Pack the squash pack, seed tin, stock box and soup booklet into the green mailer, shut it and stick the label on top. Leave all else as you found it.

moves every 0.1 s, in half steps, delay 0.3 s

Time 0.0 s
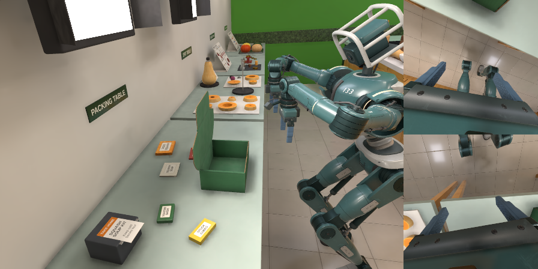C526 R588626574500600501492501400110e622582640 L582628496501600499508500600110e603584425

hold
R500496500 L500496500
R500486500e500486500 L500486500e500486500
R500470500e500470500 L500470500e500470500
R500456500e500458500 L500456500e500458500
R500448500e499454498 L500448500e501454502
R500452500e499456498 L500452500e501456502
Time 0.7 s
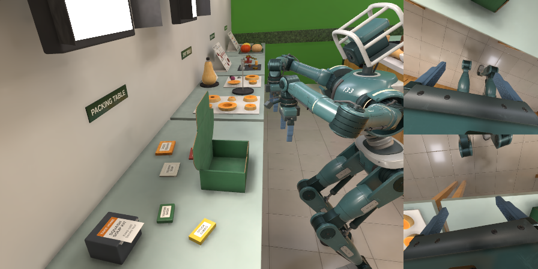C526 R588624574500600501492501400110e622581640 L582626496501600499508501600110e603583425

R500458500e500458500 L500458500e500458500
R500458500e500458500 L500458500e500458500
R500460500e500460500 L500460500e500460500
R500460500e500460500 L500460500e500460500
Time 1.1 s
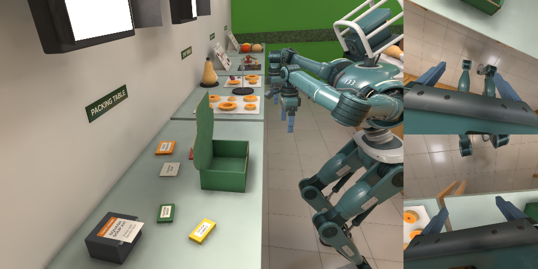C526 R588614574500600500492501400110e622572640 L582616496501600499508501600110e603574425

R500460500e500458500 L500460500e500458500
R500458500e500458500 L500458500e500458500
R500460500e500460500 L500460500e500460500
R500462500e500462500 L500462500e500462500
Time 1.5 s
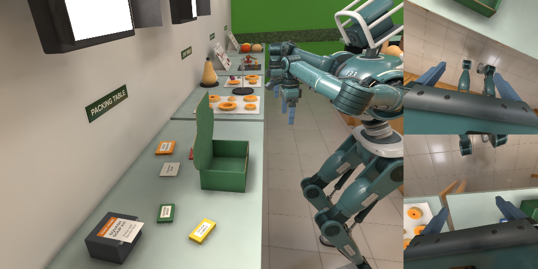C526 R588605574500600500492500400110e622564640 L582607496501600499508501600110e603565425

R500466500e500462500 L500466500e500462500
R500474500e501466502 L500474500e499466498
hold
hold
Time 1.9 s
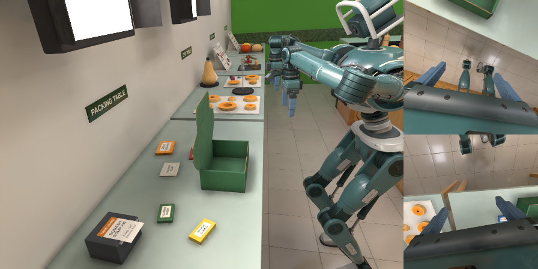C526 R588597574500600501492501400110e622555640 L582599496501600499508501600110e603556425

hold
hold
hold
hold
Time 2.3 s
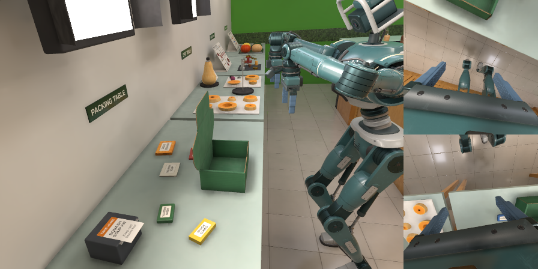C526 R588595574500600501492501400110e622551640 L582596496501600499508501600110e603552425

L501500504502500499500
L506500509505496496500
L513502517511492493500
L518504526516490489500e501502498
L524504535521486484500e501502498
L529500544525480479500e503502495
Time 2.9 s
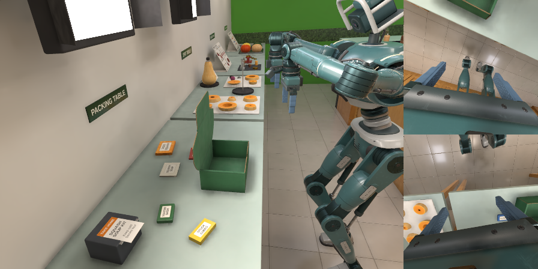C526 R588595574500600501492501400110e622551640 L583596497502600501507499600110e603552425

L535494553529474476500e502510493
L539488560533470470500e502514493
L541480566536466463500e504514491
L540468572539460454500e504510493
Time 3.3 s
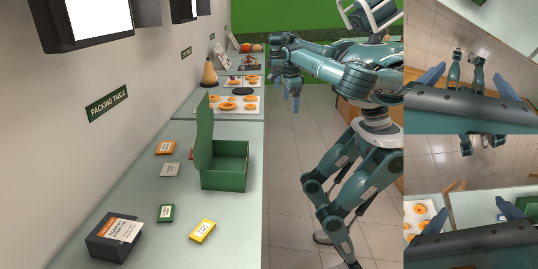C526 R588595574500600501492501400110e622551640 L588597504512598516496485599110e604553424

L535454575540454448500e504516491
L528442573540448440500e506516490
L517430570539446431500e507518488
L502418568539442423500e507518488
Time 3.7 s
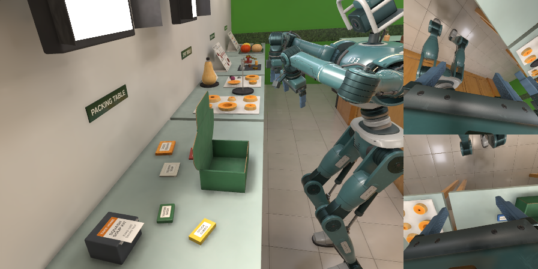C526 R588595574500600501492501400110e622551640 L596593517528585544465466588110e604556423

L481410561537438415500e507520488
L459410548535436408500e509518487
L437412534535436399500e510522485
L414422517534438395500e510522485
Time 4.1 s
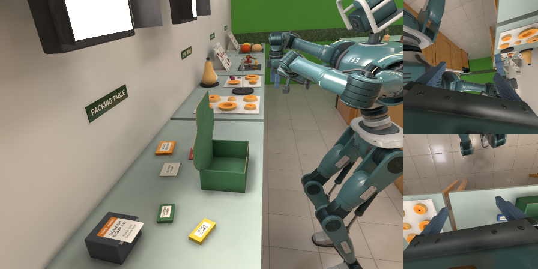C526 R588595574500600501492501400110e622551640 L600578533537551577420475555110e605559421

L393436502534436387500e509520489
L378456486533436385500
L372480471531438386500
L370500455533438383500
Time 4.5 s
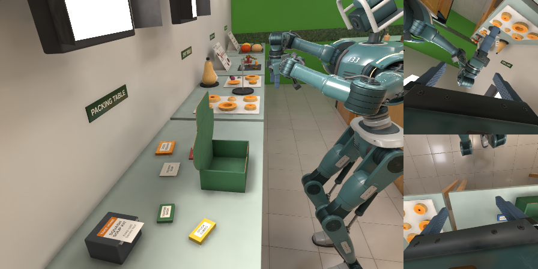C526 R588595574500600500492500400110e622550640 L590562540521514597405524518110e607563418

L377524442535440385500
L388546433534440389500
L407566426533440392500
L426584419531438394500
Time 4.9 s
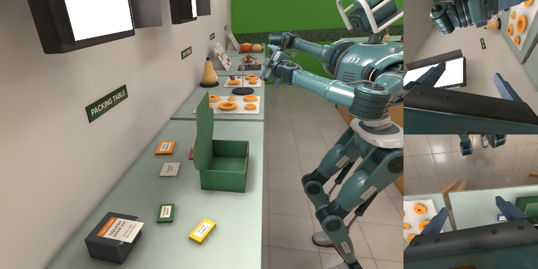C526 R588595574500600501492501400110e622551640 L561555535470492595462593495110e609565415

L448598417530438398500
L471608417528440403500
L494610419523440409500
L516608421518440414500
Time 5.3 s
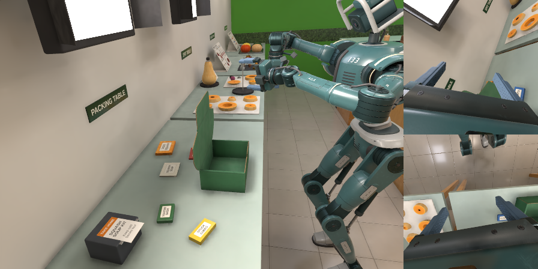C526 R588595574500600501492501400110e622551640 L541568520432513572538590519110e611567413

L534600427514442422500
L550592431511444427500
L560580438506448432500
L567570440502452437500
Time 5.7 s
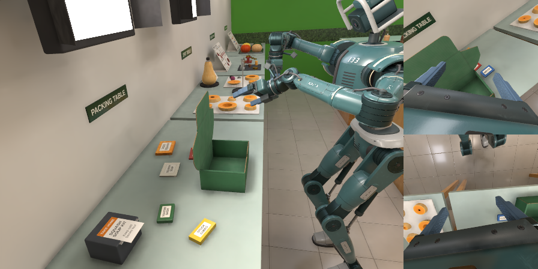C526 R588595574500600501492501400110e622551640 L538588505427547549568551552110e613569412

L567558449497456445500
L567546455495462452500
L564536462494466456500
L559526465494470462500
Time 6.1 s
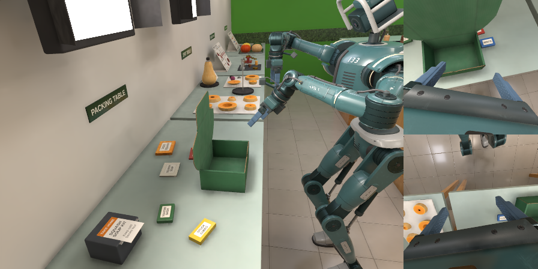C526 R588595574500600500492501400110e622551640 L551608489448582525555509583110e615570410

L548518472492476471500
L539512477494482477500
L531508483495488481500
L520506488496492486500
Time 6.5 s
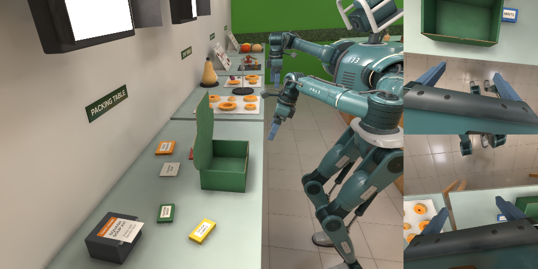C526 R588595574500600501492501400110e622551640 L564616481473596511532498595110e616570410

L511502495
hold
L500500500
hold
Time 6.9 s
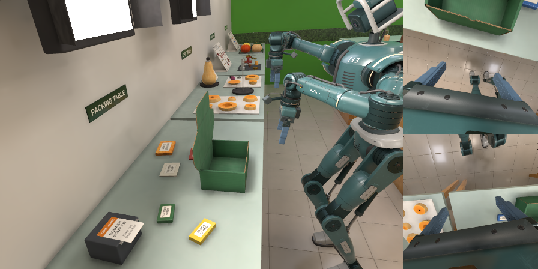C526 R588595574500600501492501400110e622551640 L571618477485599505522498598110e616570409

hold
R496504516500508500500
R489510536500518500500
R482518563500532500500
R475524583500544500500
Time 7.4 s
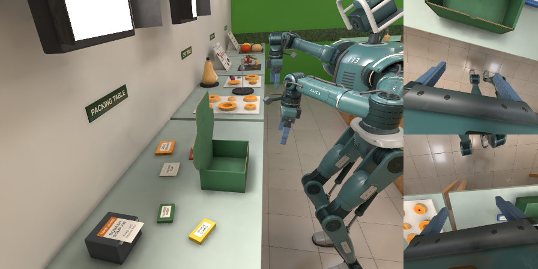C526 R588595574500600501492501400110e622551640 L572618477486599505522498598110e616570409

R469528600500552500500
R465530607500556500500
R465530609500558500500
R468530610500558500500e542512526
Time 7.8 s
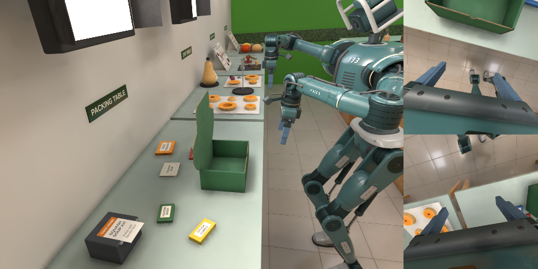C526 R585598586500600500471500404110e628554646 L572618477486599505522498598110e616570409

R468530612500558500500
R468530610501558502500
R469530606501556502500
R471530599502552501500
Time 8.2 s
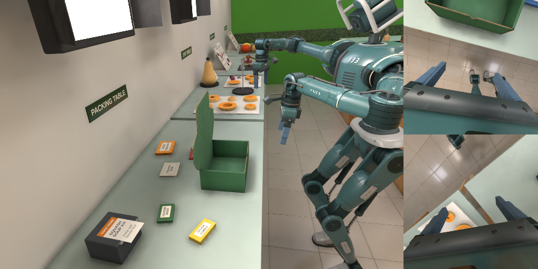C526 R578605609501600500435500424110e637559653 L572618477486599505522498598110e616570409

R477524583502544499500
R482518563500534500500
R486510541501522502500
R492506525501514502500
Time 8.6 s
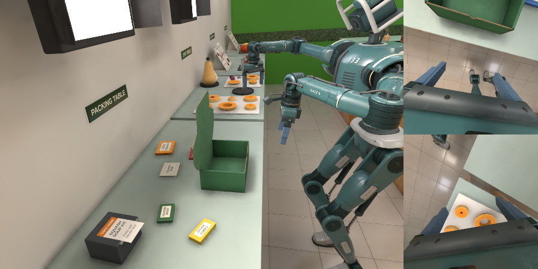C526 R572611631500600500410500456110e642562655 L572618477486599505522498598110e616570409

R497502511
hold
hold
hold
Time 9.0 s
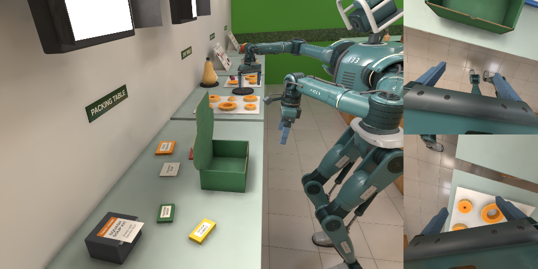C526 R569614641500600500403500474110e642563656 L572618477486599505522498598110e616570409

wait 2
B503503502
B509507506
B517513511
B523518515
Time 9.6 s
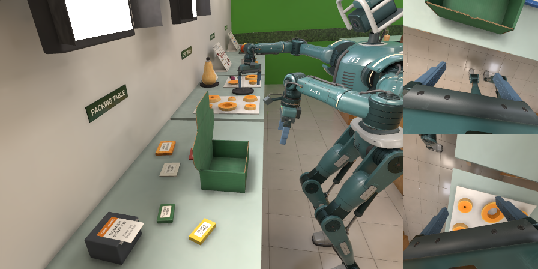C526 R569614642500600500403500474110e642563656 L572618477486599505522498598110e616570409

B529523519
B534527523
B539531526
B543534528
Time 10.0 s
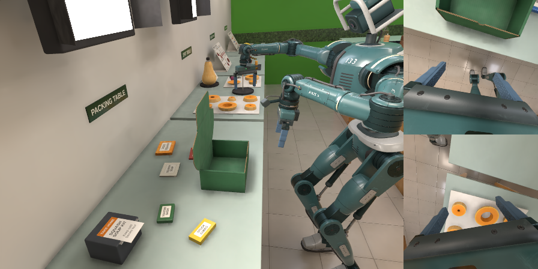C526 R560614635500600500404500472110e633563650 L567618470486599504519498598110e613570403

B545536530
B548538532
B549540533
B549540533
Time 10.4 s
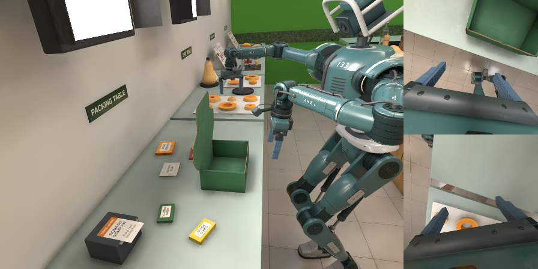C526 R539614617500600500406500466110e607563635 L556618453485599504513498599110e606570387

B549540533
B546537532
B544535530
B540533527
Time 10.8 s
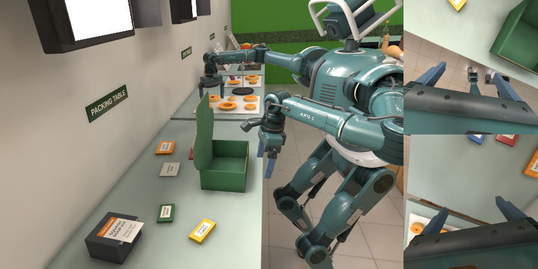C526 R506614584500600500410500456110e575563612 L541618423485599502502498600110e598570365

B537530525
B532525522
R501500502500500500500 B527521518
B520516513
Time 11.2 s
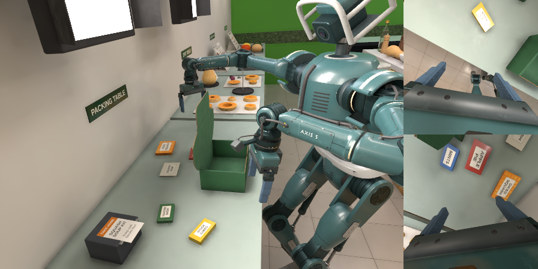C526 R482614555500600500414500448110e549563589 L531618397485599501493498600110e593570345

B514511509
B507505505
hold
R502500501
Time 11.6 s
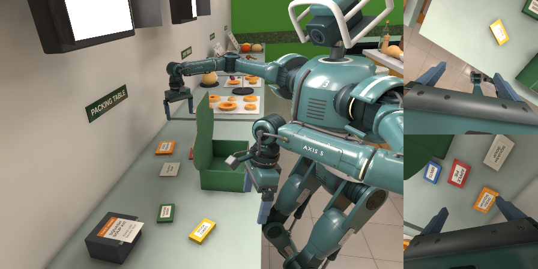C526 R468614535500600500417500444110e533563573 L526618380485599500488498599110e590570332

hold
hold
hold
hold
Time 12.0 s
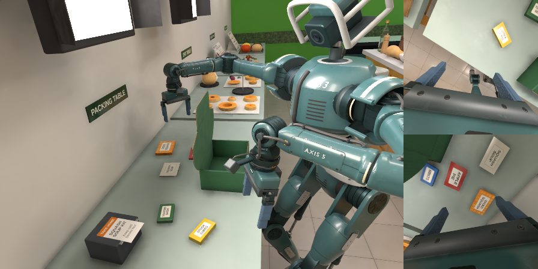C526 R467614533500600500418500443110e531563570 L525618378485599500487498599110e590570330

R498502501500502500491 L499500502500500500491
R491514506500508500500 L486508510501500502500
R481532513500516500500 L468516521499502504500
R465556522500528500500 L445526540498502509500
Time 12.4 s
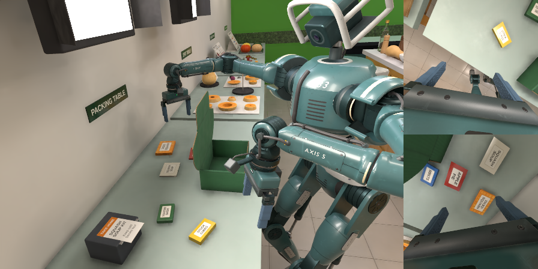C526 R467614532500600500418500443110e531563570 L525618378485599500487498599110e590570330

R452572530499540498500 L425534553499502513500
R442584537499550498500 L410542566500504515500
R438588540500554500500 L401542570498504515500
R438590540501556502500 L398540573498504515500e415520560
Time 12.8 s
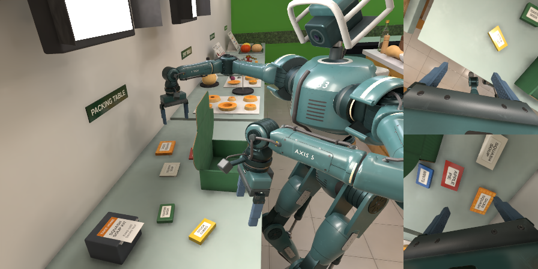C526 R463620535500600500412500453101e529565569 L519621382482598499488498599101e584572332

R444588538501550502500 L396538574498504517500e419518568
R461574525499534502500 L397538571498504517500
R477562515499520502500 L398538573498504517500
R489544507501510502500 L398536575498504517500
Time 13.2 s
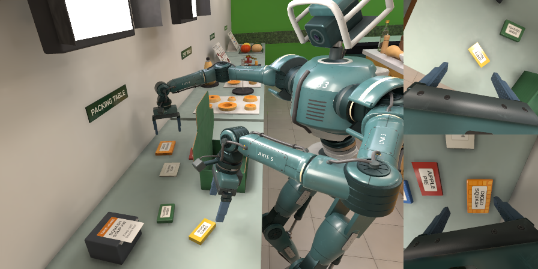C526 R450638543501600500401501489101e522572561 L499630397472596499491498600101e566577343

R496526501 L398538575498504517500
R500510500500500500500 L403540570496502518500
R500504500 L413542563496502518500e461522592
L436542546497502513500e474518573
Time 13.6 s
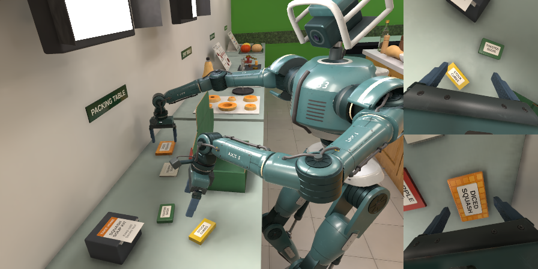C526 R445651547500600500400500506101e517578553 L478638412461592499494499600101e551582360

L458540530498502509500
L477532515
L491522505
L498512499
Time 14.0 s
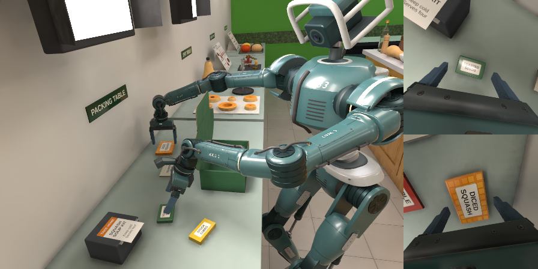C526 R445653547500600500400500507101e517579552 L461645424453588498495500600101e543587379

hold
hold
hold
R502510501 L496506493500504500500
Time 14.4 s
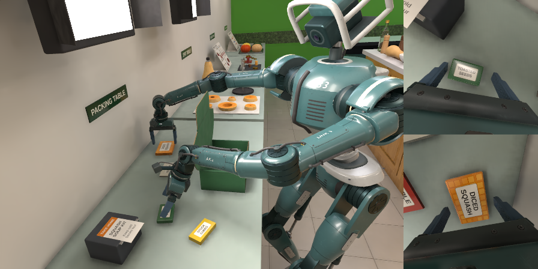C526 R445653547500600500400500506101e517579552 L457651427450587498496500600101e542590383

R505522503 L491512488501508502500
R505532503 L491522488502508499500
R502534501 L494528491502506499500
R500526500 L497530497
R498516501 L499528498
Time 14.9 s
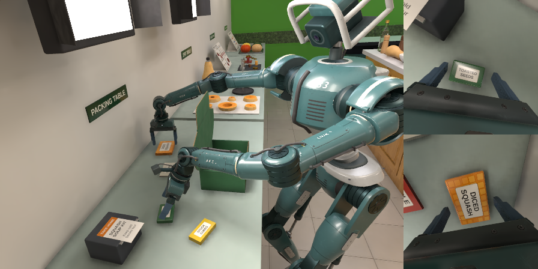C526 R445655547500600500400500506101e517580552 L456653426450586499499500600101e542590383

R499508498 L500518500
hold
hold
hold
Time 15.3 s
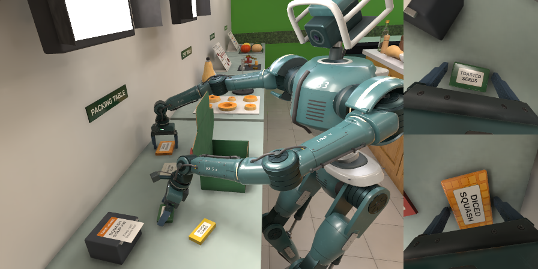C526 R445660548500600500400500506101e517583551 L455658425450587501501499600101e543593384

R500500500500500500482 L501500502500502500482
hold
L500500500500500500500
hold
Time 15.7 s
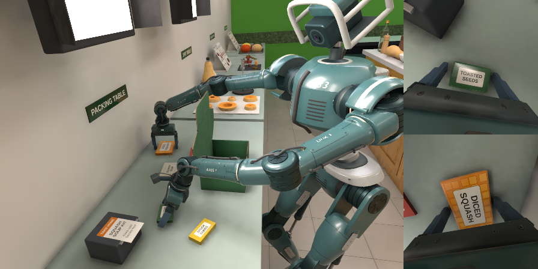C526 R445660547500600500400500506101e517583551 L455659425450587501501500600101e543594384

hold
hold
R501480502 L504482499
R502456501 L513464494
R513424501498498501500 L537452484
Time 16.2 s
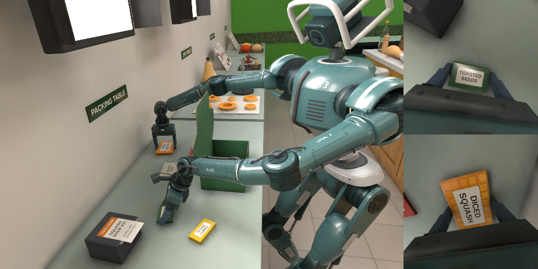C526 R445660547500600500400500506085e517583551 L455659425450587501502500600085e543594384

R525402501494494500500 L565454472e524472419
R545386504489490499500 L593460460e541470398
R561384504487486497500 L612470455
R576390504485482498500 L620474453
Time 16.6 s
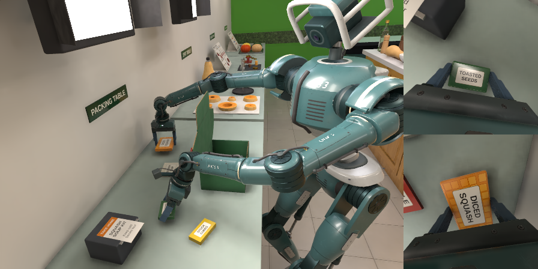C526 R446653547500600499400500506085e519579555 L458653424450587501502500600085e544591378

R585398502483478498500 L618474453500500500500
R598408500481476499500 L601476460
R603414499481476499500 L582478467
R609422495481474499500 L554484479
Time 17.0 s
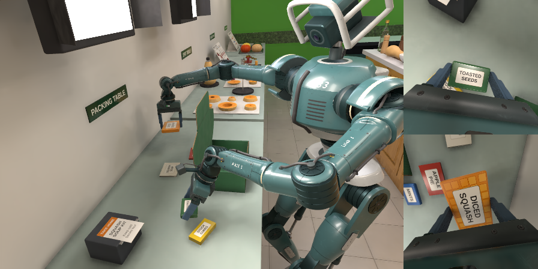C526 R458629548501600491400501496085e530569570 L480646415450586501502500600085e555587357

R613426490482472501500 L534488487e519484480
R616434483484472500500 L517494493e509488489
R615438475486470502500 L507496496
R615444465490468503500
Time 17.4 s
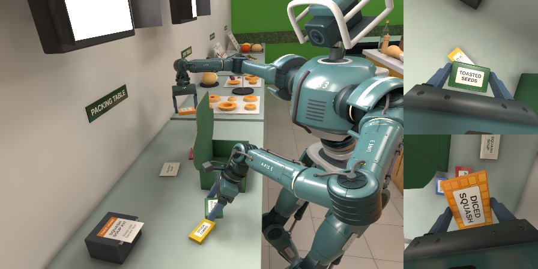C526 R479611548504598478402499479085e547567583 L498641408450586501502500600085e566585345

R615450452493464504500 L500500500
R611462437497460505500
R597476422504456505500
R574494405509452510500
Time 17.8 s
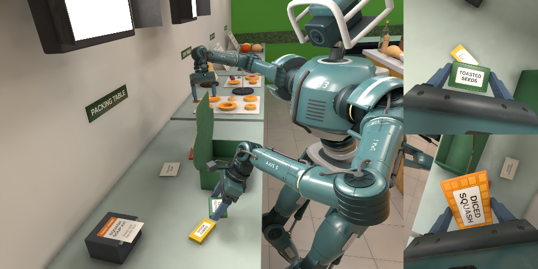C526 R503598542507595470409494459085e563569589 L500641407450587501502500600085e567583344

R548510396514450513500
R520530391516448514500
R497550391518448514500e383466449
R481572399516452514500
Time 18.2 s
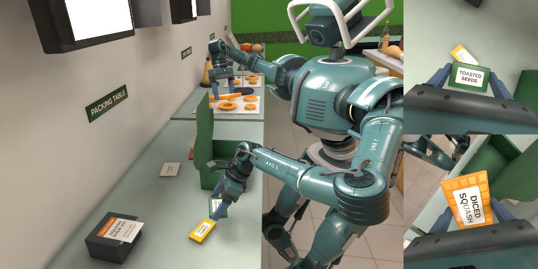C526 R523593527510596475426490434085e566569590 L500641407450587501502500600085e567583344

R473586414516460514500
R473604433513468509500
R476612449510476508500
R483604467505486505500
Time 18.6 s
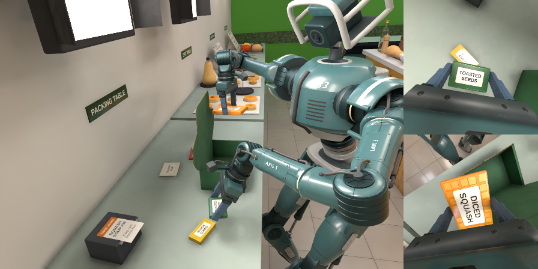C526 R524603506505599491455494411085e543563580 L500641407450587501502500600085e567583344

R491582484501492502500
R496558493500496500500
R499536496
R499516498
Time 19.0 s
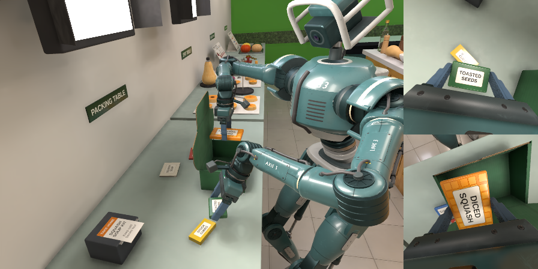C526 R519624495500600500472500404085e529567569 L500641407450587501502500600085e567583344

R500504500
hold
hold
R500520500
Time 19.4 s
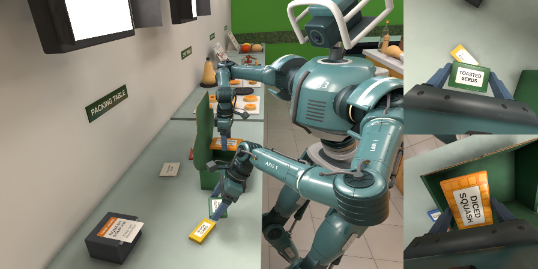C526 R519633494500600500474500403085e528570568 L500641407450587501502500600085e567583344

R500544500e496512495
R500572500e494520491
R499588498
R500588500
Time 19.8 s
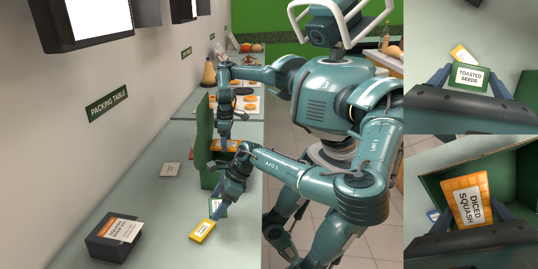C526 R519636494500600500474500403085e528571568 L500641407450587501502500600085e567583344

R500572500
R500552500
R500534500
R500516500
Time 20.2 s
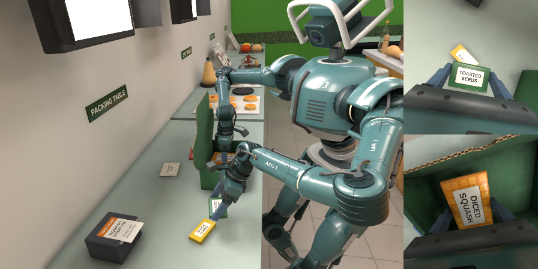C526 R519653494501600500474500403085e526577566 L500641407450587501502500600085e567583344

hold
hold
R500500500500500500512
hold
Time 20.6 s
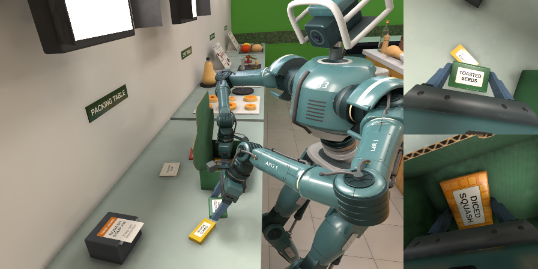C526 R519660494500600500474500403085e526580564 L500641407450587501502500600085e567583344

hold
hold
hold
hold
R500480500 L504498515497508497500
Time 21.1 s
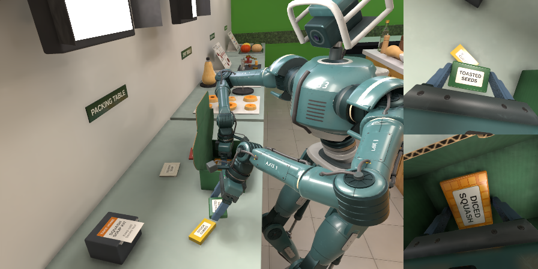C526 R519660494500600500474500403097e526580564 L500641407450587501502500600085e567583344

R501456502 L508496535496520493500
R501426504500502500500 L513492563495534489500
R502404508498502501500 L516488583492546486500
R502384516498504501500e525452532 L520480598492554486500
R503376526496506501500 L522472604494560485500
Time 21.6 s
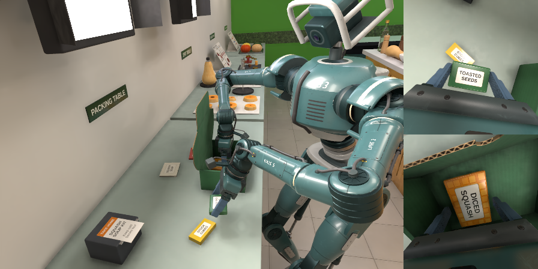C526 R519654494500600500474500403097e526579565 L501640412453588504511501599085e565583345

R506376536494508500500 L523466606497564488500
R507382548493512498500 L523464606499564490500e455476556
R505386563491516498500 L521464608502564491500e458478557
R505398578489520499500 L523468606504564493500
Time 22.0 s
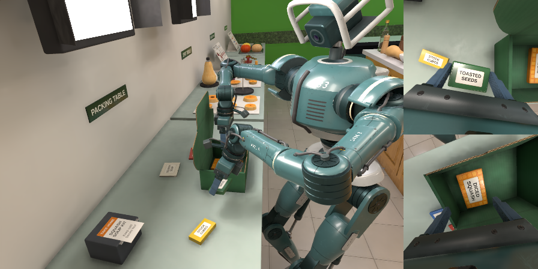C526 R519629498499600497470497405097e532570572 L506636432467593516550503587085e555579354

R500414593485524498500 L524476610507564496500
R493432603482530496500 L524484612510564497500
R479452612482536495500 L525494615510564499500
R463474608484540494500 L525500615511562501500
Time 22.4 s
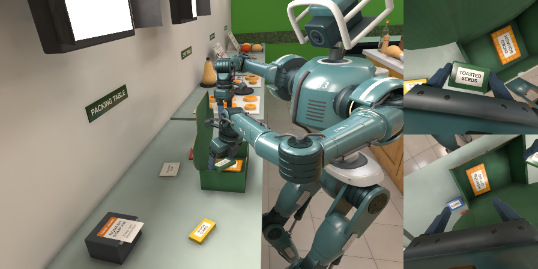C526 R520607512499600490459491409097e548566583 L510629454483594529584498555085e546576367

R445504586486542494500 L524504612514560505500
R428528561490544492500 L525508607516558504500e487524582
R414554534493546489500 L521512594516550504500e492522577
R408574506495546489500 L516514572514538505500
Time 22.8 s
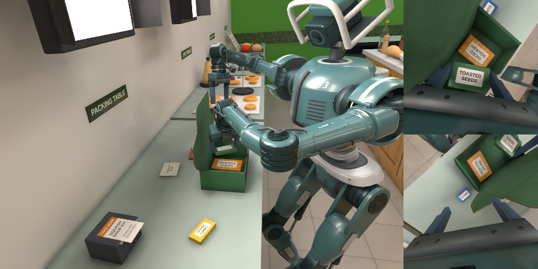C526 R515598534498597477436481425097e569570590 L516628478499592540599495512085e540579383

R412590482497546488500 L511514547509526504500
R420596466499546490500 L505512528505514503500
R427600453501546489500 L501510512502506501500
R433600446503544487500e418502464 L501506502
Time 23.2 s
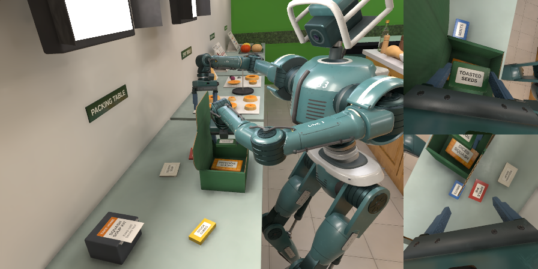C526 R498610540497596472414484451097e566569590 L520630497512587548598499478085e538584399

R437600443501544487500e414504459 L500502500
R444592447501540489500e421510455
R453574457502536491500e437512459
R462550469500528494500
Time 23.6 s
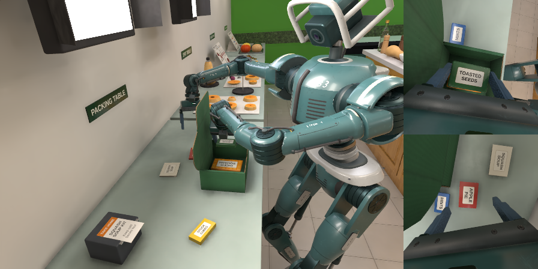C526 R483630530498597474402493481097e550569584 L520632499513586548596500474085e538586402

R474528482499520496500
R486514494499512498500
R494504500500506500500
hold
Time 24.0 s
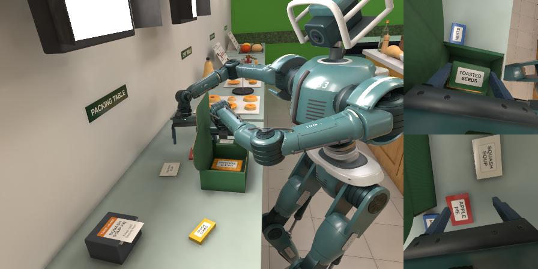C526 R474644523498597475400499504097e537571576 L520632499513586548597500474085e538586402

hold
L500518500
L500538500
L500562500
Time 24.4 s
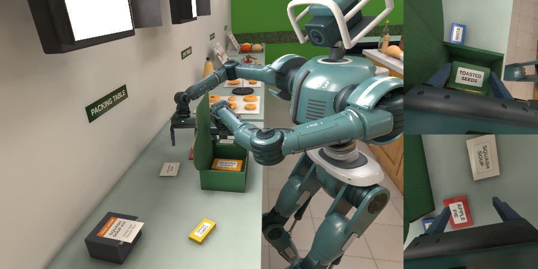C526 R473645523497597475400500508097e535572574 L520632499513586548597500474085e538586402

L500578500
L500576500
L500560500
L500540500
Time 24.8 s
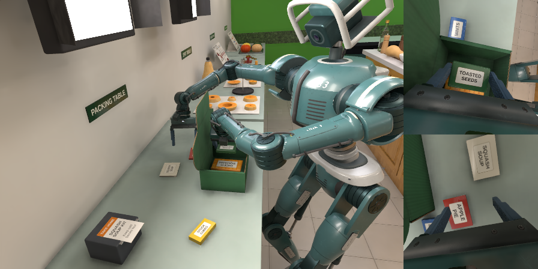C526 R473645523497597475400499508097e535572574 L520642499513586548597500474085e539590403

L502528499e502506501
L500514500
hold
L500500500
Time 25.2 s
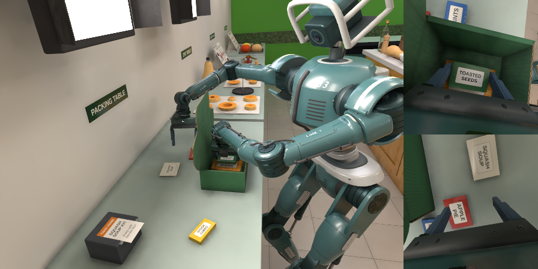C526 R473645523497597475400499508097e535572574 L520653499513586549597500474085e542597404

hold
L500500500500500500512
hold
hold
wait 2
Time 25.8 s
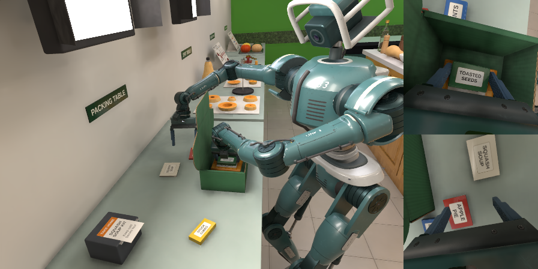C526 R473645523497597475400499508097e535572574 L520654499513586549597500474089e542597404

hold
R489504484500500500494 L499482498
R478506465 L500460494
R462508438 L497434480497502503500
R451510420499502498500 L496420464495504505500
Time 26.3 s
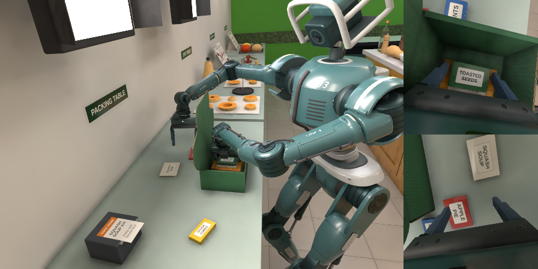C526 R472645523497597475400499508096e535572574 L520654499513586549597500474097e542597404

R446510409 L492422434491506506500
R447512413498502501500 L489438406488508508500e496452431
R458514431 L483458384486510508500e504452416
R473518453 L478478373484512511500
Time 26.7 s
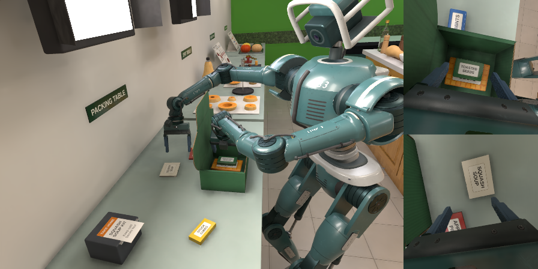C526 R464647509498597475400501509091e526573565 L520640494512588546596502472097e540591400

R485516477 L473496369482512509500
R494512491 L469504370480512510500
R498506499 L461512374479512508500
L455516373479512508500
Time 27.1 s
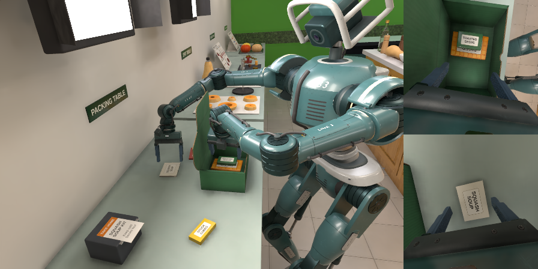C526 R456650496498597474400500509091e516576552 L516632469508593536593505465097e540582383

L452520378481512507500e522484452
L450524379481512505500
L449528379481514505500
L449532381481512505500
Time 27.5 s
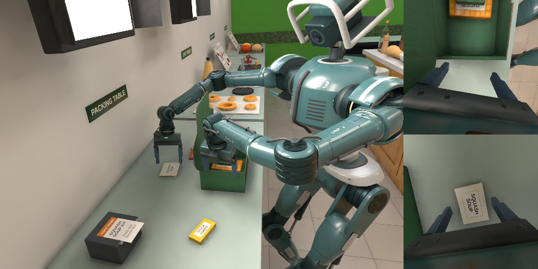C526 R455651495497597474400500510091e516577550 L507635443505597522590506456097e545579370

L453538388481512505500
L457544396483510505500
L466546422487508506500
L479542452493506504500e500510500
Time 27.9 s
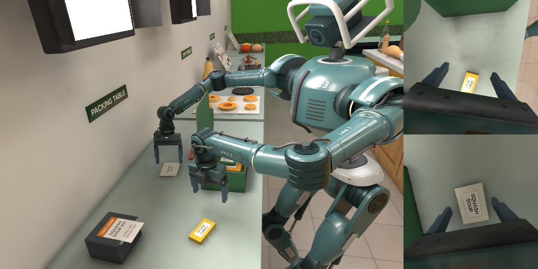C526 R455651495497597474400500510091e516577551 L497641418503600509585502448097e549577363

L489532476
L495520491
R500500500 L499510498498500501500
hold
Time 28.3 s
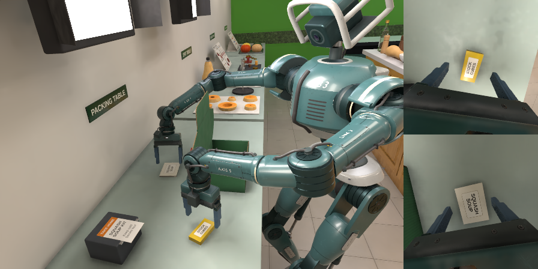C526 R455651495497597474400500510091e516577551 L490650403500600501582500443097e550580361

L501502502
hold
hold
hold
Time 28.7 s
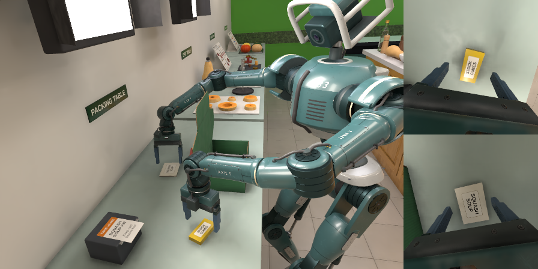C526 R455651496497597474400500510091e516577551 L490652403500600500582500443097e550581361

R498518501 L502516499500500500464
R498536501 L501532498500502500500
R499544502501500498500 L501542498
R498538501 L500534500
R500524500 L500520500
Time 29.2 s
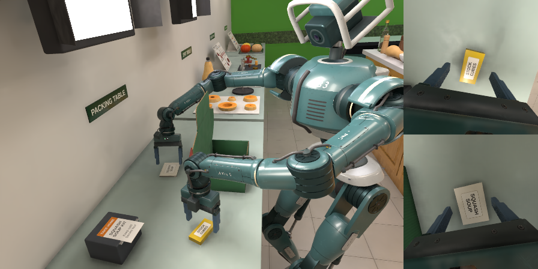C526 R455654496497597474400500510091e516578550 L490654403500600500582500443087e550581361

hold
hold
L500500500
R500500500500500500481 L500500500500500500481
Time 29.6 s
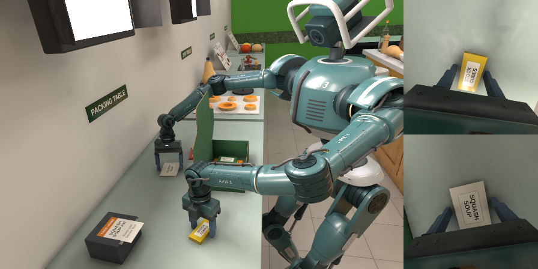C526 R455660496498597474400501510091e515581548 L490660403500600500581500442061e550585362

hold
hold
hold
hold
hold
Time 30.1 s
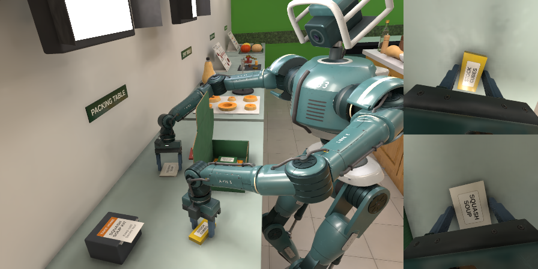C526 R455660496498597475400501510078e515581548 L490660403500600500581500442049e550585362

R500484500 L500484500500498500500
R499464502e503476510 L504464501500496500500
R494438510501498502500e502464514 L514440505500488500500
R495422518500494500500 L525426508500478500500
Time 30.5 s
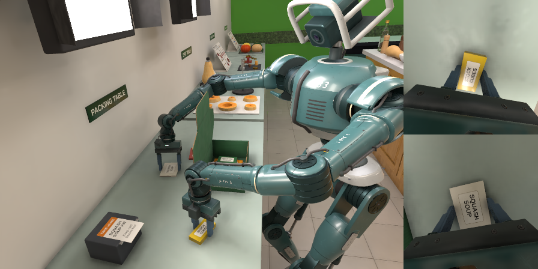C526 R455660496498597475400501510073e515581548 L490660403500600500581500442044e550585362

R492418523500492500500 L539414512500464500500e513452472
R492430523500492500500 L550412517500454500500
R493450519500494500500 L555412518500450500500
R497468511500496500500 L550420517501454498500
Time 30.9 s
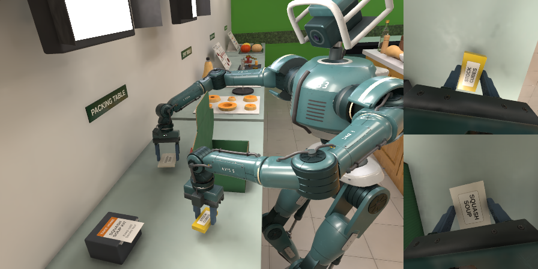C526 R454649498498597475400500508073e516575551 L493649403500600500586500449044e552580359

R499484504 L539432512501464498500
R499492502 L529448509499474498500
L518468505500486500500
R498498501 L509482504500492500500
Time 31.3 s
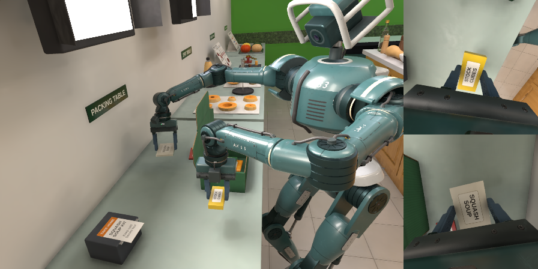C526 R453637502499597475400500503073e517571553 L505629407500600500599500484044e555571353

L502492501
hold
hold
hold
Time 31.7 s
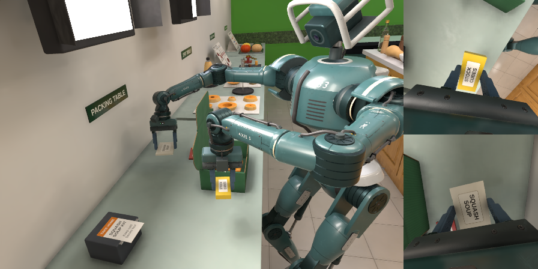C526 R453637502499597475400500503073e517571553 L508623408500600500600500494044e557567351

B499500497
B495500487
B490500473
L502498501 B485500459
B481500448
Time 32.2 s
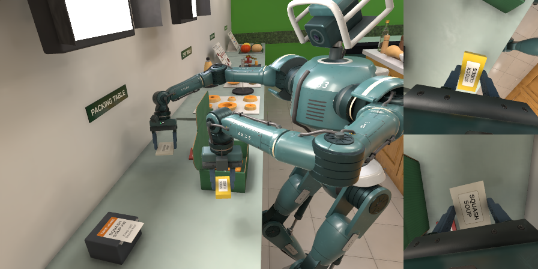C526 R453637502499597475400500503073e517571553 L508623408500600500600500494044e557567352

B478500438
B475501429
B473501424
B473501424
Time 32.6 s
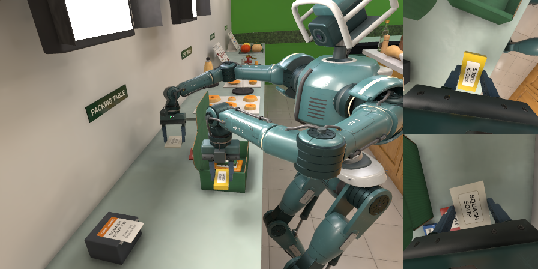C526 R464637520497597475401500514073e533571564 L508623421500600500599500483044e551567360

B473501424
B474501427
B476501433
B480501444
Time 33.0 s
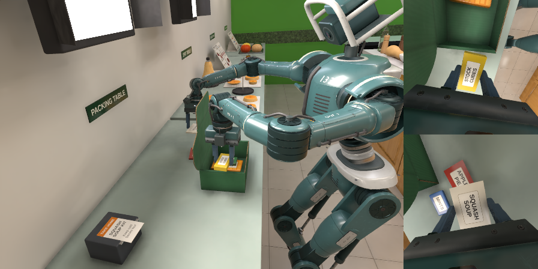C526 R490637553491597476406500535073e567571581 L513623446500600500593500462044e541567377

B484500455
B489500467
B494500482
hold
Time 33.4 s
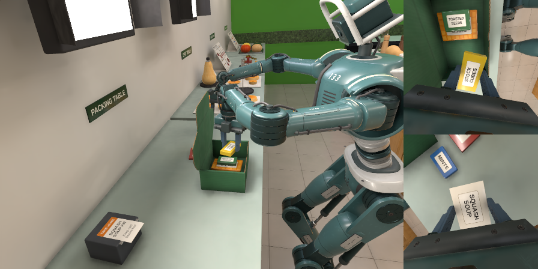C526 R517637575487597478414500551073e601571589 L521623466500600500584500446044e535567394

hold
hold
hold
hold
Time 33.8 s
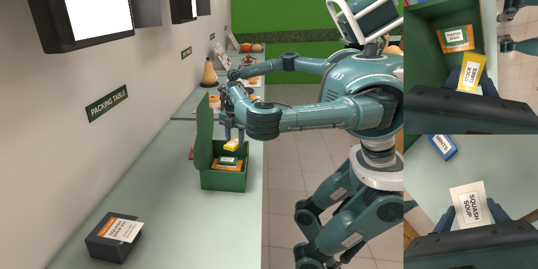C526 R531637583485597479418500558073e612571590 L525623474500600500580500440044e534567400

hold
L498502499500490500500
L496504499500478500500
L491506498500462500500
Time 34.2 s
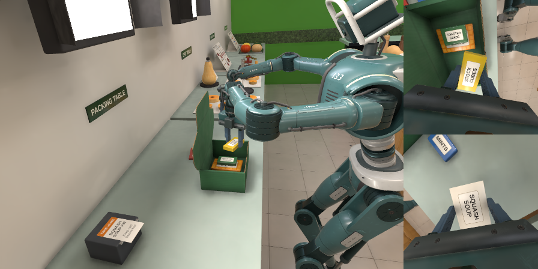C526 R530637583485597479418500558073e612571590 L525623474500600500580500440044e534567400

L487508499500450500500
L485510498500440500500
L485512498500434500500
L485512498500432500500e502502499
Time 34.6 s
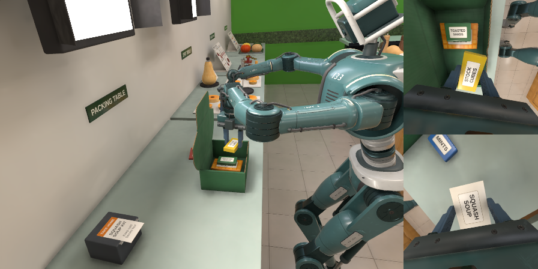C526 R530637583485597479418500558073e612571590 L524624474500600500590500457044e534568400

L483512498500432500500
L482512496500432500500
L484512496502432499500
L484512496502432501500e499500498
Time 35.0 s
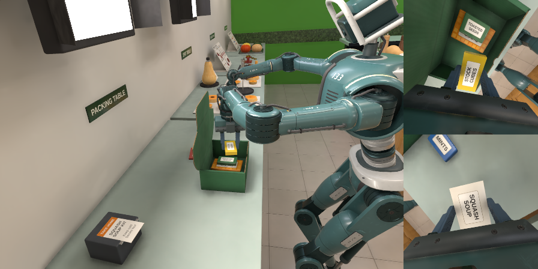C526 R530637583485597479418500558073e612571590 L520626473500600500600500503044e534569400

L483512498501430502500
L483510498500432500500
L485512498500432500500
L484512496500432500500
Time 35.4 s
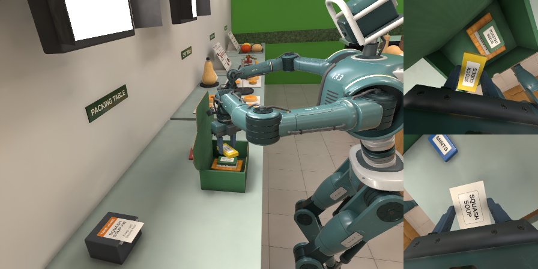C526 R530637583485597479418500558073e612571590 L517629473500600500586500551044e534570400

L485510498500436500500
L487508499500446500500
L491506498500458500500
L493504498500472500500e500496500
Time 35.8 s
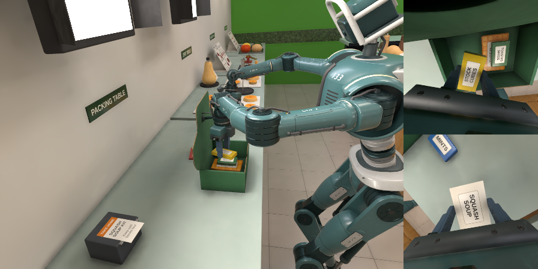C526 R530637583485597479418500558073e612571590 L514631472500600500552500585044e534572401

L496502499500484500500
L498500501
L500502500500498500500
hold
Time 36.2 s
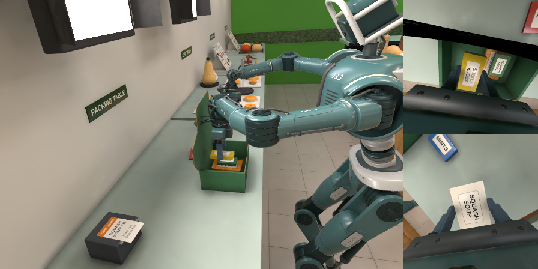C526 R530637583485597479418500558073e612571590 L512633472500600500527500596044e534572401

hold
L502520499
L502544499499500498500
L500574500
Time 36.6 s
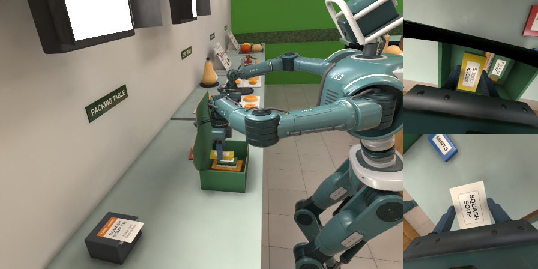C526 R530637583485597479418500558073e612571590 L511633472500600500525500597044e534572401

L500588500
L502586499
L500568500e503526510
L500550500
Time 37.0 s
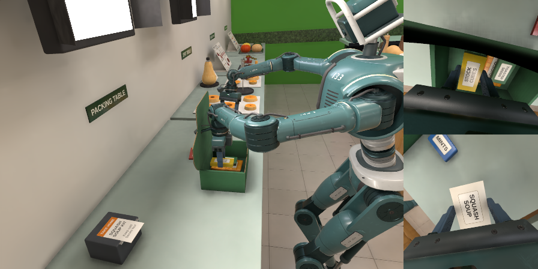C526 R530637583485597479418500558073e612571590 L511641472501600499525500597044e534576402

L500532500
L502516499
L500504500
hold
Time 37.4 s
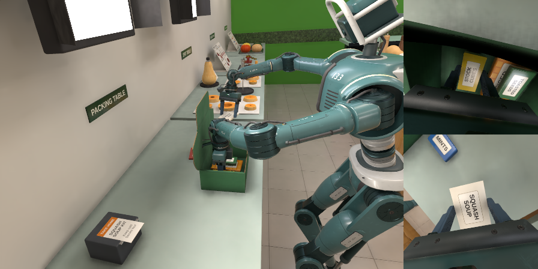C526 R530637583485597479418500558073e612571590 L512657472501600499525500597044e535583404

hold
L500498500498500501513
hold
hold
hold
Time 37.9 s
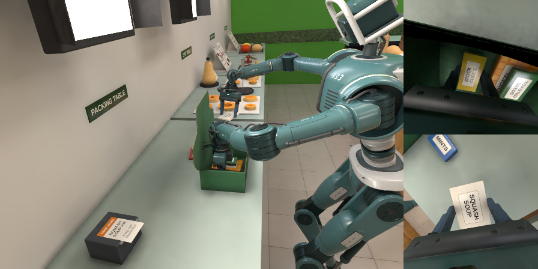C526 R530637583485597479418500558073e612571590 L512659472501600499525500597044e535584404

hold
hold
R497500482500498500500 L500482500
R495498460500496500500 L499460498502500499500
R491496430500494500500 L498430494504504499500
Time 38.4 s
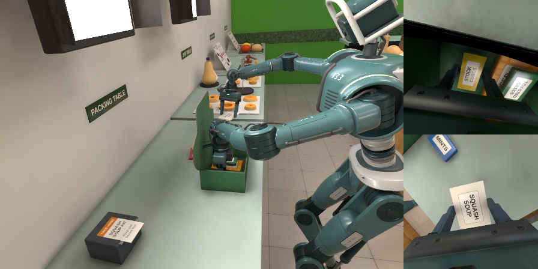C526 R530637583485597479418500558073e612571590 L512658472501600499525501597057e535584405

R489492406500492500500 L499412488506508498500
R490492387500490500500 L496406478513516501500
R492490378498488501500 L495418466519524501500e511464433
R494488373498488501500 L490438449528534503500
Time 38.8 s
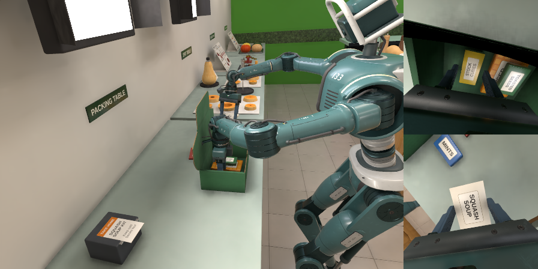C526 R529636575486597479417500556073e611570590 L512651472501600500526500597057e535581402

R496484371498488501500 L486460433533544506500
R496484372499488502500e456488468 L479486415535548507500
R494484373499486502500e450486460 L469500409533550508500
R493486375498488501500e446488453 L453512411532550510500e545518430
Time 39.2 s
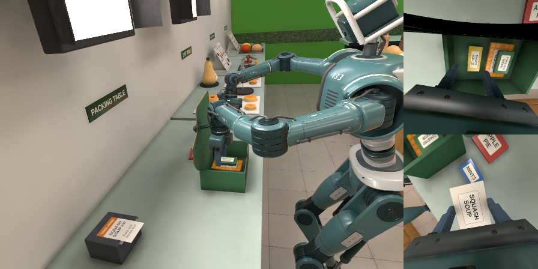C526 R527634550487597477413500549073e604569586 L511633465501599513542488590057e537574388

R487488375498488501500 L435522420528550511500e527516464
R481490377498488501500 L418526435523550510500
R476494374499488498500 L407530447522550511500
R470494375499490498500 L412518458520546511500
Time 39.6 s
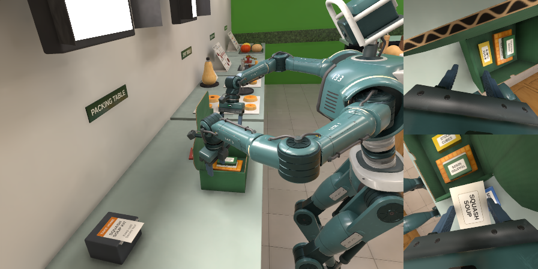C526 R526631523489596475409500541073e594567578 L504632447504593537571471564057e547577368

R471496377500490500500 L428508464518540514500
R472500383502490499500 L451498474516530512500
R473502391502490499500 L470494481513520509500
R477508415500492500500 L484494488505510505500
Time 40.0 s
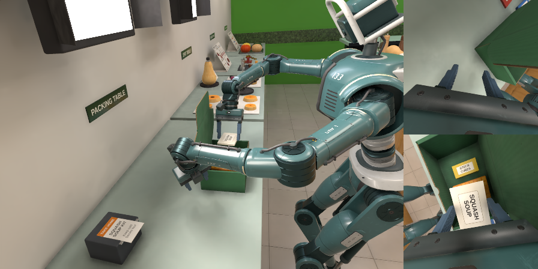C526 R521630497491596474406500533073e580566561 L486637435512586549590469531057e545582373

R484510440 L492496494503506503500
R491512465501498502500
R494510485501498502500 L500500500
R497508497
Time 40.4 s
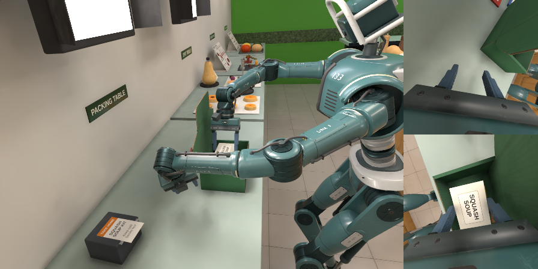C526 R515630475494597475404501526073e571568541 L478636430515582555595473514057e541583380

hold
hold
hold
R500518500
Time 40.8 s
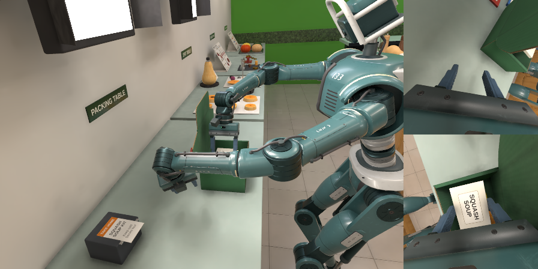C526 R513632470493597475403500525073e570570535 L478636430515582555596474512057e541583381

R500540500
R500564500
R500576500
R500576500
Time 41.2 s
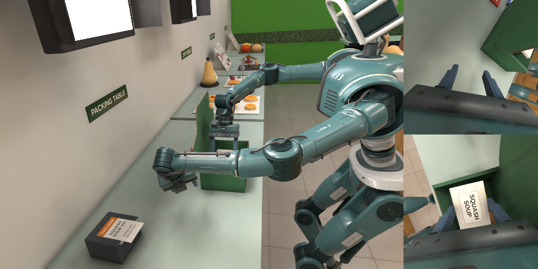C526 R514635470493597475403500525073e570571535 L478636430515582555596474512057e541583380

R498560501
R498542501
R500528500
R502514499
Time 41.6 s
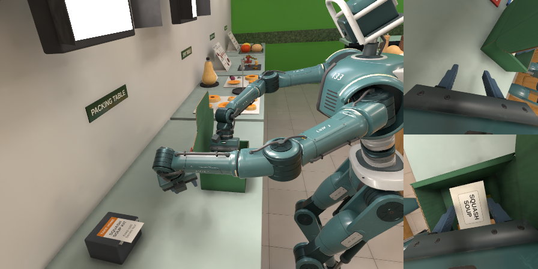C526 R514648470494597475403500525073e571579533 L478636430515582555596474512057e541583380

hold
R500500500
hold
hold
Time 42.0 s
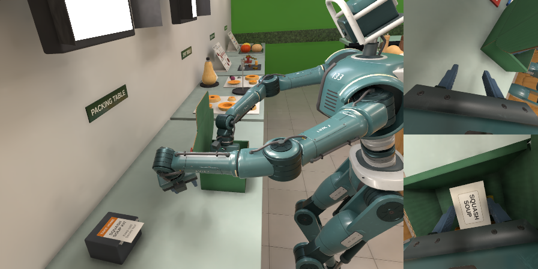C526 R514655470494597475403500525073e571583532 L478636430515582555596474512057e541583380

hold
R500500500500500500514
hold
hold
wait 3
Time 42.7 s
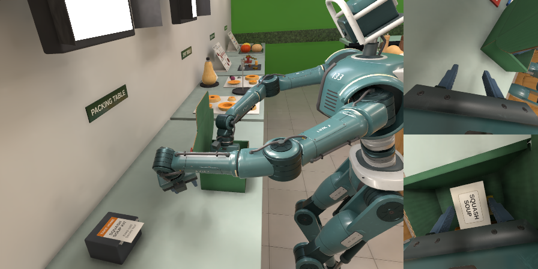C526 R514655470493597475403500525084e571583532 L478636430515582555596474512057e541583380

R500480500500500500460 L503484503505506503477
R501458502500500500460 L507466511512514507500
R503430510500500500460 L512438515520522513500
R507412519500500500460 L516420521526528520500
R512394536501500502464e508432552 L516408522531530523500e506482478
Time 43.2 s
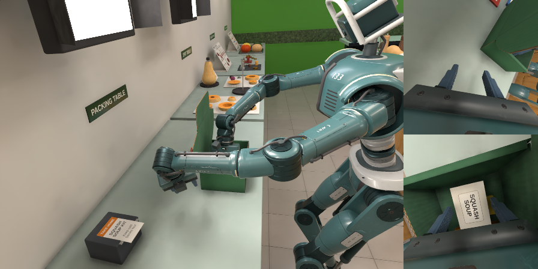C526 R514654470494597475403500525087e571582532 L478635430516581556596474511056e541583380

R518392551501500504500e515428564 L516414521531530523500e507482481
R520396567501500504500 L513432519526524518500
R523404579501498504500 L511456518518516514500
R522410587 L507480517510508508500
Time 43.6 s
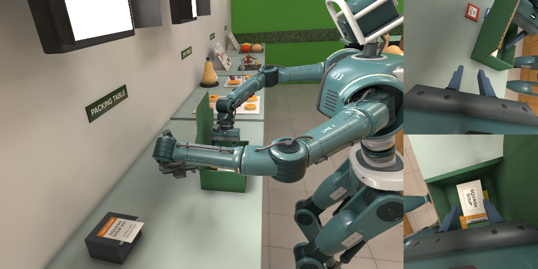C526 R515636474493597475403499525052e571571540 L481620434517573567598487489034e543581376

R521416594501500502500 L505496511505504503500
R514422598501500502500 L502502508
R503428603 L501502502500500500500
R485440606
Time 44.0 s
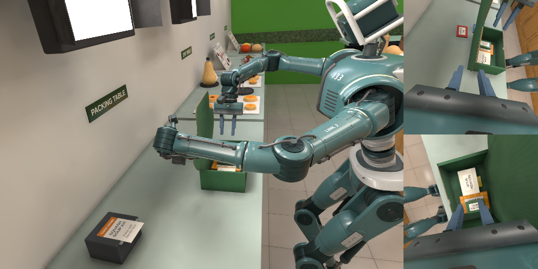C526 R520616490489596476403496524034e578559556 L483609438519565574597500475034e544579374

R470450610499500498500
R456468605498500494500
R450486597500500494500
R455506570500500494500
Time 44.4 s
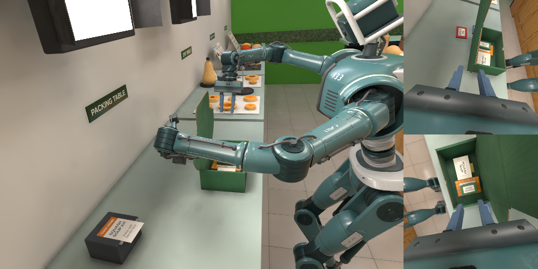C526 R520600511488596476403494525034e587554568 L484609439519564574597500475034e544580374

R465518545501502496500
R477522523
R489518507
R498510501500500500500
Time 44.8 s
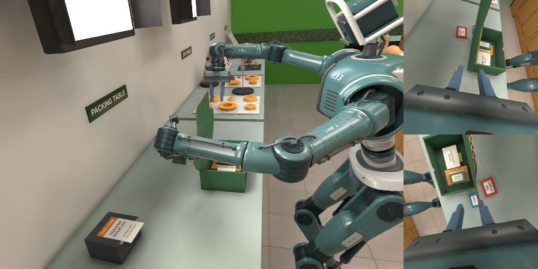C526 R511596531492596475403499525034e586554567 L484610439519564574597500475034e544580374

hold
hold
hold
hold
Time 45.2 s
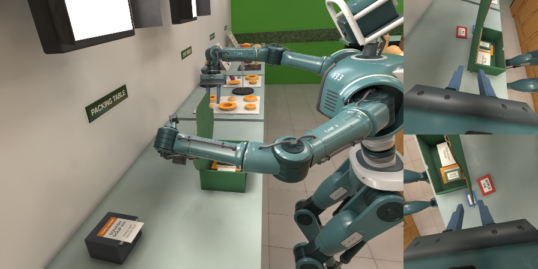C526 R508600534493597475403500525034e584556565 L484610438519564574597500475034e544580374

R494512500499502496500 L506508513499498496500
R491526498498506494500 L509518525498496494500
R492538494 L511530534499496496500
R494540491501504498500 L512534538
R496534493 L510532537499498498500
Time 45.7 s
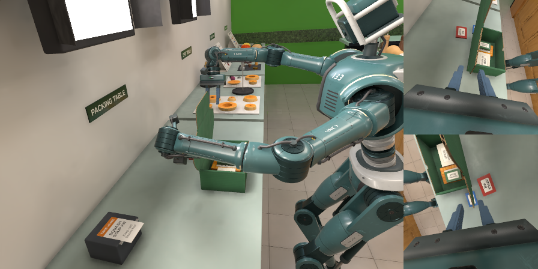C526 R508601534495597474404502526034e583557564 L484610440520564574597498476034e544580374

R498528492499500498500 L509528533
R499516496 L505516519
R499506498 L502506508
hold
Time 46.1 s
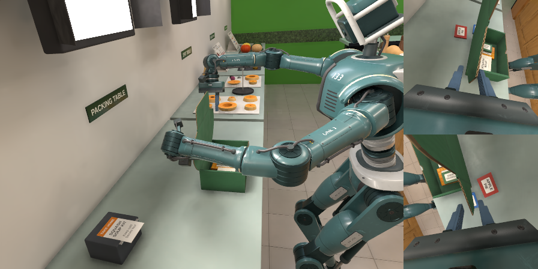C526 R507609532496597475404503529034e582560562 L487617448520564574597496478034e544583375

hold
R498500501500496500466 L500500500500498500466
L502500499500494500500
R506500498500508500500 L506500498500482500500
R514498496500528500500 L512498497499468502500
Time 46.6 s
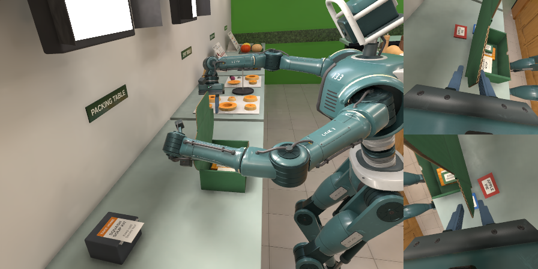C526 R506610532496597474404504528034e581561562 L487619449519564574597496478034e544585376

R521498492502546499500e526482536 L518498497499454502500e547484427
R524498487502556499500 L522498498498442501500
R524498483502562499500 L525498501498438501500
R522498482501560498500 L522498504498440501500
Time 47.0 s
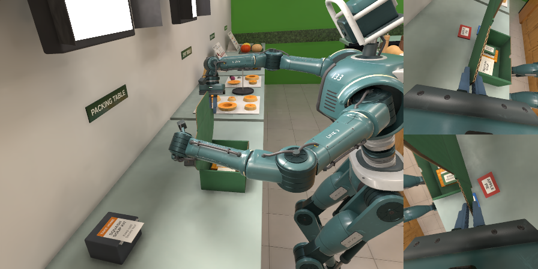C526 R507610531495597475406504535006e583561564 L488619449510565575599496490004e547585370

R520498482501560498500 L521498509498442501500
R516498481501556498500 L520498511498446501500
R513498480501554498500 L520498513498450501500e505504496
R513498478501554498500 L518498514498448501500e496522507
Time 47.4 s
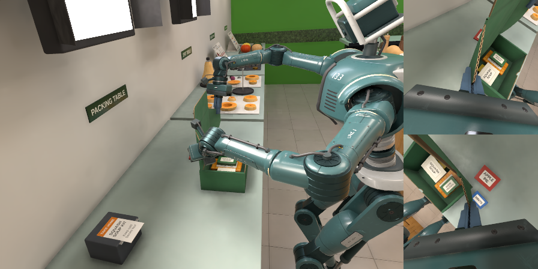C526 R512610528485597481428503570002e588557570 L493619450477566572595497532002e558580356

R515500471502560499500 L519500518499442502500e484548525
R516502467501566504500 L520502521500436506500e471562545
R519508464502566514500 L522506521504434514500
R524514460501564525500 L527512522507434525500
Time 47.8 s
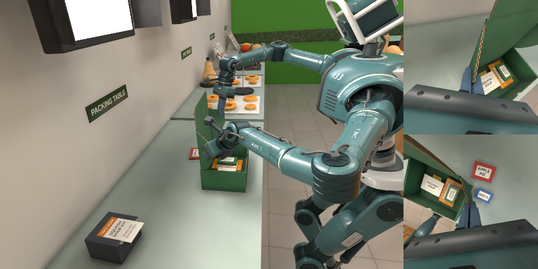C526 R515610524479597490461501592002e589553570 L498619452452567557575498566002e560580355

R530522465501554533500 L530518519513444532500
R533528468500544539500 L533524514517456539500
R535534476503528543500 L529528507515474541500
R535538484506514544500 L528532503514488544500
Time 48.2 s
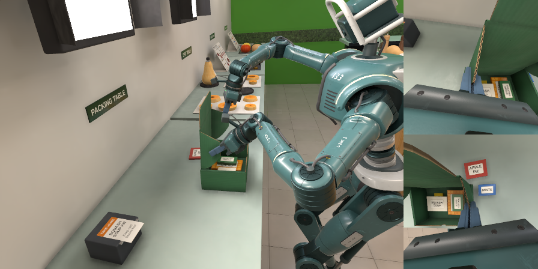C526 R519611517467594504508498600002e589547567 L503620456424559529537501593002e553593366

R532540489507504542500 L525532499512496542500e528542503
R525538491508500537500 L520532499508498537500e523532502
R517530493505500528500 L516526500506500529500e518524504
R511522495505500517500 L510522499503502520500
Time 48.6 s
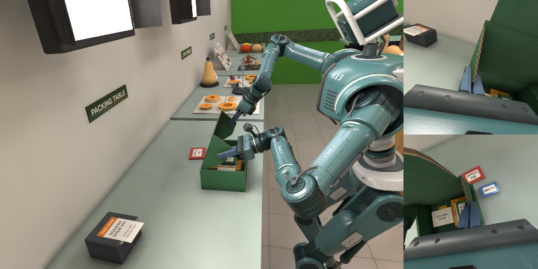C526 R526618512441579517530503595002e588546566 L508624457406530515515497599002e555608374

R507512496503498510500 L506514500501502510500
R501506498 L504510501
L503508503500500500500
hold
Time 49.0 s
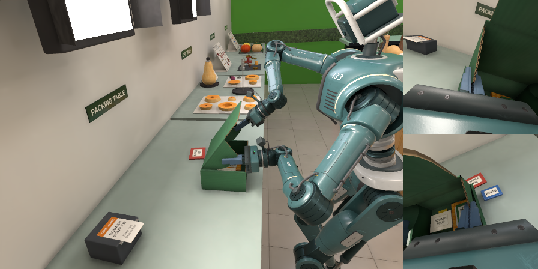C526 R531624511425562520530506595002e584552564 L511629457401507516515495599002e559613375

hold
R500500500501496498540 L502506501
R506496500501492498540
R521482502505490496540e515474510
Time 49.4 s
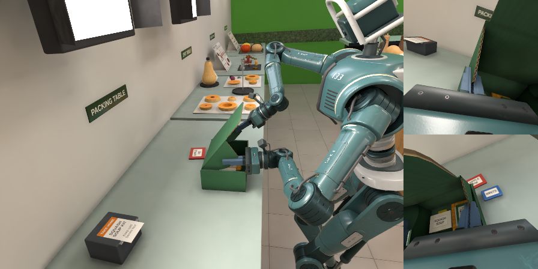C526 R531624511423561520529506595002e584553563 L511629457401505515515494599002e559614375

R540468502507488496540e520464511
R545454496509486495540e523454510
R540444493512484491540 L500506500
R524424487516478483534
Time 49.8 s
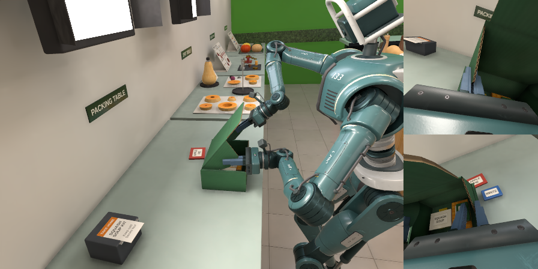C526 R533623511423561517525504597024e585551565 L512629457401505516516494599002e559614375

R505406482520470474500
R490394478523460469500e563414502
R480392472522454467500e555428497
R469400469518450468500
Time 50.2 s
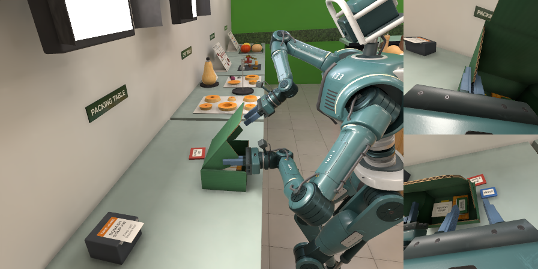C526 R541611509425565513513494599060e592540567 L512629457401504516516494599002e559614375

R458414466516446469500
R446436461515440471500
R438460455511436472500
R437492453508434475500
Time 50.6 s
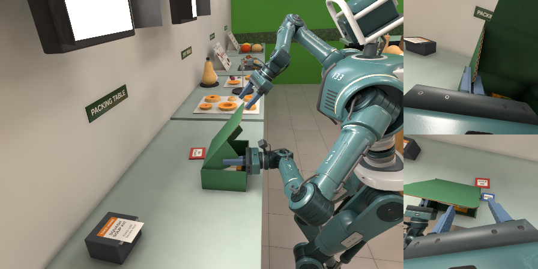C526 R537589504439579503479480596076e602525567 L512629457401504516516494599002e559614375

R446518453507434479500
R456538452504432482500
R464548452500432484500
R472546458497440488500
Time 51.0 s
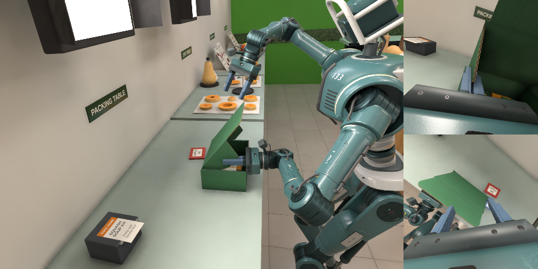C526 R525579495459590487436482575076e593529561 L512629457401504516516495599002e559614375

R482536464494450491500
R497524474495464495500
R514520482498478499500
R534534489498490501500
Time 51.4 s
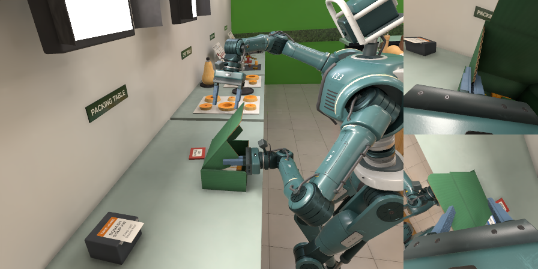C526 R517587486478594475410491542076e581542552 L512629457401504516516495599002e559614375

R547550491
R540564495e507514525
R522572498501500498500e501518512
R502572501500500492500
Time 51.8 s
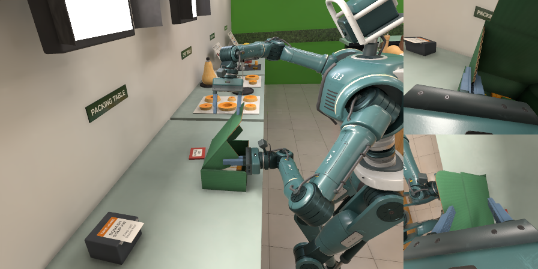C526 R519594480488594467402495520076e578547551 L512629457401504516516495599002e559614375

R485568504499500482500
R473562507495500468500
R469554506493500460500
R472540505492500465500
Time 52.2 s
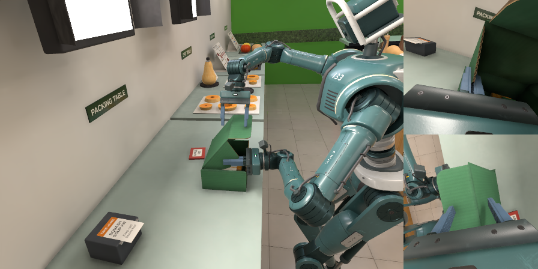C526 R525607479491594466402497520076e579552554 L512629457401503516516495599002e560615375

R480526503495502474500
R488524503498502484500
hold
hold
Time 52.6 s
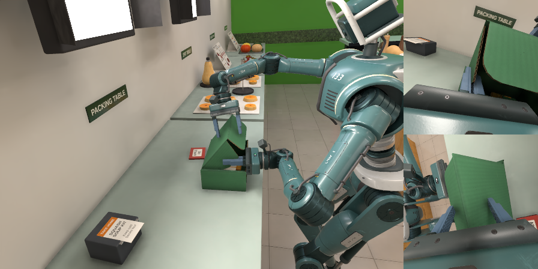C526 R520616480514591462404522519076e573562544 L512629457401504516516495599002e559614375

hold
hold
hold
R498514501502500501489 L502502501501496496512
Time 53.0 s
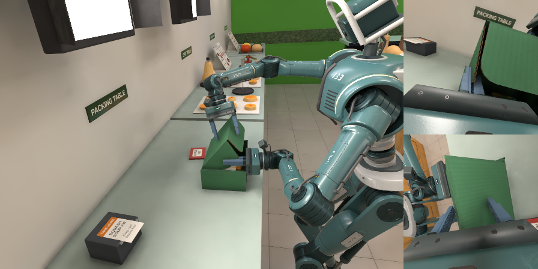C526 R519617481520590460406529519077e572564541 L512630457401504516516495599002e559615375

R496518501504500505500 L509502502501494496500
R496516501502500506500 L529500498499496496500
R500512500 L546496494496502499500
R500510500501500502500 L565498487494506500500
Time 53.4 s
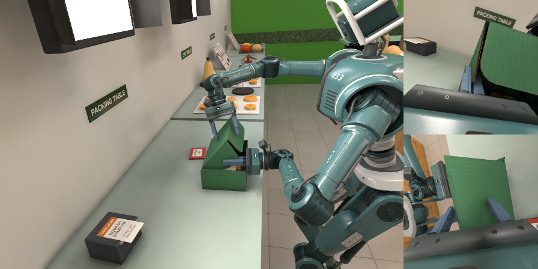C526 R519617481519590461406528519075e572565541 L512630457401504515515495599006e560615376

R500510500 L569498479492508500500e518496474
R500510500 L552498469e516488467
R500510500502502501500 L526498458496504501500e515476457
R502512499504502505500 L501502434e520454437
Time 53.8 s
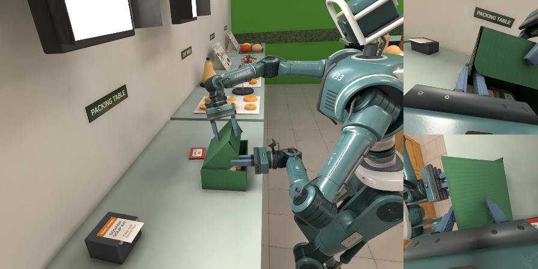C526 R518619481516591461405525519066e572565542 L521629456401505515515497599014e562617374

R504514501502500508500 L483504414494500502500e524434421
R506516500503500512500 L459506403478496502500e525422425
R508518500504500515500 L439510407461494502500e521424438
R510520499505502517500 L424512417447494504500e511434458
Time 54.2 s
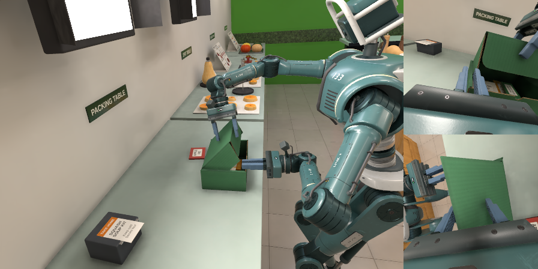C526 R519619481514592462404522519066e573564544 L528629446402505518519501598014e566611365

R512522499504502522500 L418514427436492503500
R513524501505500526500 L417514438432492502500
R513526501505500528500 L418512442430492500500
R513530501508500529500 L418510443431492498500
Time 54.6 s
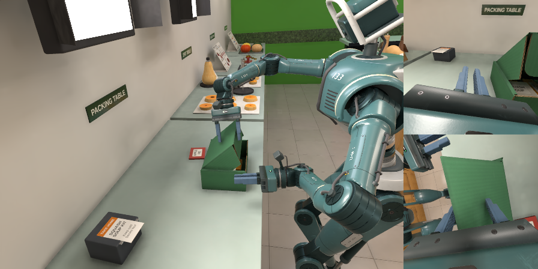C526 R521622480504593464403511520066e574563549 L517631427401507514515525596014e570596352

R513534501506502531500 L418510442430492494500
R511534501506500531500 L420508441431494492500
R509530502505500526500 L422506440431496492500
R504520501504500515500 L420506441431496490500
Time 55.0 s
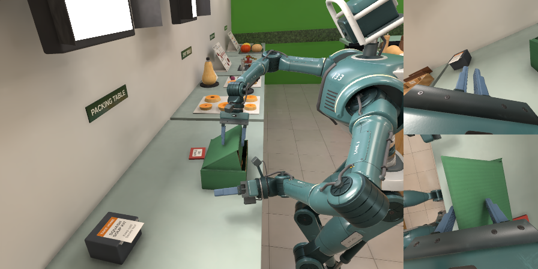C526 R524627480485593468402491520066e577560555 L499633415401511504510569572014e569590350

L413508439433496489500e478488512
L402512446441498489500
L396514452452498490500
L410514466469498494500
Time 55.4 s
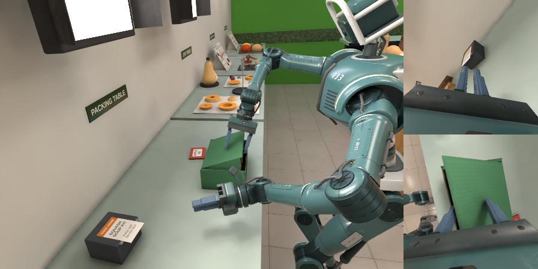C526 R526632479467590471406472519067e579558557 L482635402401516494513594530014e568587350

L428512478484500496500
L452510490493500498500
L472506495
hold
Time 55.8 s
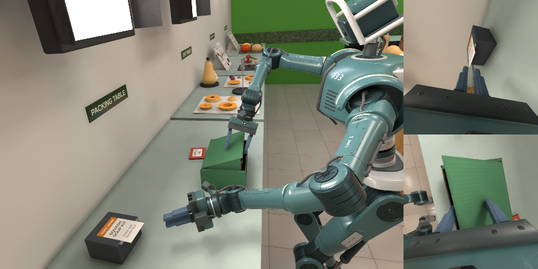C526 R526632479467590471406472519067e579558556 L462637392403518486519598497014e561588355

hold
L501500502
hold
R501502502499500498525
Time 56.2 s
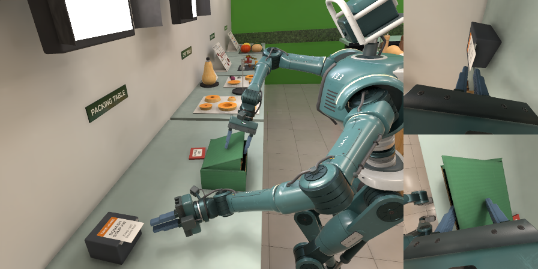C526 R526632479467590471406472519066e579558556 L454639390403519486520598494014e558590359

R510504499498500492500
R518508497499500488500
R518510497498500484500
R516514498497500482500
R514516498497500480500
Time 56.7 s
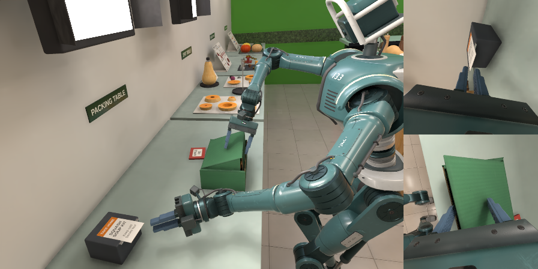C526 R527633479469590470405473519077e579558557 L454639390403519486520598494014e558590359

R514516496496500478500
R512514497496500476500 L500500500
R512516497496500476500
R508516498496500478500
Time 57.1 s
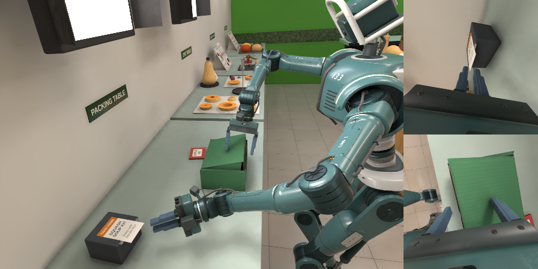C526 R529634479477592469403483520092e578561557 L454639390403519486520598494014e558590359

R505516496497500482500e492514486
R503512497498500486500
R503508497497500490500
R504504499
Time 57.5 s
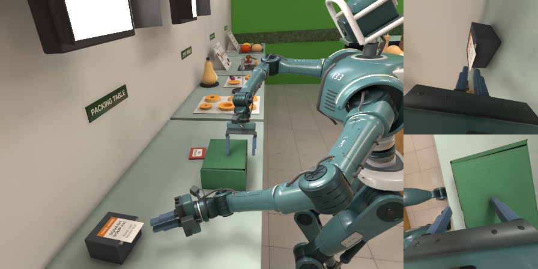C526 R531637479493594466402500520092e577565555 L454639390403519486520598494014e558590359

R504498499499498496500
R504476499
R503452497
R499438498
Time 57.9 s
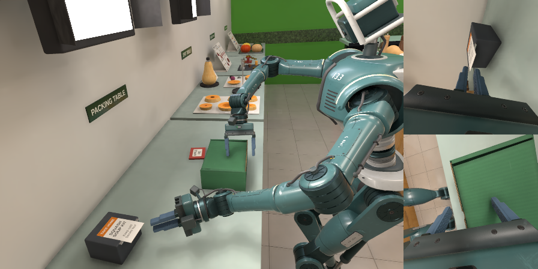C526 R531638479498594465402506520092e577566554 L454639390403519486520598494014e558590359

R500446500
R500460500
R500476500
R500490500
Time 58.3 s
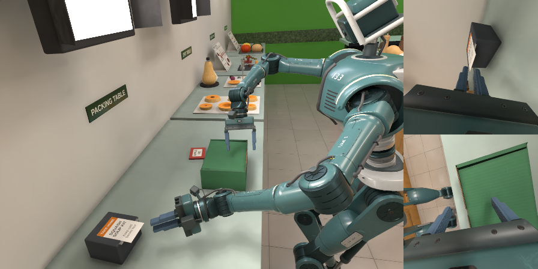C526 R532630478500594465402507520091e577563555 L454639390403519486520598494014e558590359

hold
R500500500
hold
L500500500500500500523
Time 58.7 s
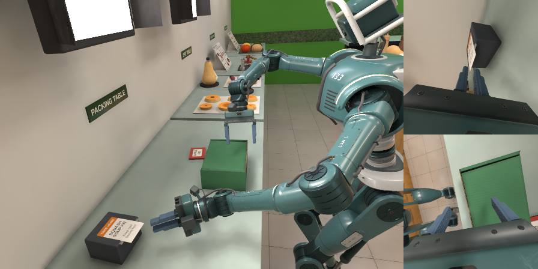C526 R532624478500594465402507520091e578560555 L454639390403519486520598494014e558590359

hold
hold
hold
hold
hold
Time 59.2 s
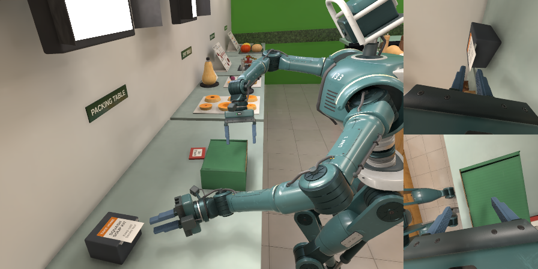C526 R532624478500594465402507520091e578560555 L454639390403519486520598494029e558590359

L496502501
L484502500
L469504502
L456506499
L449508497501500498500
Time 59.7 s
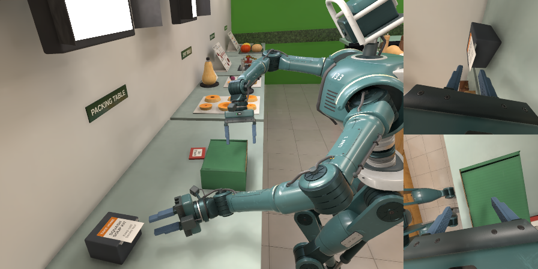C526 R532624478500594465402507520091e578560555 L454639390403519486520598494037e558590359

L453508496
L464508495500500500500
L481506497
hold
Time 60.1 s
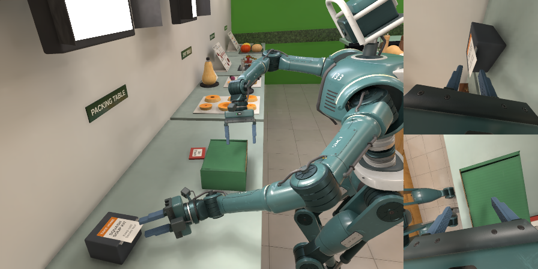C526 R532624478500594465402507520091e578560555 L446640390403519486520598494037e554592364

hold
hold
L499500498500500500463
hold
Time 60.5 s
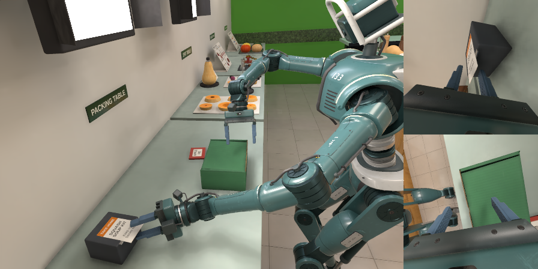C526 R532624478500594465402507520091e578560555 L441641390403519486520598494037e552594368

hold
hold
hold
hold
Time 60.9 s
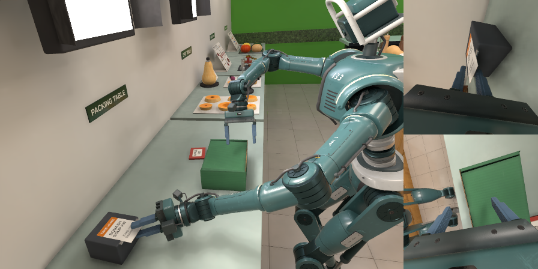C526 R532624478500594465402507520091e578560555 L441641389403519486520598494019e552594368

hold
hold
hold
hold
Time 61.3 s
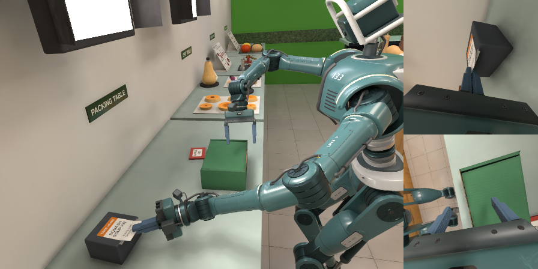C526 R532624478500594465402507520091e578560555 L441640389403519486520598494000e552594368

R500500500500500500460 L506486498
R499500502500500500460 L512468497499502498500e506472478
R497498511503500503460 L516448500499504498500
R490498523506500507460 L519440503497506497500
R476506542512500513460 L531446514495516491500
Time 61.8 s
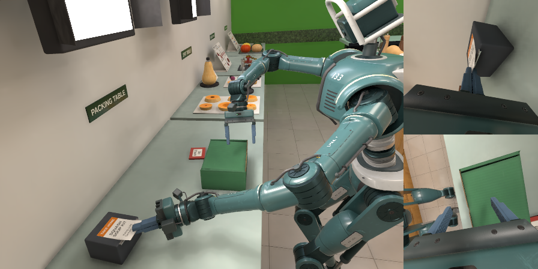C526 R532624478500594465402507520084e578560555 L441639389403519486520598494000e552593367

R465512555515500517460 L547450527494528485500
R468512548512500515460 L567450542491540482500
R475508536509500512460 L583450554489550482500
R485504521506500507465 L594456564488558487500
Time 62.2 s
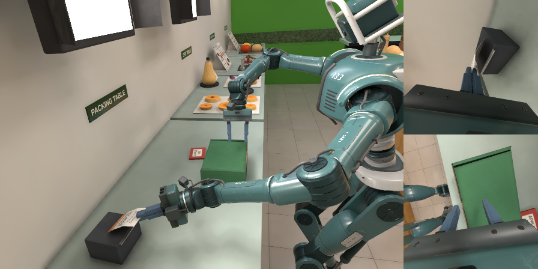C526 R528625485494595470402500520048e579558557 L447628391403524494524597490000e556585359

R492502510 L600464570490560492500
L602476576491560496500
L599486583492558500500
R500500500 L595496590496554501500
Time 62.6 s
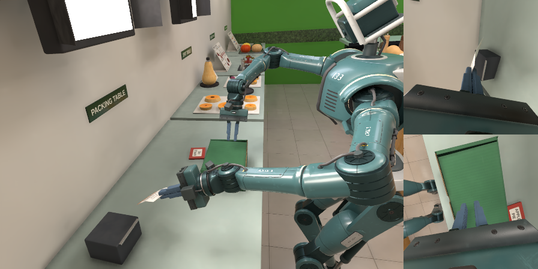C526 R524626491487596476402492519012e580557559 L465618403410535526528592473000e569575347

L595506598502552501500
L591512606506550500500
L585518605508546498500
L576520606512542497500
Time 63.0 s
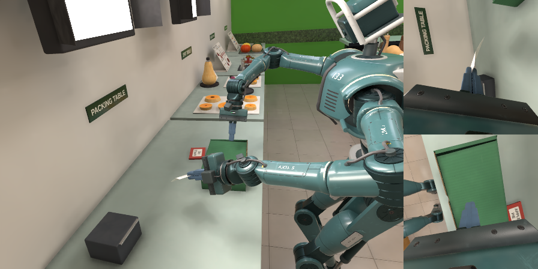C526 R524627492487596476402492519000e580558559 L486615420427536558514591461000e579572341

L570522599514538496500
L566524596516534498500
L567522600518534497500
L557522588516528498500
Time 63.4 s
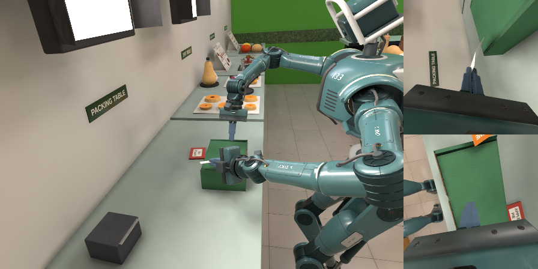C526 R524627492487596476402492519000e580558559 L503619442449532580503593465000e576573343

L544520569514522498500
L531518545510514499500
L518514526506508498500
L508508512502504499500
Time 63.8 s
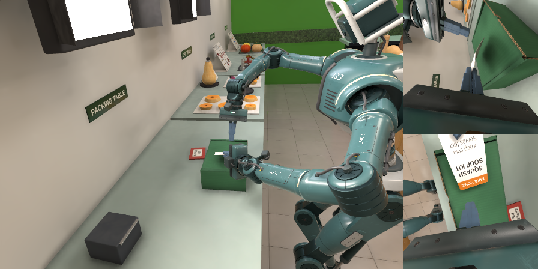C526 R524627492487596476402492519000e580558559 L516623461469522592497597476000e568583349

hold
hold
hold
hold
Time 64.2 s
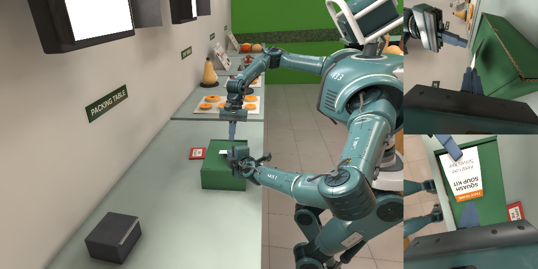C526 R524627492487596476402492519000e580558559 L519625466474519595497598480000e565588352

L499514498
L499526496
R499502498 L500532494
R499506496 L500528494e499506502
R498518484 L500526492
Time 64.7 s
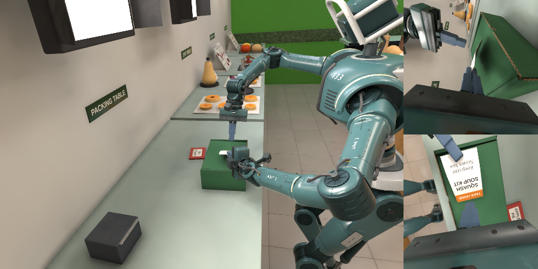C526 R524627492487596476402492519000e580558559 L519627466474519595496598479000e565589352

R494530471 L498522494
R494538464
R495540466 L500504500
R496534476
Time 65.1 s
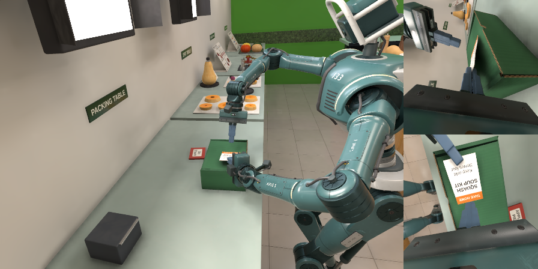C526 R523629490487596476402492519000e579558558 L519633464474519595496598480000e565591353

R497528488
R498524494
R499522498
R500514500
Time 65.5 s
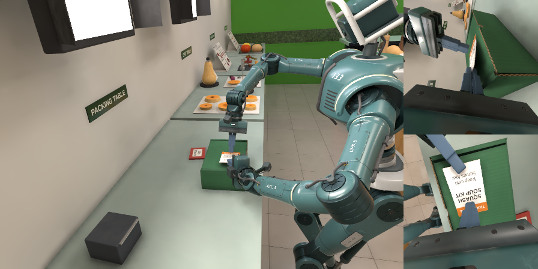C526 R522636484487596476402492519000e576563552 L519634464474519595496598480000e565591353

hold
hold
hold
L499502498499500498510
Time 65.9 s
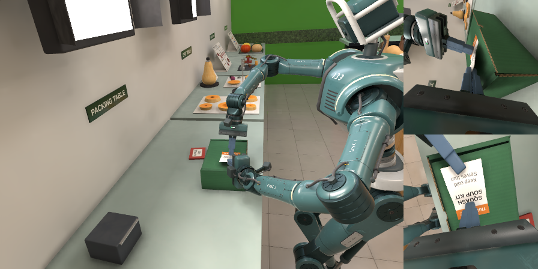C526 R522639483487596476402491519000e575565551 L519634464474519595496598480000e565591353

L502500491
L505498474
R501508502 L511494456
R501496502 L514488446
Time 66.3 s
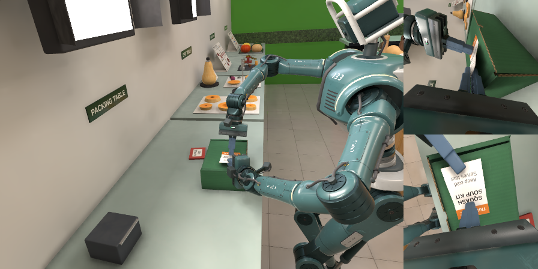C526 R522639483487596476402491519000e575565551 L519634464474519595496598480009e565592353

R499486496 L514480444
R495482472e491484475 L511478456
R491488453 L507482471
R491506453 L505492486
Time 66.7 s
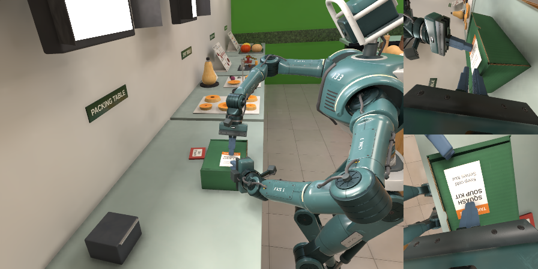C526 R522639483487596476402492519000e575565551 L521633457474519595497598479010e570587348

R494520469
R498520486
R501512496
R501496498 L498500501
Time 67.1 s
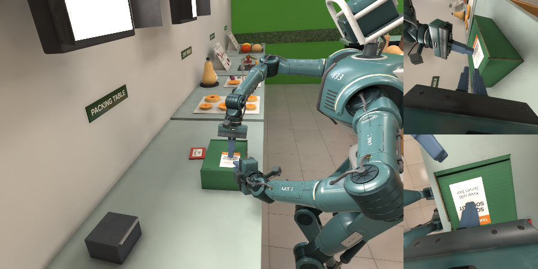C526 R520638475487596476402492519000e573563544 L523629450474519595497598479010e574581345

R500486492
R495482472
R491488453
R491506453
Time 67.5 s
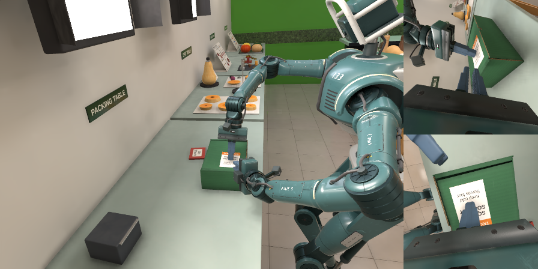C526 R520639474487596476402492519000e572564543 L523629450474519595497598479010e574581345

R495520468
R496520486
R499512496
R499498498
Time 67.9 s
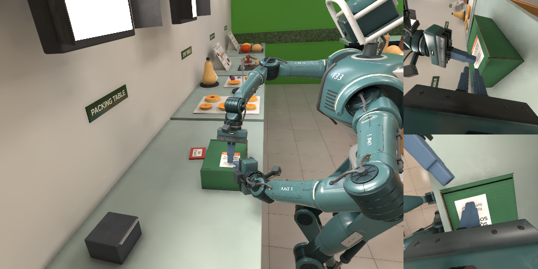C526 R519638465487596476402492519000e570565536 L523629450474519595497598480010e574581345

R500486500
R500466500
R501448502
R500438500
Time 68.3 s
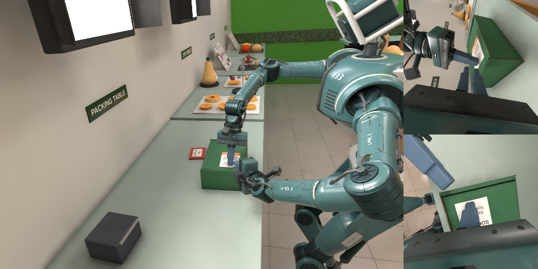C526 R518639464487596476402492519000e570566534 L523629450474519595497598479010e574581345

R500436500
R500458500
hold
R500500500
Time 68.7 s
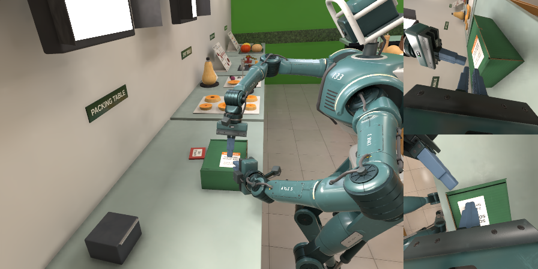C526 R518628464487596476402491519000e571561535 L523629450474519595497598480010e574581345

hold
R502498499500500500540 L499498498500502500540
R504486501500500500540 L499490490500502500540
R507470504500500500540 L500478477500500500540
R513450509500500500540 L500460463500500500538
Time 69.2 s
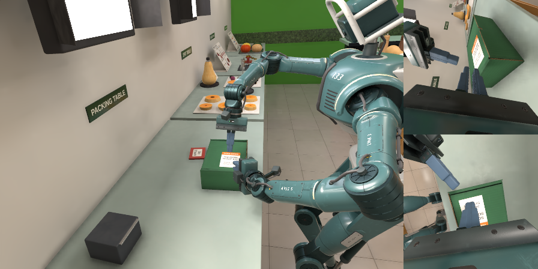C526 R518624464487596476402491519000e571558535 L523629450474519595497598479010e574581345

R516436512500500500540 L499448451500500500500
R515436510500500500532 L499442444
R515446508 L499444444
R510464506 L498454455
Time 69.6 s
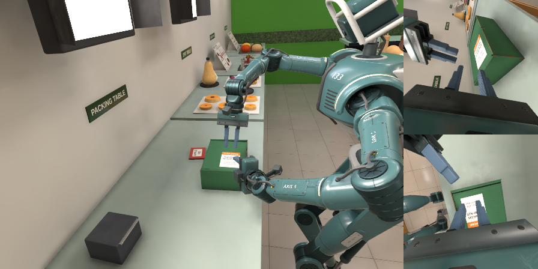C526 R520618465487596476402491519028e572555537 L523625445475519595497598479040e577577343

R505484503 L498470471
L498484486
hold
R500500500
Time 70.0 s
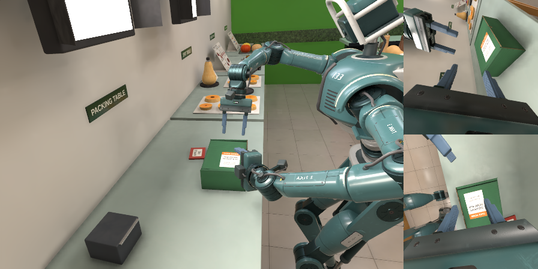C526 R523607467487596476402491519060e574549540 L523613434475519595497598479060e586569338

L500500500
hold
hold
hold
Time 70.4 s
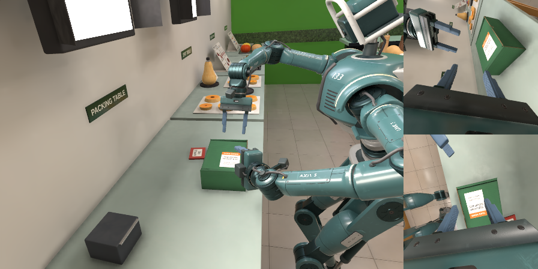C526 R523606467487596476402491519060e574548540 L522611433475519595497598480060e588567338

hold
hold
hold
hold
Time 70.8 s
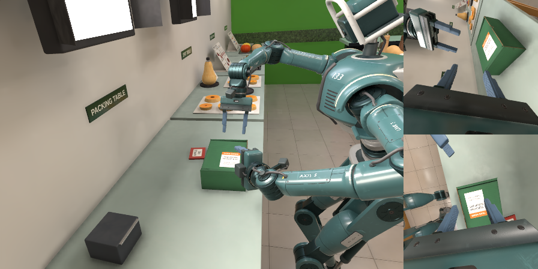C526 R523606467487596476402491519060e574548540 L522611433475519595497598480060e588567338

hold
hold
hold
hold
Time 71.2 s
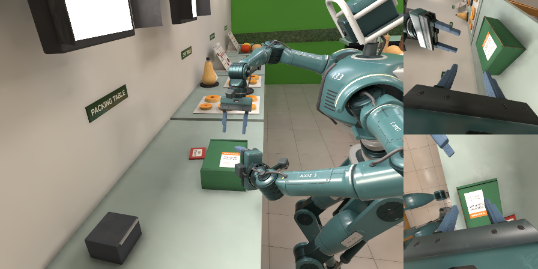C526 R523606467487596476402491519060e574548540 L522611433475519595497598480060e588567338

done
